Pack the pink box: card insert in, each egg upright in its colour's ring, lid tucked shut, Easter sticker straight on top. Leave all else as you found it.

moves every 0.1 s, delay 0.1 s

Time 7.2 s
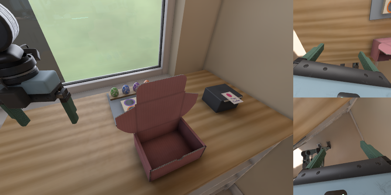C539 R624576292500600500600500506110e646527219 L440565309500600501600500507110e378522264

hold
L499500500 B500500499
L497500499500499500500 B499500497
L494500498 B498500494
L492500497500498500500 B498500490
L490499497500497500500 B497501487
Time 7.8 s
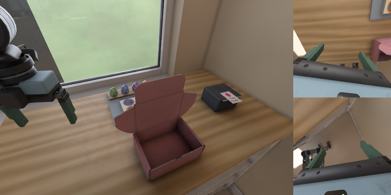C539 R624576292500600500600500506110e646527218 L439565308500600501600500508110e377522263

L488500497500497500500 B497501484
L486500495500497500500 B496501482
L485500494500496500500 B496500480
L484500494500495500500 B495500479
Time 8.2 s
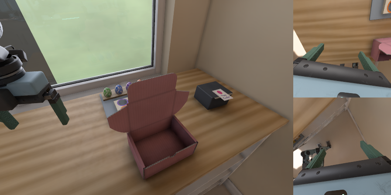C539 R624576292500600500600500506110e646527218 L434565307500600501599500512110e374524259

L484500494500495500500 B495501479
L483500494500496500500 B495501478
L483500493500496500500 B495501478
L484500493500496500500 B495501478
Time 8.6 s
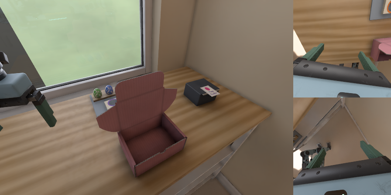C539 R624576292500600500600500506110e646527219 L427565304500600501598500519110e370526254

L485500493500496501500 B495501479
L486500493500496501500 B496500481
L488500494500496500500 B496500483
L490500495500497500500 B497501485
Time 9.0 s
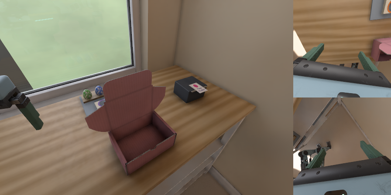C539 R624576292500600500600500506110e646527219 L420565301500600501597500525110e366528248

L492500496500498500500e497498492 B498501488
L493500497500498500500 B498500491
L496500498 B498500494
hold
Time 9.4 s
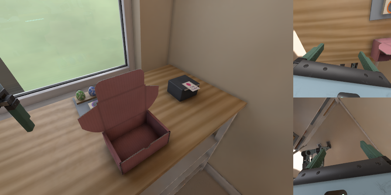C539 R624576292500600500600500506110e646527218 L416565299500600501596500529110e365528244

hold
hold
hold
hold
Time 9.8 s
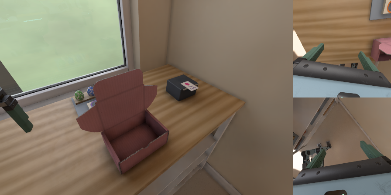C539 R624576292500600500600500506110e646527218 L416565299500600501596500529110e364528244

L500504512501499501460
L500508527502497501460
L501512541503496501460
L501514548504495502460
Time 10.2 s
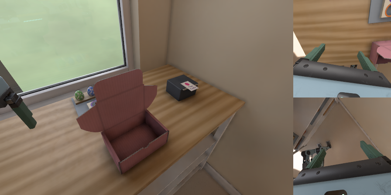C539 R624576292500600500600500506110e646527219 L416567304499600503595500531096e366528248

L502516552505495502460e518499529
L504516553505495502462e521498530
L508516552505495503500e524499531
L514517551506494503500e527501532
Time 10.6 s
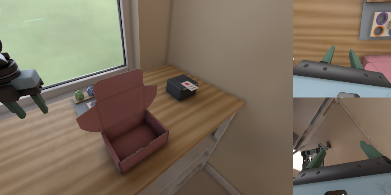C539 R624576292500600500600500506110e646527219 L417573326496600508593501538039e373528260

L520518548506494502500
L526518545505494502500
L532518541505495503500
L537517537506495503500
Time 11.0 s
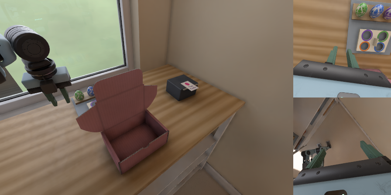C539 R624576292500600500600500506110e646527219 L425581346491599514589501546030e387529275

L540517533506495502500e541505526
L541517531505495502500
L540515529504495502500
L538515526504496501500
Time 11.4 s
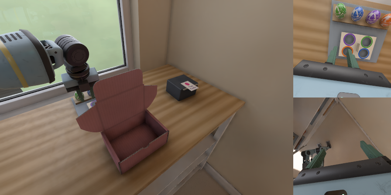C539 R624576292500600500600500506110e646527219 L441588361486597520585501553030e405532287

L530511520504497501500
L520507514503498501500
L510503507
hold
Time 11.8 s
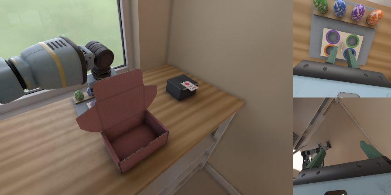C539 R624576292500600500600500506110e646527219 L454593370483596524582500557030e421537293

hold
L496508501500499500500
L492515501500497500500
L492517502
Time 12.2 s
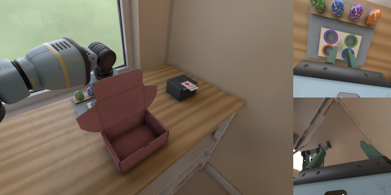C539 R624576292500600500600500506110e646527219 L454594371483596524582500557030e422538293

L495513502
L498507501
L500502501
hold
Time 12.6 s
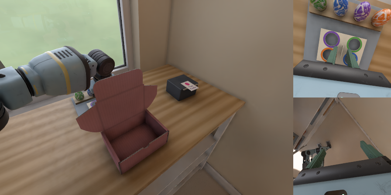C539 R624576292500600500600500506110e646527219 L452600372483596523581500559030e422541293

L500500500500500500470
L500501500e500497499
hold
hold
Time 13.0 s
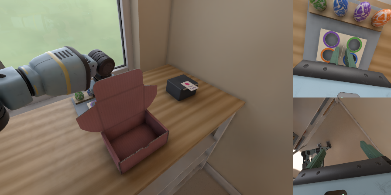C539 R624576292500600500600500506110e646527219 L452600372483596524581500559012e422541293

hold
hold
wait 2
L497487498
L493473495
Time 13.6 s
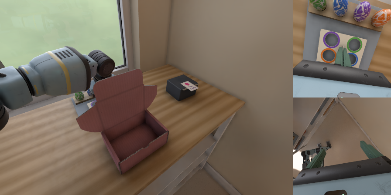C539 R624576292500600500600500506110e646527219 L452600372483596523581500559001e422540293

L486464489
L478464482499500499500
L469471475498500499500e460480482
L463482468497500498500e454485478
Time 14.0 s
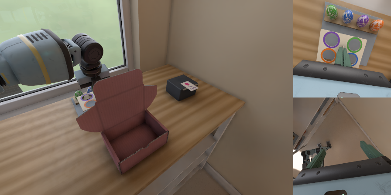C539 R624576292500600500600500506110e646527219 L445585366484596523581499559001e413533290

L460489465497500498500e451491473
L460490465497500498500e455494472
L460491464496500498500e458497470
L461490463496500498500e460498467
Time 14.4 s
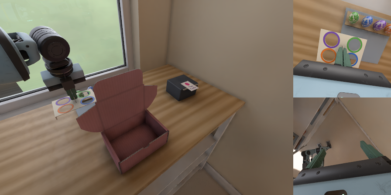C539 R624576292500600500600500506110e646527219 L428580351486597520581500559001e393528279

L467490460496500497500e464500467
L474491455496500497500e467499465
L485491451495500497500
L497493447494500497500
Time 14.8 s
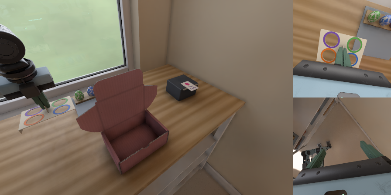C539 R624576292500600500600500506110e646527219 L415576332490598515581499559001e377528264

L510495447494500496500
L519497448494500496500
L525497450494500496500e493499487
L528498452494500497500e496496491
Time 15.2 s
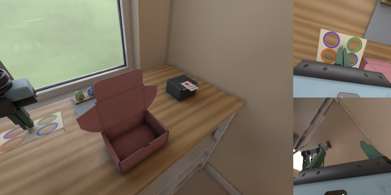C539 R624576292500600500600500506110e646527219 L419574310496600507581499559001e368529253

L531498453494500497500e498495495
L533498456495500497500e501495500
L540500464e509490511
L547501475
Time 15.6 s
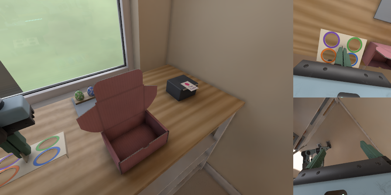C539 R624576292500600500600500506110e646527219 L433573291500600501581500558001e367527250

L551502493501500501500
L551504509504500503500
L550505521506500504500e546482543
L547504528507500504500
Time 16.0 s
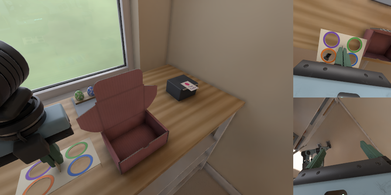C539 R624576292500600500600500506110e646527219 L454574289496600504581501558001e379521264

L544505531507500505500
L542506533507500505500
L542507536507500504500
L541507537507500503500e549498521
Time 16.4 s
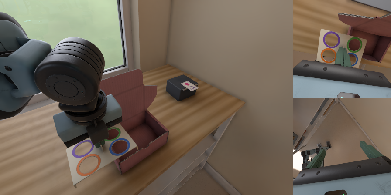C539 R624576292500600500600500506110e646527219 L473577303489598514581501559001e401516280

L537507536506500503500e547498516
L533507535506500503500
L526506529504500503500
L517504520503500502500
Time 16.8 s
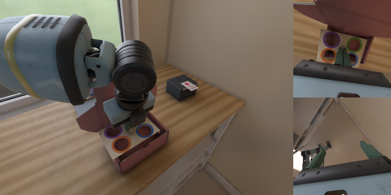C539 R624576292500600500600500506110e646527219 L488579318484596522581500559001e421516287

L508502511
hold
hold
hold
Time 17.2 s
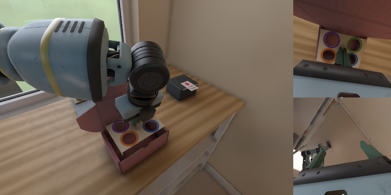C539 R624576292500600500600500506110e646527219 L491580322483596524581500559001e427517289

L498509502
L496519505
L496526504
L498528502
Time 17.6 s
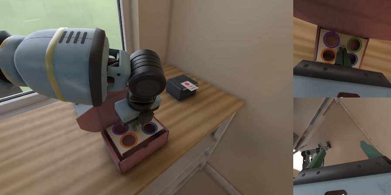C539 R624576292500600500600500506110e646527219 L490585323483596524581500559001e427519290

L499526501e502512504
L499522502e503509503
L498519502e501507502
L498517502e500508502
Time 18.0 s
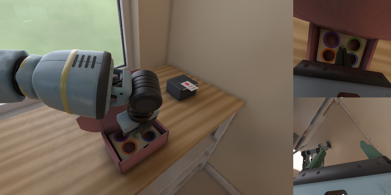C539 R624576292500600500600500506110e646527219 L490596323482596524581500559001e427524291

L499513501
L500510500
L500505500
hold
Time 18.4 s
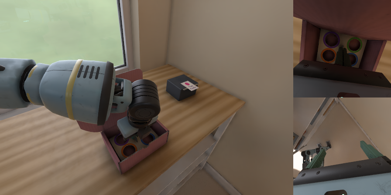C539 R624576292500600500600500506110e646527219 L489601324483596524581500559001e427527292

hold
L500500500500500500524
hold
hold
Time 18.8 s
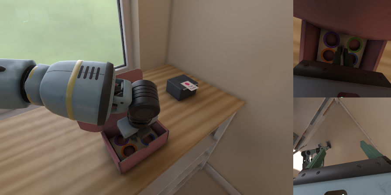C539 R624576292500600500600500506110e646527219 L489601324483596524581500559016e427528292

hold
L500493500
L501481499
L501468495500500500525
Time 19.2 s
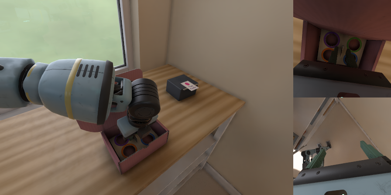C539 R624576292500600500600500506110e646527218 L490598324483596524581500559025e427526292

L498459490
L489461482e485474489
L477474470
L467485463
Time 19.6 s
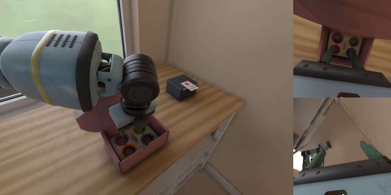C539 R624576292500600500600500506110e646527219 L486584318483596524581500559050e423519289

L462491463498500499500
L459492466496501498500
L456493470494502497500e449501475
L454495475492503495500e446507470
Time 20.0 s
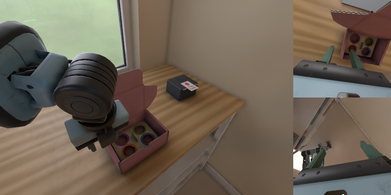C539 R624576292500600500600500506110e646527219 L470579302485597521582500558050e405515281

L452497480489505494500e444513465
L450498486489506494500
L449498494490507494500
L454499508492510495500
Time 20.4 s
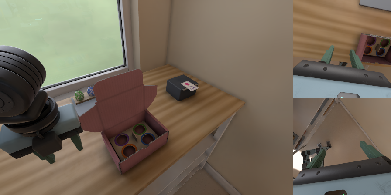C539 R624576292500600500600500506110e646527219 L449578295495600508586500551050e382520267

L461500526496512498500
L471502541500513500500e496506497
L482504550504512502500
L487504555508511503500
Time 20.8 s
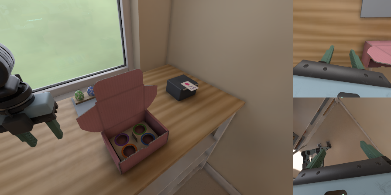C539 R624576292500600500600500506110e646527219 L434578307500600504594499535050e372527258

L490505556510510503500
L490506557512508504500e512503516
L490508557514506504500e511503514
L489508557516504504500e510505513
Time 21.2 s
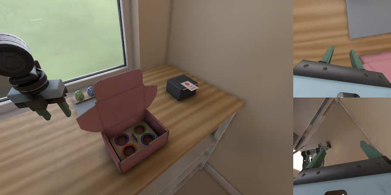C539 R624576292500600500600500506110e646527219 L429580331496598519597500523050e377528264

L489509557518503504500e510507513
L489509558519502504500e509507511
L489510556518501504500
L489511554515500503500
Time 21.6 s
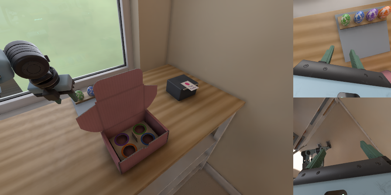C539 R624576292500600500600500506110e646527219 L423584355492590542598500519050e381530269

L490514550511500501500
L493514541506501501500
L496512530e516507513
L499507518502500500500
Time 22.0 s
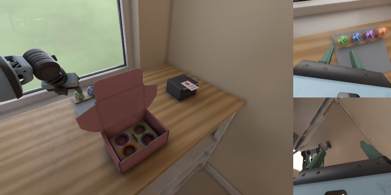C539 R624576292500600500600500506110e646527218 L418589373490584553598501518050e387537276

L500502508
hold
hold
hold
hold
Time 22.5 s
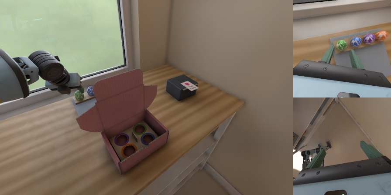C539 R624576292500600500600500506110e646527219 L418591377490584554598500518050e390538278

L499509504
L499519508
L498522510
L498518511
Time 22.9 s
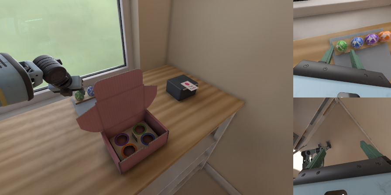C539 R624576292500600500600500506110e646527219 L418596379490584554598500518050e391540280

L499514509
L499510506
L499505503
hold
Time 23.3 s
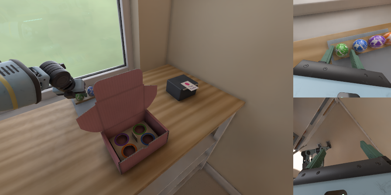C539 R624576292500600500600500506110e646527219 L417601382490584554598500518050e394544282

hold
L500500500500500500497
L500500501
L500500501500500500497
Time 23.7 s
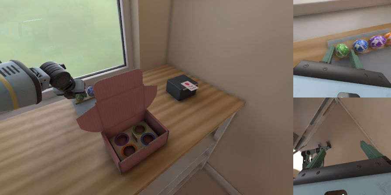C539 R624576292500600500600500506110e646527219 L417602383490584554598500518047e394544282

hold
L500500500500500500497
hold
L500500500500500500497
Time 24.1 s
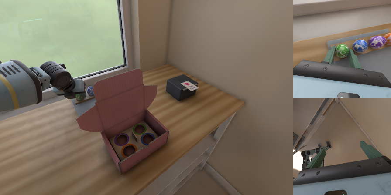C539 R624576292500600500600500506110e646527219 L417602383490584554598500518040e394544282

hold
L500500500500500500497
hold
L500500500500500500497
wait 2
L501488497
L502474493e494485496
L503462486499500500500e491476493
L505459478497500499500
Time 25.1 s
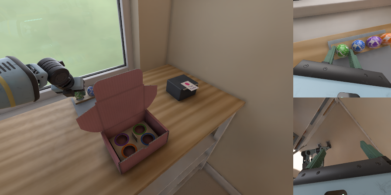C539 R624576292500600500600500506110e646527218 L417596381490584554598500518040e393541281

L507467466493500499500
L511479455489500498500
L512490448487500498500e484487484
L512495446486499497500e484489483
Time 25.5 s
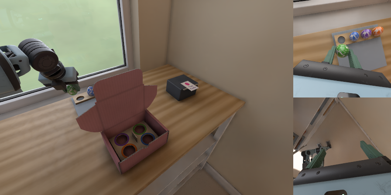C539 R624576292500600500600500506110e646527219 L420583367491588546598500518040e387533275

L513496445486499497500e486492485
L513496444486499497500e487495486
L512496444486498497500e488495486
L512496444487496497500e489494486
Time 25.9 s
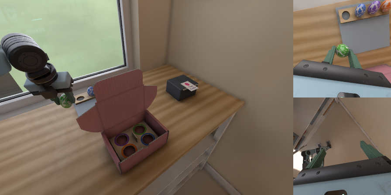C539 R624576292500600500600500506110e646527219 L426581344495596528598500520040e380529269

L512496444488495497500
L511496444489493497500
L511496444491491497500
L512497445492489498500e490496485
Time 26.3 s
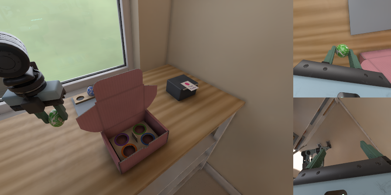C539 R624576292500600500600500506110e646527219 L431579320498599512596499527040e375528262

L517498449494488499500e495495491
L525498454496487499500e501492498
L536500469500488501500
L545501484505489504500
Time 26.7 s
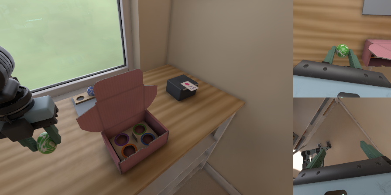C539 R624576292500600500600500506110e646527219 L438578299498600504590500543040e373526258

L550502500508491506500
L550503512510493506500e552480539
L548504520511495506500e557483536
L546504525511496507500e559486532
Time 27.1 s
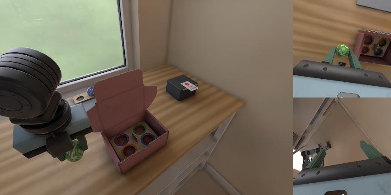C539 R624576292500600500600500506110e646527219 L458578297490598514584501555040e389518272

L544504529510497507500e558491527
L541504533510498506500e555495521
L538504537510499506500
L535503540510500506500
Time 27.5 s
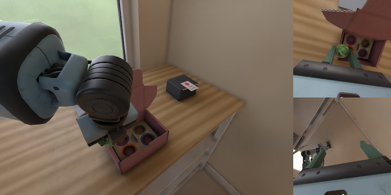C539 R624576292500600500600500506110e646527219 L478580309479594528581501559040e414514284

L532503540509501506500
L528503538509501506500
L522503530507500505500e534504503
L514502521504500503500e523502501
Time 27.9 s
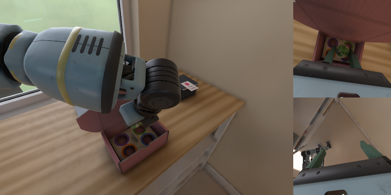C539 R624576292500600500600500506110e646527219 L492582326470586540580500559040e435516289

L507500511
L502500504501501500500
hold
hold
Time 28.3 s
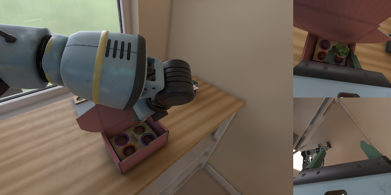C539 R624576292500600500600500506110e646527219 L496582332467584544581500559040e442516290

L495508506
L492516511
L492523510
L496526506
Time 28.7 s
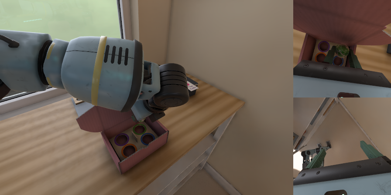C539 R624576292500600500600500506110e646527219 L494586334468584544581500559040e441519291

L498528503
L500528501e504512503
L500522500e505508502
L500516499e503508502
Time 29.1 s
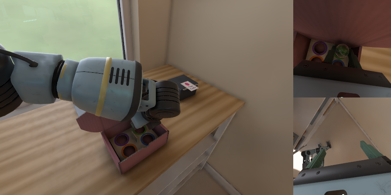C539 R624576292500600500600500506110e646527219 L493597336468584544581500559040e441525292

L500512500
L500510500
L500505500
hold
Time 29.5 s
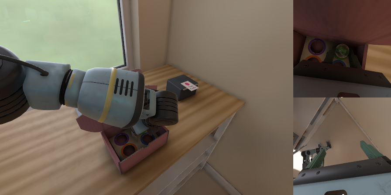C539 R624576292500600500600500506110e646527219 L493603336468584544581500559040e442528293

hold
L500501500500500500508
hold
hold
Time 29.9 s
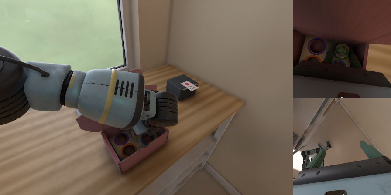C539 R624576292500600500600500506110e646527219 L493603336468584544581500559047e442528293

hold
L501492498
L504480495
L506466491
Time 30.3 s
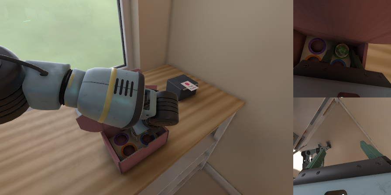C539 R624576292500600500600500506110e646527218 L493601335468584544581500559048e442528293

L506455487e499472492
L497458479497499498503
L482472467494499495500
L469486460491500494500
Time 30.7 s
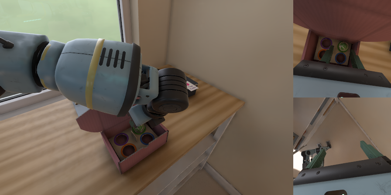C539 R624576292500600500600500506110e646527219 L493584327469586542580500559051e439518290

L464492458490500494500
L462494459490500493500e446495486
L459494461489501493500e442496481
L456495464489502493500
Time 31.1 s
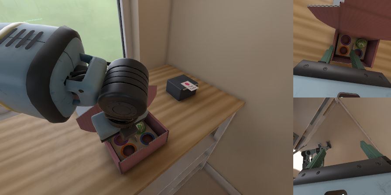C539 R624576292500600500600500506110e646527219 L478580310479593530581500559051e418514286

L453496468488503492500
L452497474487504492500
L449497479487505493500
L448498488488506494500
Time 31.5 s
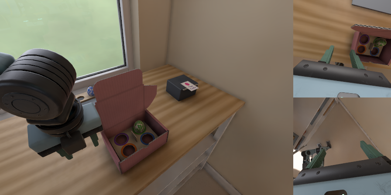C539 R624576292500600500600500506110e646527219 L458578297491599514584500554051e391517274

L448499500490508494500e458519461
L454500517494511496500e472514471
L465501535499513499500
L477503549503513501500
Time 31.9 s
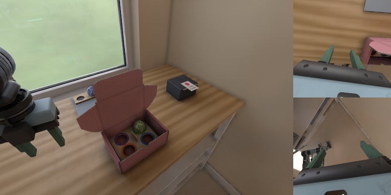C539 R624576292500600500600500506110e646527219 L437578300499600503591499542051e373525258

L486505556506513502500
L491505558508512503500e514502519
L494506559509510503500e517501521
L496506559510508503500e518501521
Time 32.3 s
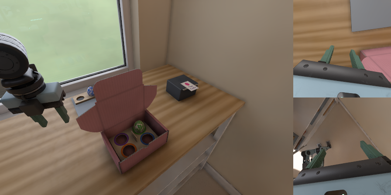C539 R624576292500600500600500506110e646527219 L431579323498599512597499525051e375528263

L498507560511507503500e519503521
L499507561512506502500e519505520
L501508560513504502500e520508520
L502507560513503502500e523508521
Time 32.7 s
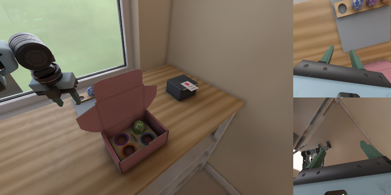C539 R624576292500600500600500506110e646527219 L429582349497596527599499515051e383530272

L502508560512504502500e525510521
L503510558511503502500e529511523
L503514555508502501500
L503514545
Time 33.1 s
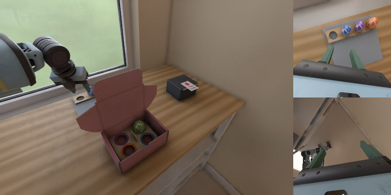C539 R624576292500600500600500506110e646527219 L429586373496591541599500510051e394533281

L503512533
L503508520502500501500
hold
L501501502501500500500
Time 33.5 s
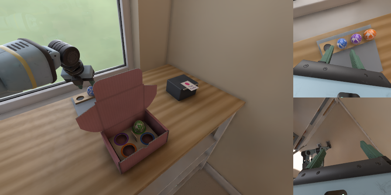C539 R624576292500600500600500506110e646527218 L429590385495590543600500510051e407539288

hold
hold
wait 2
L501500501
hold
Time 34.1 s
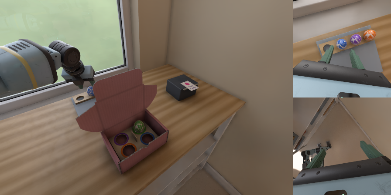C539 R624576292500600500600500506110e646527219 L430590386496590544600500510051e407539289

hold
hold
L499509505
L498518510
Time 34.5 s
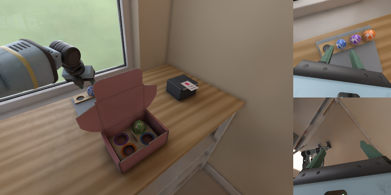C539 R624576292500600500600500506110e646527219 L430590386496590544600500510051e408539289

L498522511
L498520511
L498516508
L500512506
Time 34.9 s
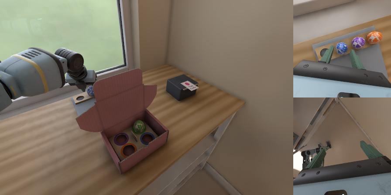C539 R624576292500600500600500506110e646527219 L429598390496590543600500510051e414545291

L500506503
L500502501
hold
L499500500500500500497
hold
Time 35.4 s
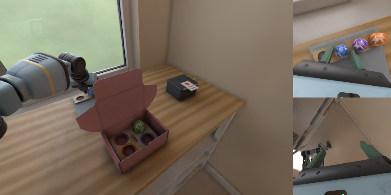C539 R624576292500600500600500506110e646527219 L429602392496590544600500510051e417547292

L500500501
L500500501500500500497
L501500500
L501500500500500500497
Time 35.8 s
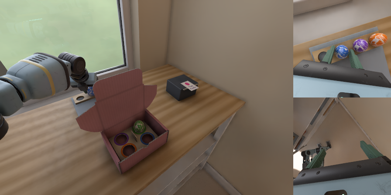C539 R624576292500600500600500506110e646527219 L429602392496590544600500510045e417547292

L500500500
L500500500500500500497
hold
L500500500500500500497
hold
L500500500500500500497
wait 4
L499500499
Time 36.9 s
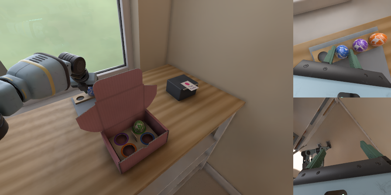C539 R624576292500600500600500506110e646527219 L429602392496590544600500510040e417547292

hold
hold
hold
L500487497
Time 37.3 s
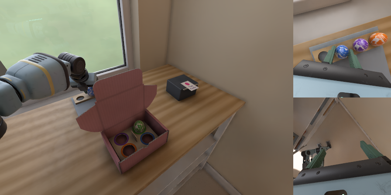C539 R624576292500600500600500506110e646527219 L429602392496590544600500510040e417547292

L500473493e486480495
L500460485499500500500
L500458475498499500500
L500468462495498499500
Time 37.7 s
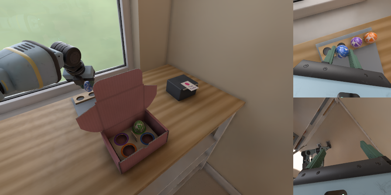C539 R624576292500600500600500506110e646527219 L429589387496590543600500510040e411540290

L500482450493498499500
L501491444491498499500e463486476
L501495442490497498500e468487477
L501497441490497498500e471491478
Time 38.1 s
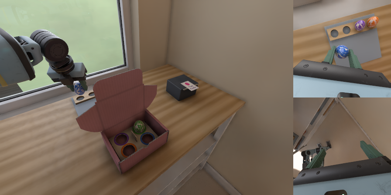C539 R624576292500600500600500506110e646527219 L429581366496594534599500513040e395532281

L501497441490497499500e473493477
L501496442491497499500e475495477
L502497442491496498500e478498479
L503496442491494498500e480498479
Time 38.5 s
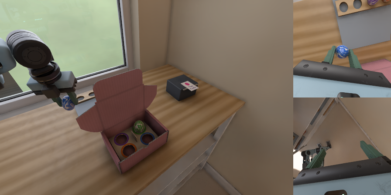C539 R624576292500600500600500506110e646527219 L429580341496598522598500518040e383529271

L505496441490493498500e483496480
L507496442491491497500e485497481
L509496443492490497500e487497482
L512497444493489498500
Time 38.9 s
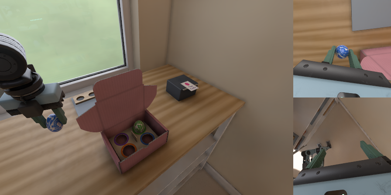C539 R624576292500600500600500506110e646527219 L432579316498600510596499530040e375528262

L518497447494487499500
L531498459498487500500
L542500473502487502500
L550502491506489505500e537479535
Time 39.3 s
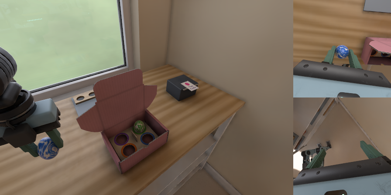C539 R624576292500600500600500506110e646527219 L442578296498600505589500546040e373526259

L552503506509492506500e550476540
L552503516511495507500
L551504521510496506500
L549503525509496505500
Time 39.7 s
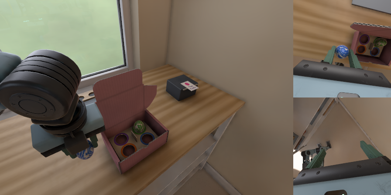C539 R624576292500600500600500506110e646527219 L464579299487598518583501556040e393517275

L548504527509497505500
L546504530508499505500e558496519
L545504532507500504500e555498514
L542503533506500503500
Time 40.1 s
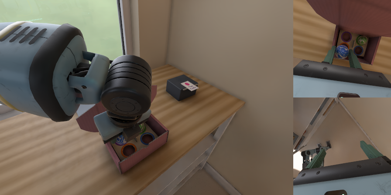C539 R624576292500600500600500506110e646527219 L485581311478593528581501559040e419515286

L538504532505500503500
L529503525504500503500
L520502517503501502500
L509500510
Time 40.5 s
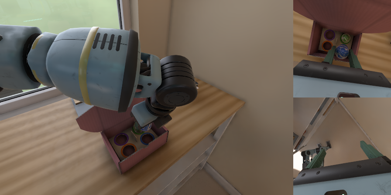C539 R624576292500600500600500506110e646527219 L500582323474590534580501560040e439517290

L502500504501500500500
hold
hold
L498510501
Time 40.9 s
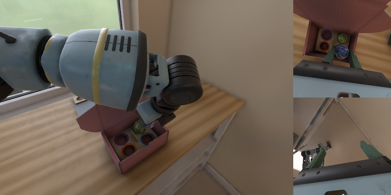C539 R624576292500600500600500506110e646527219 L501582325474590535580500560040e442518290

L497520502e498509503
L498526502e500510503
L499526501
L500527500
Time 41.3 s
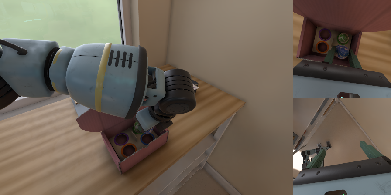C539 R624576292500600500600500506110e646527219 L501590325474590535580500559040e442521291

L500526500
L500521500
L500515500
L500511500
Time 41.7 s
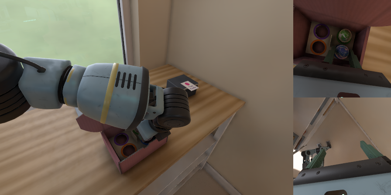C539 R624576292500600500600500506110e646527219 L500600325474590535580500560040e443527293

L500508500
L500505500
hold
hold
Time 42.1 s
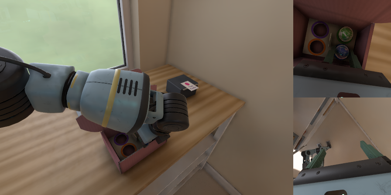C539 R624576292500600500600500506110e646527219 L500603325474590536580500559040e443529293

L500501500500500500508
hold
hold
hold
L501493499e499492498
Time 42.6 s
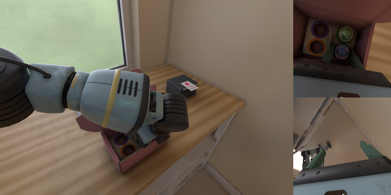C539 R624576292500600500600500506110e646527219 L500603325474590536580500559048e443529293

L501480498
L501466497
L500455494499500499500
L490458487498500499500e483473492
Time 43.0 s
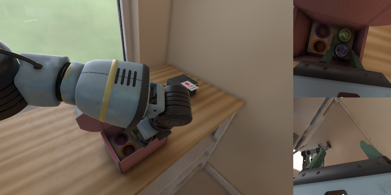C539 R624576292500600500600500506110e646527219 L501595325474590536580500559048e443524292

L473472477496500498500
L461484470495500497500
L456492468494500496500
L456494469494500496500
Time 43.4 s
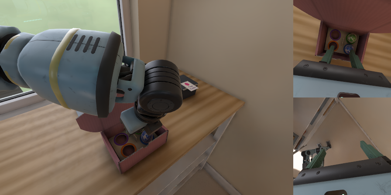C539 R624576292500600500600500506110e646527219 L491582316477592532581500559048e429516289

L454494470493501496500e444498482
L453494473492502495500e442501477
L452495475490502494500e441507473
L451497478489503494500e440512468
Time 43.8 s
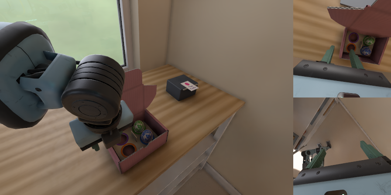C539 R624576292500600500600500506110e646527219 L472579303484596523582500557048e405515281

L450497481489505494500e443515463
L449498487489507494500
L449498497490508494500
L454500514493510496500
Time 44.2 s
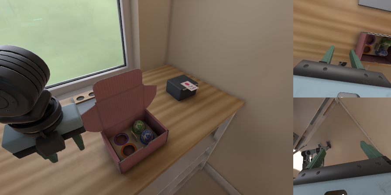C539 R624576292500600500600500506110e646527219 L450578295495599509586500551048e380521266

L463501532498512498500
L475503546502513501500e498507501
L485504553505513502500e509502513
L492504556508512503500e514499518
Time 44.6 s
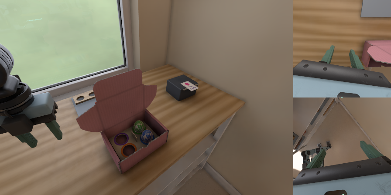C539 R624576292500600500600500506110e646527219 L434578307500600505593499536048e372528258

L496505558510510503500
L500505558511509503500
L503506558512509502500
L507506559513508502500e521503522
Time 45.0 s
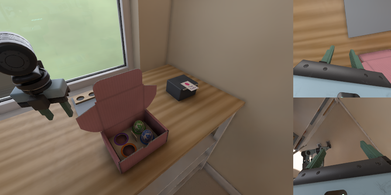C539 R624576292500600500600500506110e646527219 L431580330497599517598499521048e378529267

L509507558514507502500e522502521
L511507558514506502500
L512508558514506502500
L513506558515506501500
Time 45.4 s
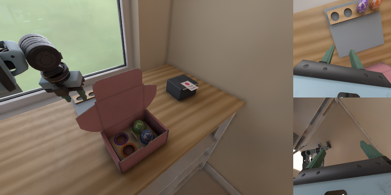C539 R624576292500600500600500506110e646527219 L434582355497594534599499510048e387531276

L513507558514505501500e529512521
L512509555512504501500e532511520
L512513551508503501500e539514522
L511513543505502500500
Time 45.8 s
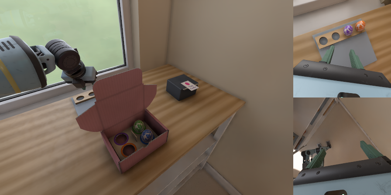C539 R624576292500600500600500506110e646527219 L438586379499586551600500503048e400536285

L509512531
L506506519
L504503508
hold
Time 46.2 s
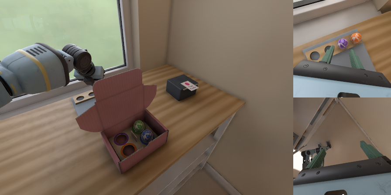C539 R624576292500600500600500506110e646527219 L440591393500584554600500501048e414542291

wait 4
L501500500
hold
hold
L500508506
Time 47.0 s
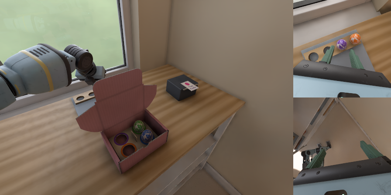C539 R624576292500600500600500506110e646527219 L441591393500584554600500501048e414542291

L500517512
L501521514
L500519513
L500515510
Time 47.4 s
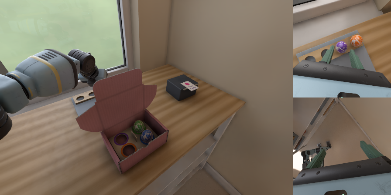C539 R624576292500600500600500506110e646527219 L441597397500584554600500501048e421546293

L500511507
hold
hold
hold
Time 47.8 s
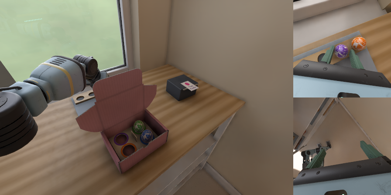C539 R624576292500600500600500506110e646527219 L441602400500584554600500501048e430550294

L500500500500500500497
L500501501
L500501501500500500497
L500501500500500500497
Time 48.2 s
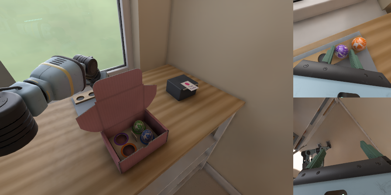C539 R624576292500600500600500506110e646527219 L441602401500584554600500501045e431551295

L500500500500500500497
L500500500500500500497
L500500500500500500497
L500500500500500500497
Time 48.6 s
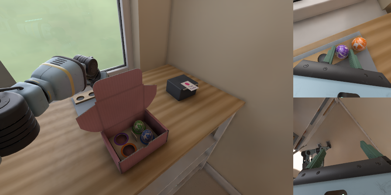C539 R624576292500600500600500506110e646527219 L441602401500584554600500501041e431551295

hold
L500500500500500500497
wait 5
L499500500
hold
hold
hold
L500487496
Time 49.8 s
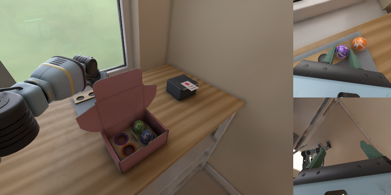C539 R624576292500600500600500506110e646527219 L441602401500584554600500501041e431551295

L499472492
L496460484499499500500e465470494
L496459475497499500500e463468491
L494469463494498499500
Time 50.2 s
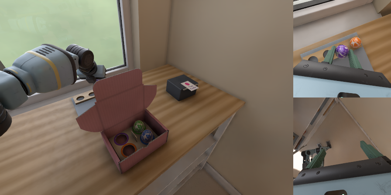C539 R624576292500600500600500506110e646527219 L440589396499584554600500502041e421544293

L492483452492497499500
L490492445490496499500
Re500500500 L491495443489495499500e463486479
L491496442488495499500e466487477
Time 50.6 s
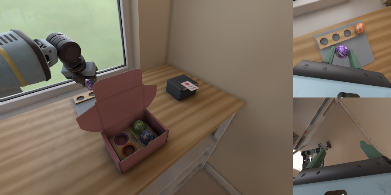C539 R624576292500600500600500506110e646527219 L437582375498590544600499507041e402535285

L491497441488496499500e470491479
L491498441488495498500e471495478
L491497441488495498500e473495477
L493496441488495499500e476494477
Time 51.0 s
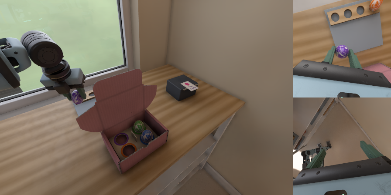C539 R624576292500600500600500506110e646527219 L433581350497596529599499514041e388531276

L495497441489494499500e478497478
L498497441490492498500e480497478
L501496441490491497500e482496478
L504497441490490497500
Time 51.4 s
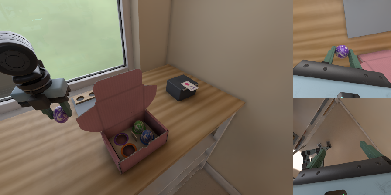C539 R624576292500600500600500506110e646527219 L431579325497599514597499524041e378529266

L508496443491488498500
L516496446493487499500
L526497452496487500500
L538499468501487502500e514485514
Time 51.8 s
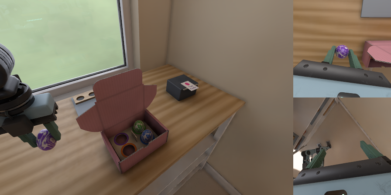C539 R624576292500600500600500506110e646527219 L437578301498600504591500541041e372528258

L548501486506489504500e531479530
L553503502509491506500e547479541
L553504514511493507500e555481542
L549504524513495508500e560484538
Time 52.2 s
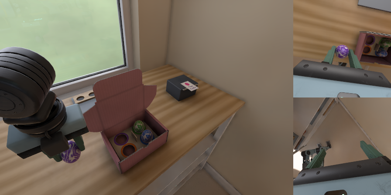C539 R624576292500600500600500506110e646527219 L457578297490599513584501554041e384521269

L545505531515496509500e563488533
L538506537516497510500e561491526
L532507541516499511500e556496520
L522505536514500509500e543497512
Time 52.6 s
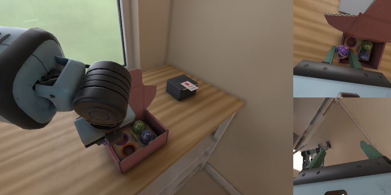C539 R624576292500600500600500506110e646527219 L475581311475591533581501559041e411515284

L513504526510500506500e527501507
L505501515505500503500e513501503
L501501505502500501500
hold
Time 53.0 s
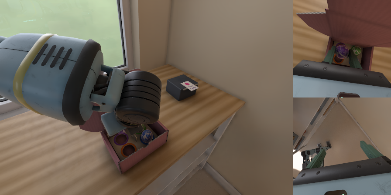C539 R624576292500600500600500506110e646527219 L480582320467584544580500560041e424514287

hold
L496507506
L492516512
L491523512
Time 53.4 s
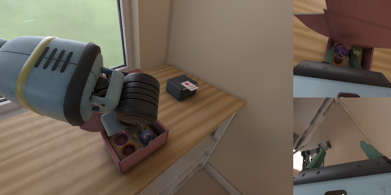C539 R624576292500600500600500506110e646527219 L479584322468584544580500559041e424515288

L493526508
L497527504
L499527501e505513505
L500523500
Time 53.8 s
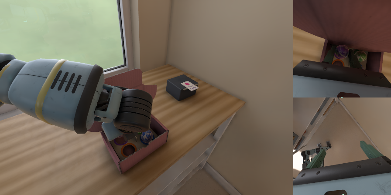C539 R624576292500600500600500506110e646527219 L477595325468584544580500559041e423522290

L500516500
L500512500
L500509500
L500505500
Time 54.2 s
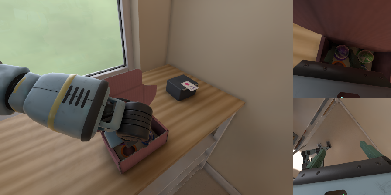C539 R624576292500600500600500506110e646527219 L477602325468584544580500559041e424526291

hold
hold
L500500500500500500507
hold
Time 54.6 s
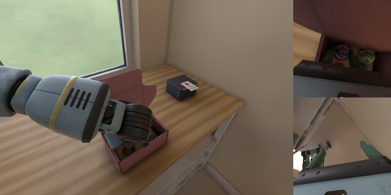C539 R624576292500600500600500506110e646527219 L477603325468584544580500559041e424527292

hold
hold
L501498499
L503487496
L506474492
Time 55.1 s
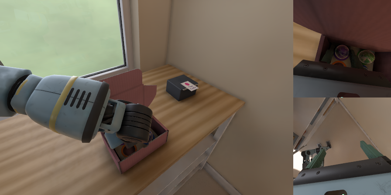C539 R624576292500600500600500506110e646527219 L477603325468584544580500560048e424527291

L507461488499500500500e501476493
L506456482497500499503e498471490
L497462470493500495500
L484474459487500490500
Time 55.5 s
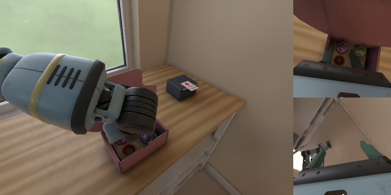C539 R624576292500600500600500506110e646527219 L479588319468585543581500559051e424518289

L471484457483501488500
L463489461483502488500
L457494469485503490500
L452496477486505492500e438515464
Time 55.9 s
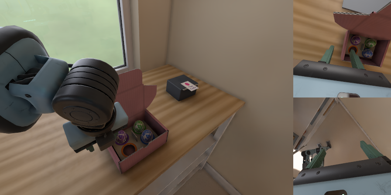C539 R624576292500600500600500506110e646527219 L469579302483596524582500558051e402517281

L448497484487506493500e443516459
L447498491488507493500e449519457
L451500507492510495500e463519465
L457501525495512497500e478515478
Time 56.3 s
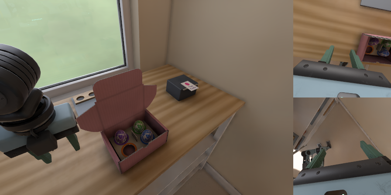C539 R624576292500600500600500506110e646527219 L447578295496600507587500550051e378524264

L468502541500513500500
L479503551504513502500
L485504555507511503500
L486504556508510503500e511502515
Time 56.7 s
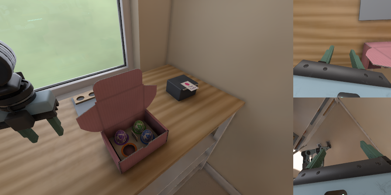C539 R624576292500600500600500506110e646527219 L433578310499600506594499533051e373529260

L484504556509508503500e511501514
L482503557510506503500e511503514
L480503555511503503500e510503512
L477503554511501503500e510504512
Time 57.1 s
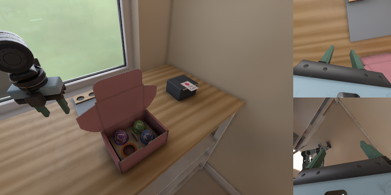C539 R624576292500600500600500506110e646527219 L425580334496598517598500522051e377530266

L475502554511500503500e510504511
L475501554512500502500e512505514
L475503553511500502500e513506513
L475503553511499502500
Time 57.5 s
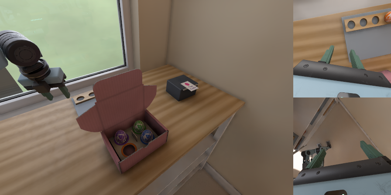C539 R624576292500600500600500506110e646527219 L414581356493595532598500521051e382532271

L476508550508499502500
L479512545505500502500
L484513535503500501500
L491509524
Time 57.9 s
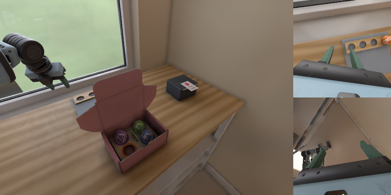C539 R624576292500600500600500506110e646527219 L403584377491591541598500522051e391537279

L496505513
hold
hold
hold
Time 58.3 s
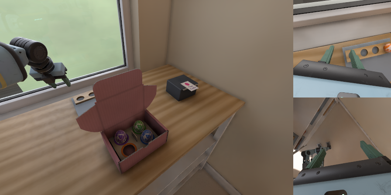C539 R624576292500600500600500506110e646527219 L400587383491590542598500522051e397539283

B500500499
B500500490
B500500473
B500500456
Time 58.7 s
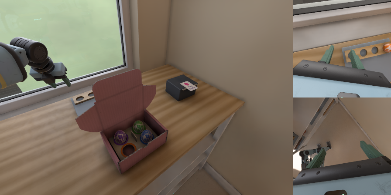C539 R624576292500600500600500506110e646527219 L400587383491590543598500522051e397539283

B500500444
B500500440
B500500442
B500500453
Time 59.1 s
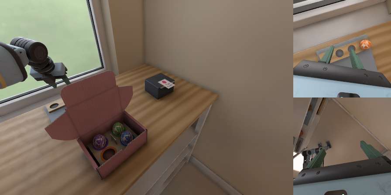C539 R624576292500600500600500506110e646527219 L401587383491590543598500522051e397539283

B500500470
B500500488
hold
hold
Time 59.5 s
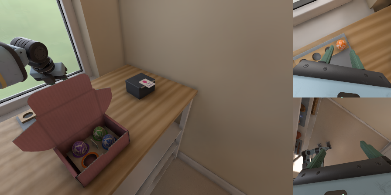C539 R624576293500600500600500506110e646527219 L400587383490590542598500522051e397539283

hold
hold
L499512503
L498525507
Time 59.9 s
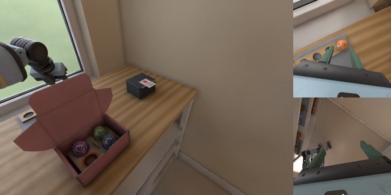C539 R624576292500600500600500506110e646527219 L401587383491590543598500522051e397539283

L498530510
L498528512
L498522510
L499515507
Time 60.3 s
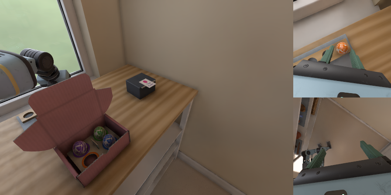C539 R624576292500600500600500506110e646527219 L400598387491590542598500522051e403546287

L499507504
hold
hold
L500499500500500500497
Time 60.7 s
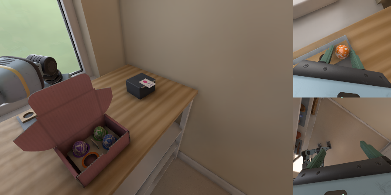C539 R624576292500600500600500506110e646527219 L399602389491590542598500522051e407549289

L500500500
L500500500500500500497
L500500500500500500497
L500500500
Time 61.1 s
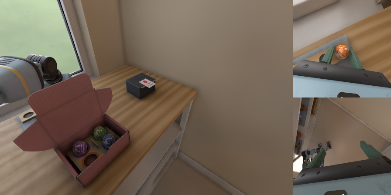C539 R624576292500600500600500506110e646527219 L399602389491590542598500522045e407549289

L500500500500500500497
hold
L500500500500500500497
hold
L500500500500500500497
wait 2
L500487497
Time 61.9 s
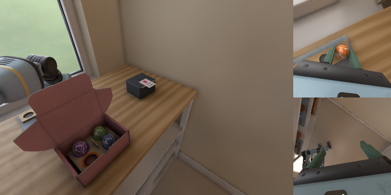C539 R624576292500600500600500506110e646527219 L399602389491590542598500522041e407549289

L500473493
L500460485
L501458476498499499500e469472482
L500467464496497499500
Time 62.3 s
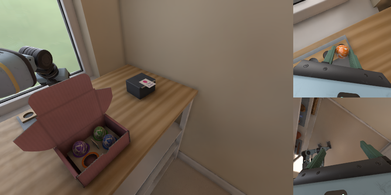C539 R624576292500600500600500506110e646527219 L399592386491590543598500522041e400543285

L500480453494496498500
L500489447494496498500
L500492444493495497500e466491468
L500494442492495497500e469494467
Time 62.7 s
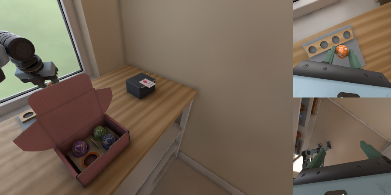C539 R624576292500600500600500506110e646527219 L400581367490593537596499527041e384535273

L501494442492495497500e473494468
L501495443493495497500
L501494443493495498500
L501495443492495498500
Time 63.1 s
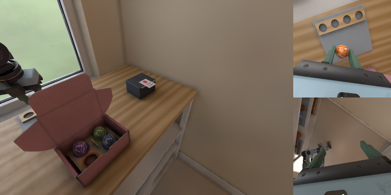C539 R624577293500600500600500506110e646527219 L400579343492596527594499534041e371533259

L501494443492495497500
L502494443492495497500e484501468
L504493443492494497500e486499468
L508494443492492496500
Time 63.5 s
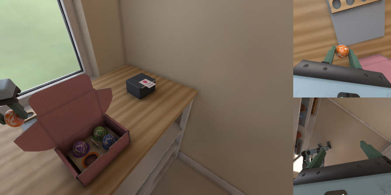C539 R624577293500600500600500506110e646527219 L400576318493598516591499541041e363534245

L511494444492491495500
L514494445492489495500
L519493446492487495500
L527495452493486496500
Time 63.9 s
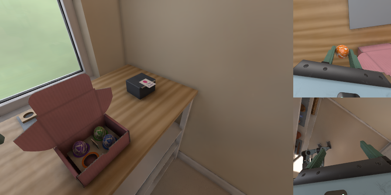C539 R624576292500600500600500506110e646527219 L405574294498600506585499553041e359536233

L535497461495485498500
L544501479500487502500e509484522
L549505499504489506500
L549508515507491509500
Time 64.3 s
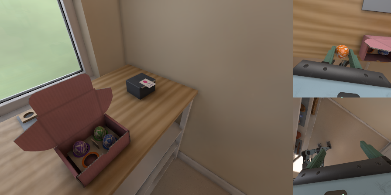C539 R624576293500600500600500506110e646527219 L419573279499600501572500569041e359534233

L548510525509493510500
L545510530510495511500
L541511533510497511500e549480556
L537513536510498511497
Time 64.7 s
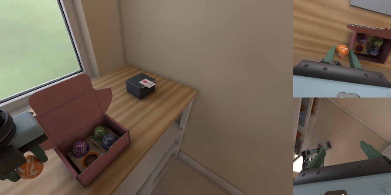C539 R624577292500600500600500506110e646527219 L439576288483598513564501577041e374524260

L532512536510498510500
L524510530508499508500
L515507522506500506500
L507504513
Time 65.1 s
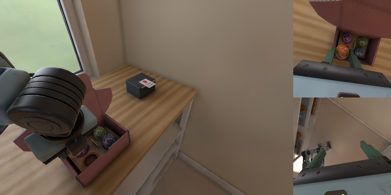C539 R624577292500600500600500506110e646527219 L453581302469592524562500579041e395520277

hold
hold
L500500500
L500501500
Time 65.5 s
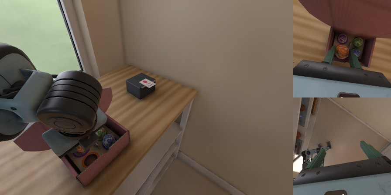C539 R624576292500600500600500506110e646527219 L455582305466590527562500578041e399520280

L500512500
L500524500
L500531501e505515507
L500533501e504513506
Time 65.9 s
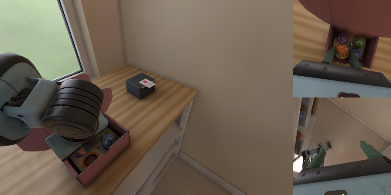C539 R624576292500600500600500506110e646527219 L455588305466590527562500578041e399523281

L499530501e502514505
L499524500
L500518500
L501512500
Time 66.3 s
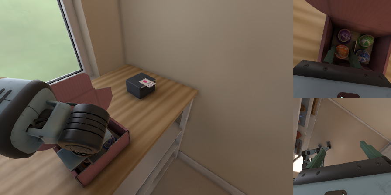C539 R624576292500600500600500506110e646527219 L455600305466590527562500578041e400528283

L500507500
hold
hold
hold
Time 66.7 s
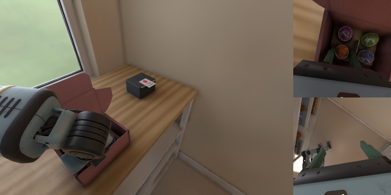C539 R624576292500600500600500506110e646527219 L455603305466590527562500578041e400531284

R486500506502500503460 L500500500500500501507
R471499513505500506460 L500498500
R458498520507500508460 L501488500500500500500
R449498524509500509460 L503476499
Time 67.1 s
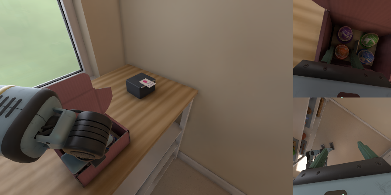C539 R616576296495600505600505506088e647530221 L455602305465590527562500578048e401530284

R445498526509500510460 L504467497
R445498526509500511462e494553544 L504462496e502478494
R444497527510500511500 L505461496e502475493
R444496526510500511500 L506462496e503478494
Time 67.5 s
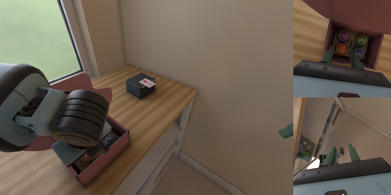C539 R593575307480596518598519508030e646550237 L457588304466590527562500578048e400524282

R446497524509499511500 L505471496e503483495
R450497523509499510500 L504479497
R461497518507500508500 L502490499
R474498512505500505500 L501497500
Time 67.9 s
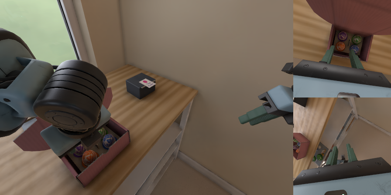C539 R570574318466589530594532512028e638565255 L459577302466590527562500578048e402516280

R487499506503500503500
R496500502 L500500500
R500500500
hold
hold
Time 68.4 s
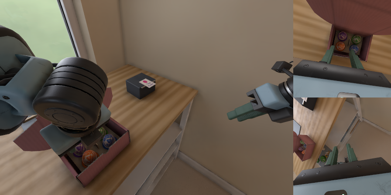C539 R565574320462587533593535513028e635568259 L459576303466590527562500578048e402516280

R500496500e499497500 L500496500e498505502
R500489500e499491500 L500489500e497507504
R500482500e499484500 L500482500501500500500e497503503
R500477500e498482501 L500477500e498499502
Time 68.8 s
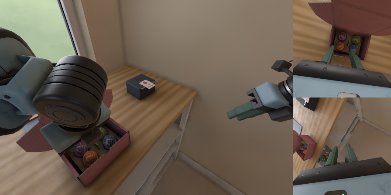C539 R565573321462586533593535513028e635569260 L459576303466590527562500578048e401520281

R500472500e497479503 L500472500e499495501
R500474500501500500500e498479501 L500475500e500492501
R500478500e499480499 L500479500e500490500
R500481500e499481499 L500480500e501490500
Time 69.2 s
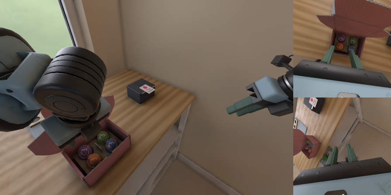C539 R565571323462586534593535513028e634569264 L458574306466590528562499578048e400527284

R500480500e498481500 L501480500e501490499
R500480500e498481499 L500480500e501490499
R500479500e498479498 L500479500e501488499
R500478500e498478498 L500478500e501488498
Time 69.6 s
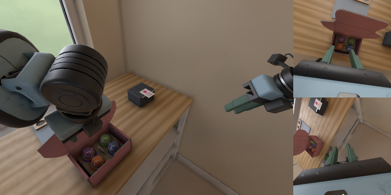C539 R565571326462586534593535513028e633570266 L458574308466590528562499578048e401532287

R500478500e498477498 L500479500e501490498
R500482500e499479496 L500483500e501490497
R500489500499500500500e499482494 L500489500e501488496
R500497500 L500496500499500500500
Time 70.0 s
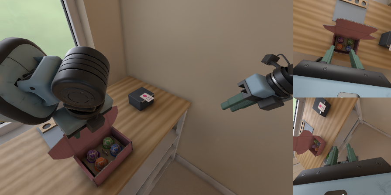C539 R565573330462586534593535513028e632572269 L458577313466590528562499578048e401538290

R500502500 L500501500
L500502500
hold
R500498500500500500500
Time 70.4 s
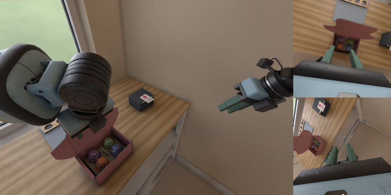C539 R565576331462587533593535513028e631572269 L458579314466590527562500578048e401538290

hold
R500499500 B499498504
B498494513
B496488525
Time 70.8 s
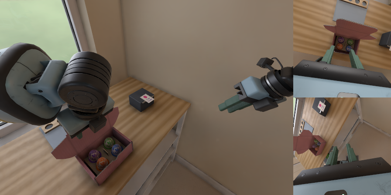C539 R565576331462587533593535513028e632572268 L458579314466590527562500578048e401538291

B494482537
B492477548
B491472557
B490468564
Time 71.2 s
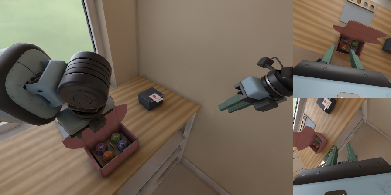C539 R565576331463587533593535513028e631571267 L458579314466590527562500578048e401538293

B489466569
B489465572
B488463576
B488463576
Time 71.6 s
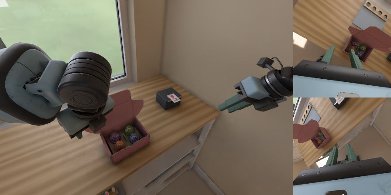C539 R565576331463587533593535513028e631572266 L458579314466590527562500578048e401538294

B489464573
B490466569
B491469563
B491473555
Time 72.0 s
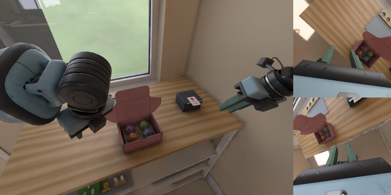C539 R565576331462587533593535513028e631571267 L458578314466590527562500578048e401538294

B492478546
B494483536
B496489524
B498495512
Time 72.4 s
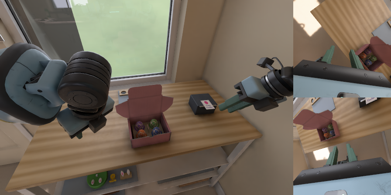C539 R565576331462587533593535513028e631572268 L458578314466590527562500578048e401538292

hold
hold
hold
hold
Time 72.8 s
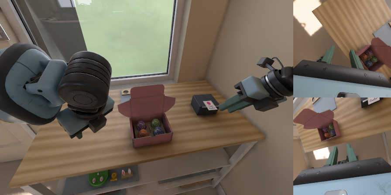C539 R565576331462587533593535513028e632571269 L458579314466590527562500578048e401538290

R500501501500499500500 L501500501500500499480
R497502506501494499500 L502502505499498494500e492498496
R493505513503487499500 L503504511497496487500e487502493
R489508522505480498500 L506506518495493479500
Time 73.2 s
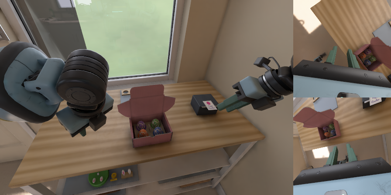C539 R564577333461587532592534519028e631572270 L459579315471592525560497580028e400538290

R486511528507474497500 L508507523493491473500
R484512534508468497500 L510507528492490467500
R483513536508465496500 L511506531492490464500
R482513537509464496500 L511506532491489463500
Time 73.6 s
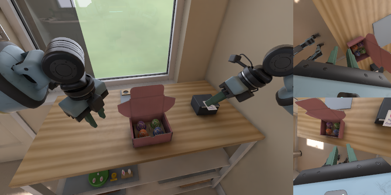C539 R558582346453585522577528558028e623575278 L462582326510599513545484588028e391546286

R483514537510463496500 L512504532491488463500
R484514538510463496500 L512503533492488462500e491531489
R484514537509464496500 L510502533492489463500
R486513534508467496500 L508501531492490466500
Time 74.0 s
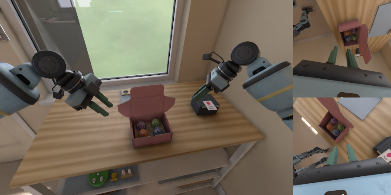C539 R551588362449586506535514592028e607573292 L467584340559580507518478596028e386560281

R488512531508470496500 L508500529493490469500
R489510526507475497500 L507499526494491472500
R488508521506481498500 L506500524494492474500
R488508519505485498500 L505499523494492476500
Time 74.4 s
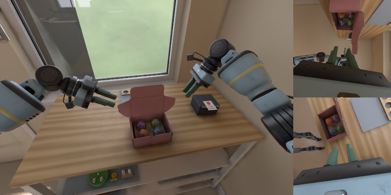C539 R545593374453588494494504600028e589564303 L470584352587548510496485599028e388573279

R487508516504488498500 L505500524495492476500
R484507510 L508501526495492476500
R486506506501498499500 L511504525495494481500
R493503503 L515505520498497490500
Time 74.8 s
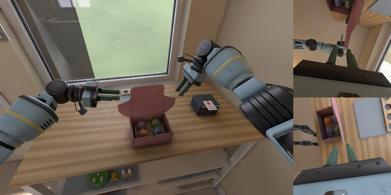C539 R539597379455589491480500598028e573556308 L473584363597516518482498598028e396585279

L514505513500499497500
L508503506
hold
hold
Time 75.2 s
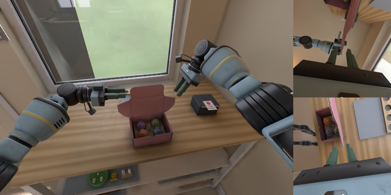C539 R537597380456589491480500598028e570554308 L477586368598511519481500598028e404587282

hold
R493516499 L510502503
R487530497 L520503506e511499507
R487530497 L521503505e511499507
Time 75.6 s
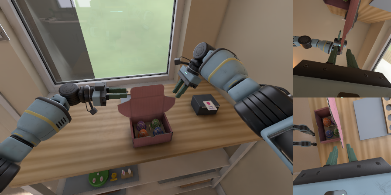C539 R535601379456589491480500598028e570556308 L480586369597511519481500598028e405587283

R491519499 L515501503e508499504
R495508499 L507499501
R498503499
hold
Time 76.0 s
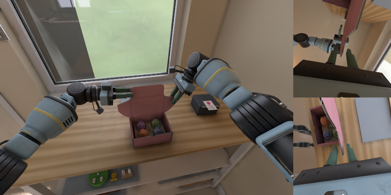C539 R532608378456589491480500598028e569562307 L485587370597511519480500598028e409586285

R500500500500500500472 L500501501500500500472
R500500500
hold
hold
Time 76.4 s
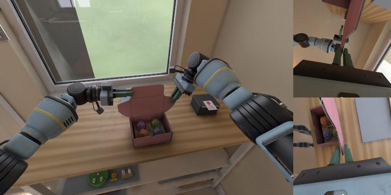C539 R532608378456589491480500598007e569562307 L485587370597511519480500598003e409586285

hold
hold
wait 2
L501500496511500502500
L502500493524500504500
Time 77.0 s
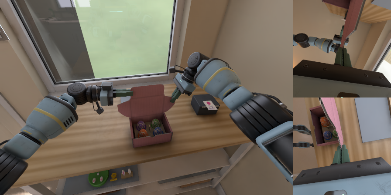C539 R532608378456589491480500598002e569562307 L485587370597511520481498598002e409586285

L503503489538500507500
L503505486549500509500
L503509486554500510500e497524481
L503511488555501511500e502523483
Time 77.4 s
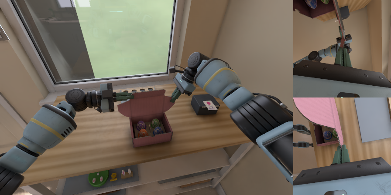C539 R532608379456589492480499598002e570562307 L486588365596509527484441579002e407593280

L502513490554501511500e508523484
L502514492552501510500
L502515496552501510500e527526487
L502515498552501510500e541527489
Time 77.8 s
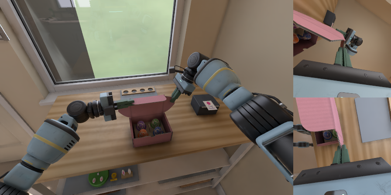C539 R532608379456589492480499598002e569562307 L487594361595501531497401513002e409603272

L501515501549501510500e547521494
L500515504547501510500e540510500
L500513505541500508500e526501505
L500510505534500507500e514496507
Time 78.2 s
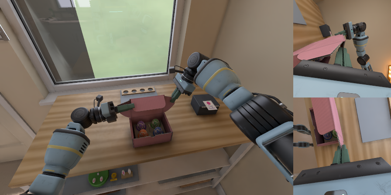C539 R532608379456589492480499598002e569562307 L487601363596493528512421439002e429612270

L500507504522500505500
L500504502510500503500
L501501498493501499500
L501497495476501496518
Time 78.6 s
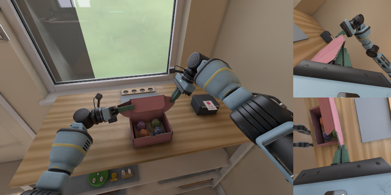C539 R532609379456589492480499598002e569562307 L486602364596492527515435426002e430611272

L501495494469501495500
L501495496471501495500
L500495498480500496500
L498497498489500498508
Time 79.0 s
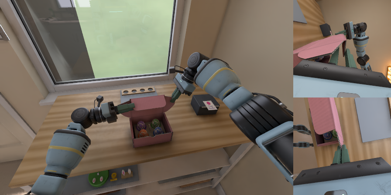C539 R532609378456589491480500598002e569562307 L487600362596496529509410457020e428612269

L489498495498500499500
L479498492505500501500
L476497491511505510500
L479493493516513522500
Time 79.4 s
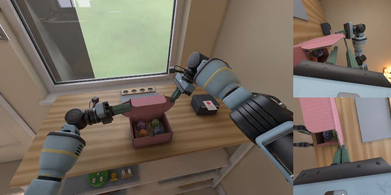C539 R532608378456589491480500598002e569562307 L481600359596497529510410458028e425614267

L482493496519517530500
L484496498520518533500
L485497501520518533500
L486498504520518533500
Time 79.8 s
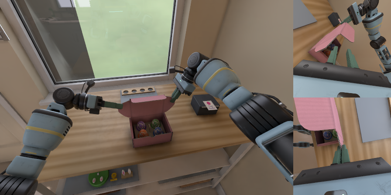C539 R532608378456589491480500598002e569562307 L473597358593535509531436430028e414601277

L487500507519518533500
L487500511520518534500
L489501514520518533500
L492502517520518533500
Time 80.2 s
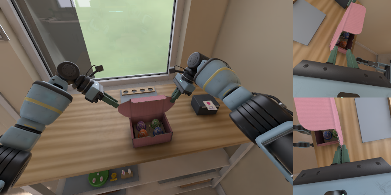C539 R532609378456589491480500598002e569562307 L467597361567574504531477408028e412584288

L499510515514513525500
L509522509507505511500
L512528503
L510522502500500500472
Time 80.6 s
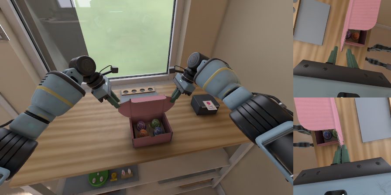C539 R532609378456589491480500598002e569562307 L468603366544589509520500402028e417576293

L507512501
L504505500
hold
hold
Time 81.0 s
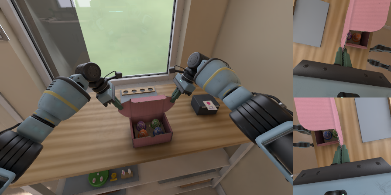C539 R532609378456589491480500598002e569562307 L471608367544589509519500402002e419578292

hold
R500500498500507501500 L501500497500493499500
R500500495500515501500 L502500495500485499500
R500501491500520501500 L504500492499479500500
R499500490500524501500 L505501492499476499500e489514490
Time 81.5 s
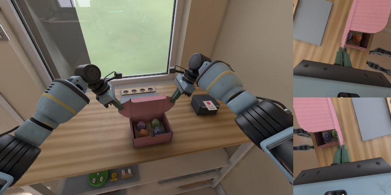C539 R532608378455589496491500600002e576567306 L471608366543589514530501405002e417581291

R497501489500527501500 L506501491499473499500e493515491
R494501487500533501500e521533482 L509501490499466500500e502519491
R492500486500540501500e505543479 L511501489499459500500e510519492
R490500486500544501500e494540481 L515501490499456500500e519515497
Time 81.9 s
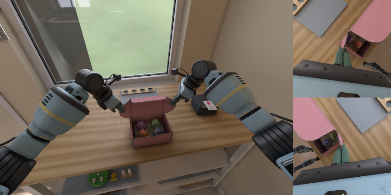C539 R532608373458589515532500595002e588579299 L473607362533589531567501425002e414588286

R488500488500545501500e490528487 L516501493499456500500
R486500490501543502500e489515494 L517501495499457499500
R485500492501540501500e484509499 L517501497499459499500
R487500495501532501500 L514501499499467499500
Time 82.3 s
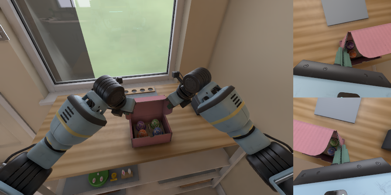C539 R528608368476589538584500554002e585592293 L479607359507589546598501483002e424593286

R490500497501523501500 L511501500499478500500
R493501497503512502500 L507502498502488500500
R497503495508504503500 L505505495507496500500
R499508491514500504500 L504509491513500502500
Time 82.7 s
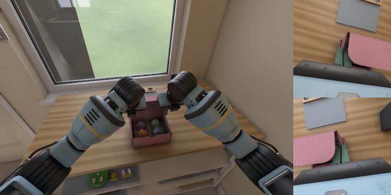C539 R525608366491588546598500520002e579594293 L483608358490588547598501520002e435593287

R501511487520499504500e520531468 L504513487519501504500
R501515485525499505500 L504517485524501505500e486529475
R501518485528499506500 L504520485527501505500
R501520487528499507500 L504521486528501506500
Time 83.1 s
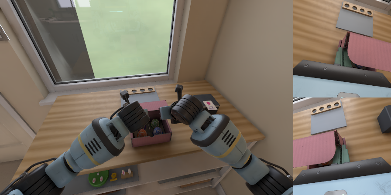C539 R525613361487571570598500518002e588607280 L484612354485570570598500521002e430602280

R501520489528498506500 L504522488527501506500
R500518491524498505500 L503520491524501505500
R499515493519499504500 L502517494519501504512e495510488
R498509496511499502500 L502511497511501503500
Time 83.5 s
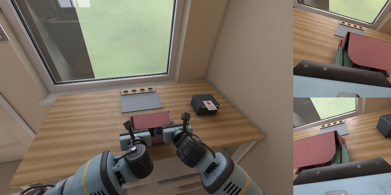C539 R527621356483536592598500519002e595618259 L485620349481535592598500521002e425612270

hold
R500502500501499500500
hold
L502498492
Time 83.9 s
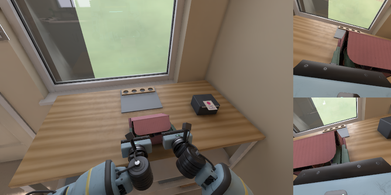C539 R526623355481526595598500520002e594621254 L485622348481526595598500520014e424613268

L504495482
L502495474
L497495472500500500486
L486492477498500498500e482501492
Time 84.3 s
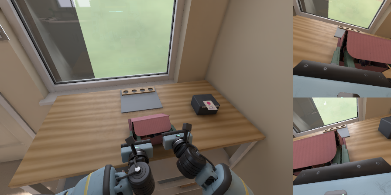C539 R526623355480526595598500520002e594621254 L486621341481526595598500520014e424614266

L475486485495501496500e471495495
L474476499488504493500e471488503
L481465513482506489500e480482514
L493461527478507486500e493477525
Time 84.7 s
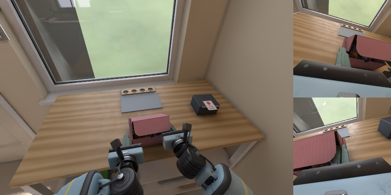C539 R526623355481526595598500520002e594621254 L478615335485536592598496517000e414613264

L501465535476508485500e505474530
L512475538476508484500e516476531
L525487537475508483500e527478531
L536498531475509483500
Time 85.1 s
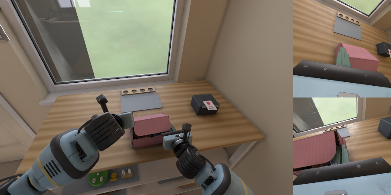C539 R526623355481526595598500520002e594621254 L478600348506565576597479510000e415603276

L541505522477509484500
L541513513479507486500
L538517506482506488500
L530519499486505491500
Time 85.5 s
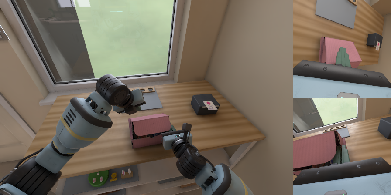C539 R526623355481526595598500520002e594621254 L494602359531583547591460510000e430595285

R500500500500500500512 L518518494491503494500
L508513493495502496500
hold
hold
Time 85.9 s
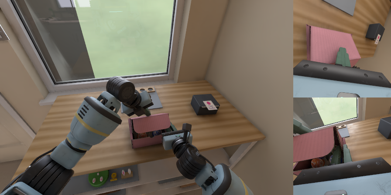C539 R526623355481526595598500520014e594621253 L503608357542585532587452512000e436596285

hold
R501499493
R503496483
R509495476
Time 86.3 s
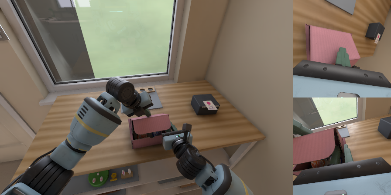C539 R526623354481526595598500520014e595621253 L503608357543585532587452511000e436596285

R514495476500500500486e519496483
R521493482497499501500e527489490
R529488492494498503500e536480499
R526479498490495505500e543467514
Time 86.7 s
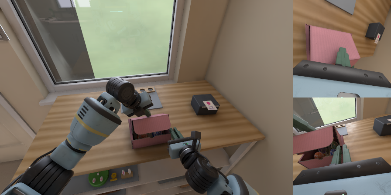C539 R532620345480527594598501521000e603619247 L503609357543585532587452511000e436596285

R515470500485492506500e539459528 L500501500
R500467498480491508500e527461534
R483471495477489509500
R468477493475488510500
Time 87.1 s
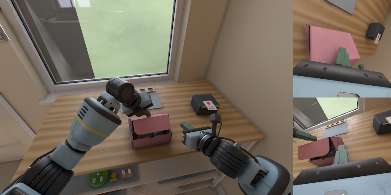C539 R538607344466546582594518529000e618601260 L503609357543585532587452511000e436596285

R457489491474487511500
R449500490474487511500
R449510490477489509500
R457513492483491507500
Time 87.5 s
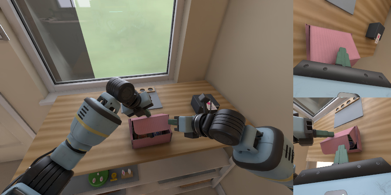C539 R522603340446563556584542534000e611599272 L503609357543585532587452511000e436596285

R477509496491495504500
R493503499
hold
hold
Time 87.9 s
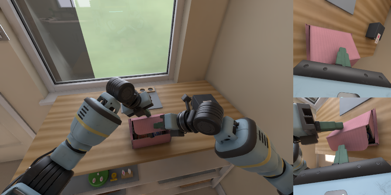C539 R510606338438567541579552533000e603601277 L503609357543585532587452511000e436596285

R501508502500499500500 L499501500500499500500
R500515504 L499502499500498500500
R499515505500499500500 L499503499
R499512505 L500503499
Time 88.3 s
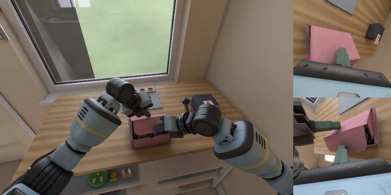C539 R510611339438567540578552534000e603602276 L503609357542585532587452513000e436597285

R499512506 L500504498
R499513507 L500504498
R498511507 L500504498
R498508507 L500504498
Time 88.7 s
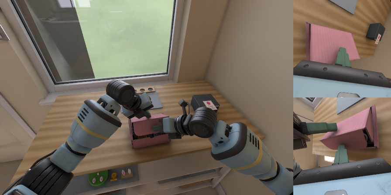C539 R510616342437567540578553534000e602603276 L503610356542584532587452513000e436598284

R499505505 L500503498
R499503504 L500503499
L500502499
hold
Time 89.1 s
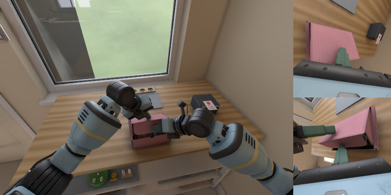C539 R509618343437567540578552534000e601604276 L503611356542584533587452513000e436598284

hold
R500503501 L500504498
R500507500 L501506496
R500511499 L501509495
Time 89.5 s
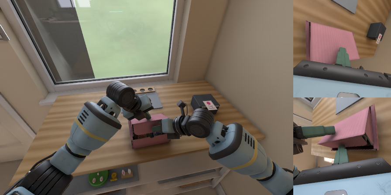C539 R509619343438567540578552534000e601604276 L503611355542584533587452513000e436599284

R501512498 L501510494
R501512497 L501510495
R501508497 L501508496
R505495495500500501500 L501506497
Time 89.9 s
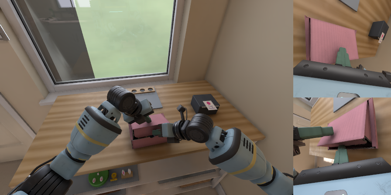C539 R510623342438567540578552534000e601606273 L503615353542584533587452513000e435601282

R513481493499501502530 L501505498
R527474498497505506500 L500506498
R539475504495509511500 L501509497
R547481511494512514500e533489479 L501512496
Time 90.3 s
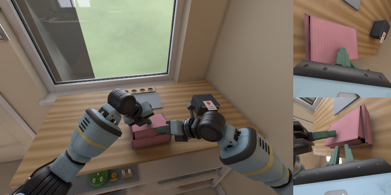C539 R518616341435564541576558528025e607604271 L504617352542585532587452513000e435602281

R549488516493513516500e530489477 L501513496
R550494520492514517500 L500514497
R550497522492514517500 L500513498
R550502522493514517500 L500512499
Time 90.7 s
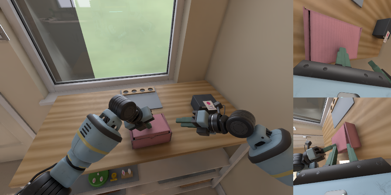C539 R539611348430553549563577507030e619600261 L504622351542585533587452513000e435605278

R550506523493514516500 L500510500
R551508524493515516500 L500508500
R550509524493515516500 L500506500
R549509523493514516500 L500504500
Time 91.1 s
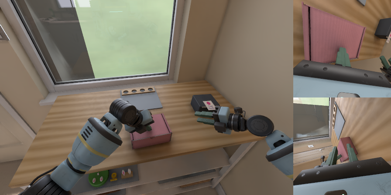C539 R561613358430541559542590487030e624600254 L504626351542585533587452513000e435606277

R550509523492514517500
R548509523493514516500
R545509521494513514500
R535506517495510511500
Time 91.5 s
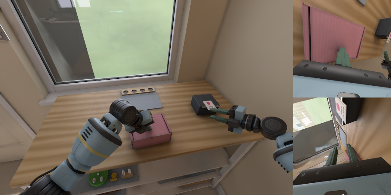C539 R583617367435531569514595471030e622603252 L504626351543584533587451513000e435606277

R524504512496507508500
R512502506
hold
hold
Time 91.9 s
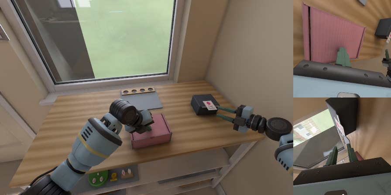C539 R592618371438528573502594466030e620603254 L504626351543584533587451513000e435606277

hold
R501508506505500501500 L500504500
R503515512510499501500 L500505500
R503518516511498501500
R503515517510498500500 L500505500499500501500
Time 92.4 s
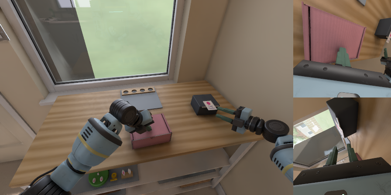C539 R592622374437522575502596473030e615607257 L504626351543584533586451513000e435607277

R500510516506499500500
R499504516503500500500
R499501515
R499501513
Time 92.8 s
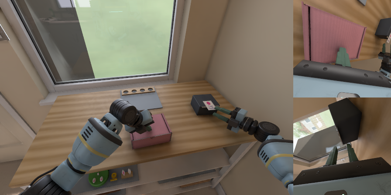C539 R593626380436514575501599483030e607608266 L504626351542585533587452513000e435606277

R500500508
hold
hold
R500501500500500500470
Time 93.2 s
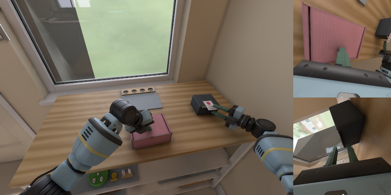C539 R592626384436514575502599483030e606606270 L504626351542585533587452513000e435606277

R500501501
hold
hold
hold
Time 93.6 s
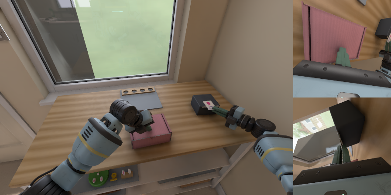C539 R592626384436514575502599483000e605606270 L504626351542585533587452513000e435606277

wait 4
R500501501
hold
hold
R501493494 L500493500
R500484488 L500482500
R497479482 L498472502499500500500
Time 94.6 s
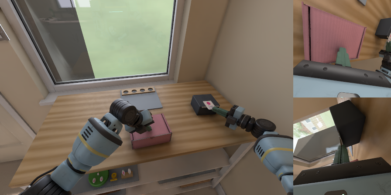C539 R592625383436514575502599483000e606606269 L504626351542585532587452513000e435606277

R490480482499500500500 L496471504497500500500e499484514
R474487483498499500500 L490476512494501499500
R458492483498497500500e507505481 L484484517492502499500
R450494482498497500500e505504484 L482488519490502498500
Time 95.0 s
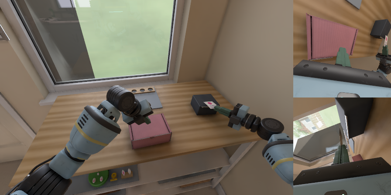C539 R587617376436516575502598481000e612608259 L502614353543586528587452515000e435599283

R448495481498497500500e503503487 L482489519490501498500
R446495481498497500500e502503491 L485491517491501499500
R446495481498497500500e502501495 L488494513493501499500
R447495481498497500500 L493497507496501499500
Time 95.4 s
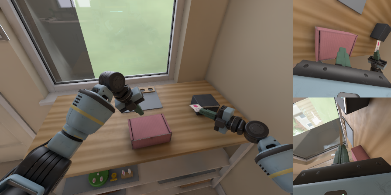C539 R565615368433518572503598478000e614610253 L494609361545588514586453520000e436589290

R447495481498497500500
R446496481497497500500
R446498482497497500500
R447502484498497500500
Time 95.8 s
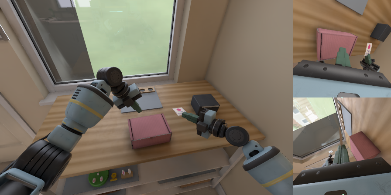C539 R541613360430521568505597475000e612611254 L492608363546588511586453521000e436586291

R447505485498497500500
R448508486497498499500
R451510487498498499500
R463509490499498500500
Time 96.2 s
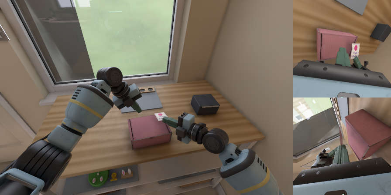C539 R518615353427524564506596471000e599618255 L492609363546588511586453521000e436586291

R475508493499499500500
R488504497
R496502499 L500500500
hold
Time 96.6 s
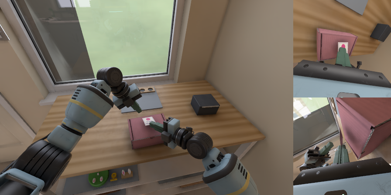C539 R506618350426525563507595470000e589622255 L492609363546588511586453521000e436586291

hold
R500505500 L505509500
R500511499 L511518500
R500514499499501500500 L515523500
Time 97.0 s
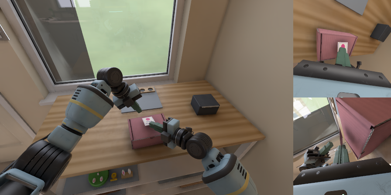C539 R506619350426525563507595470000e589623255 L493610363546588511586453521000e436587291

R500512500 L515522500500499500500
R500507500500501500500 L514523500
L511520500
L508515500
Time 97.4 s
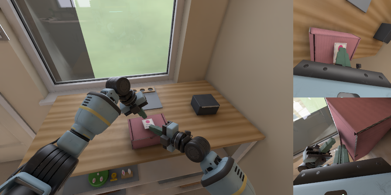C539 R506624350427526564507595469000e589623253 L499620363546588511586453521000e441589289

L503512500
L501510500
R500500500500500500514 L500508500
L500505500
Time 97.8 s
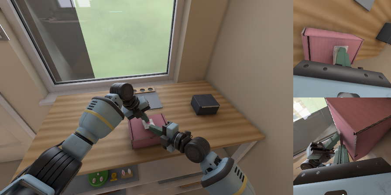C539 R506623350427525564507595470000e589623253 L501625363546588511586453521000e443591289

L500505500
hold
R501500500
R507499495
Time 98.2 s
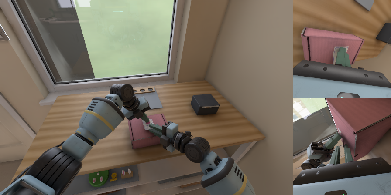C539 R506623350427525564507595470014e589623253 L501626363546588511585453521000e443591289

R513498490
R517497488
R520495491 L500504500
R525490498 L500499500
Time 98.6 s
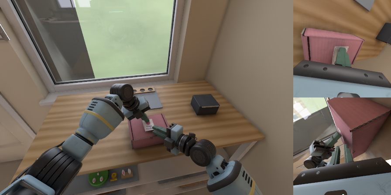C539 R511623346427526564507595470014e593623249 L501626363546588511585453521000e443591289

R531486505500500500540 L500495498
R536484510500500500540 L503495489
R538485512500500500536 L505497480
R539487515 L503503484
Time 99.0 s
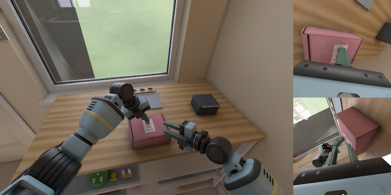C539 R524617347427526564507595470038e605618249 L502624361546588511586453521000e442592288

R538490517 L501507494
R538492519 L500508500
R537492518 L500505501
R530493515
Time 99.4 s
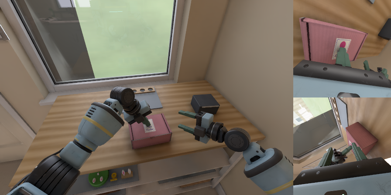C539 R540612354427525564506595470060e616609252 L503626357546588511586453521000e441596285

R521496511 L500504501
R511498506 L500499501
L501495499
L503494489
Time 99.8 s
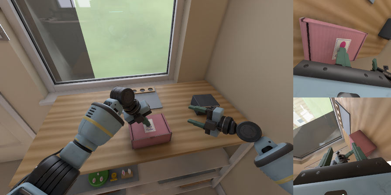C539 R550610359427525564506595470060e619606253 L503626357546588511586453521000e441596285

L505497480
L503504484
L501508495
L500508500
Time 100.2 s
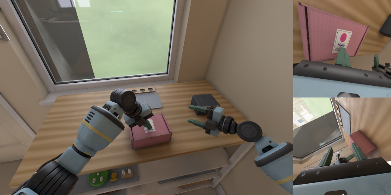C539 R550609359427525564506595470060e619605253 L504625351546588511586453521000e440600283

hold
R500501500 L500504500
hold
hold
hold
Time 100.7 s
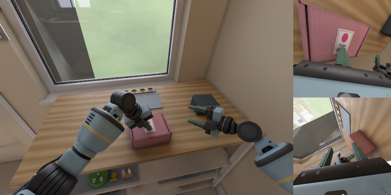C539 R550610359427525564506595470060e619606253 L504626351546588512585453521000e440600282

L500493500
L499481500500500501540
L496471500500500500540
L489470497500500500540e490491507
L478473494500500500540
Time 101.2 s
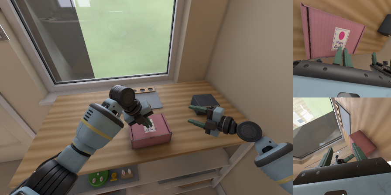C539 R550610359427525564506595470060e618606253 L503619351546588511586453521013e439598284

L469477491500500500532
L465479490
L465480490
L466480491e469492499
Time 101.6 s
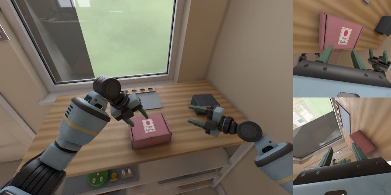C539 R550609359427525564506595470060e619605253 L491608347546588512586453521060e430597284

L467481491e462486501
L473484493e466484501
L481489495e474487500
L491493497e487492501
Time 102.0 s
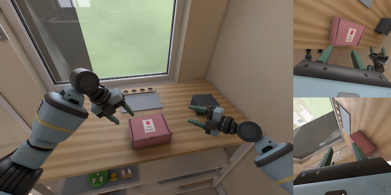C539 R550610359427525564506595470060e619606253 L478600344545588512586453521060e416593283

Le496497501
hold
hold
hold
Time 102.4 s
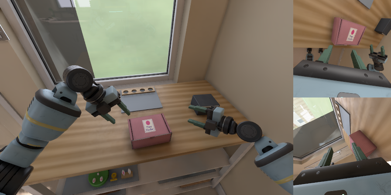C539 R550610359427525564506595470060e619606253 L475598343546588512586453521060e412591283

hold
hold
hold
hold
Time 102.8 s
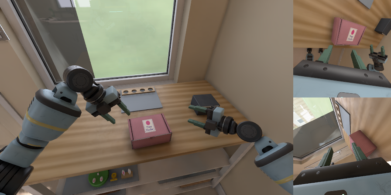C539 R550610359427525564506595470060e619606253 L475598343546588512586453521060e412591283

hold
hold
hold
hold
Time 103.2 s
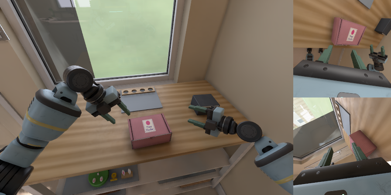C539 R550610359427525564506595470060e619606253 L475598343546588512586453521060e412591283

done
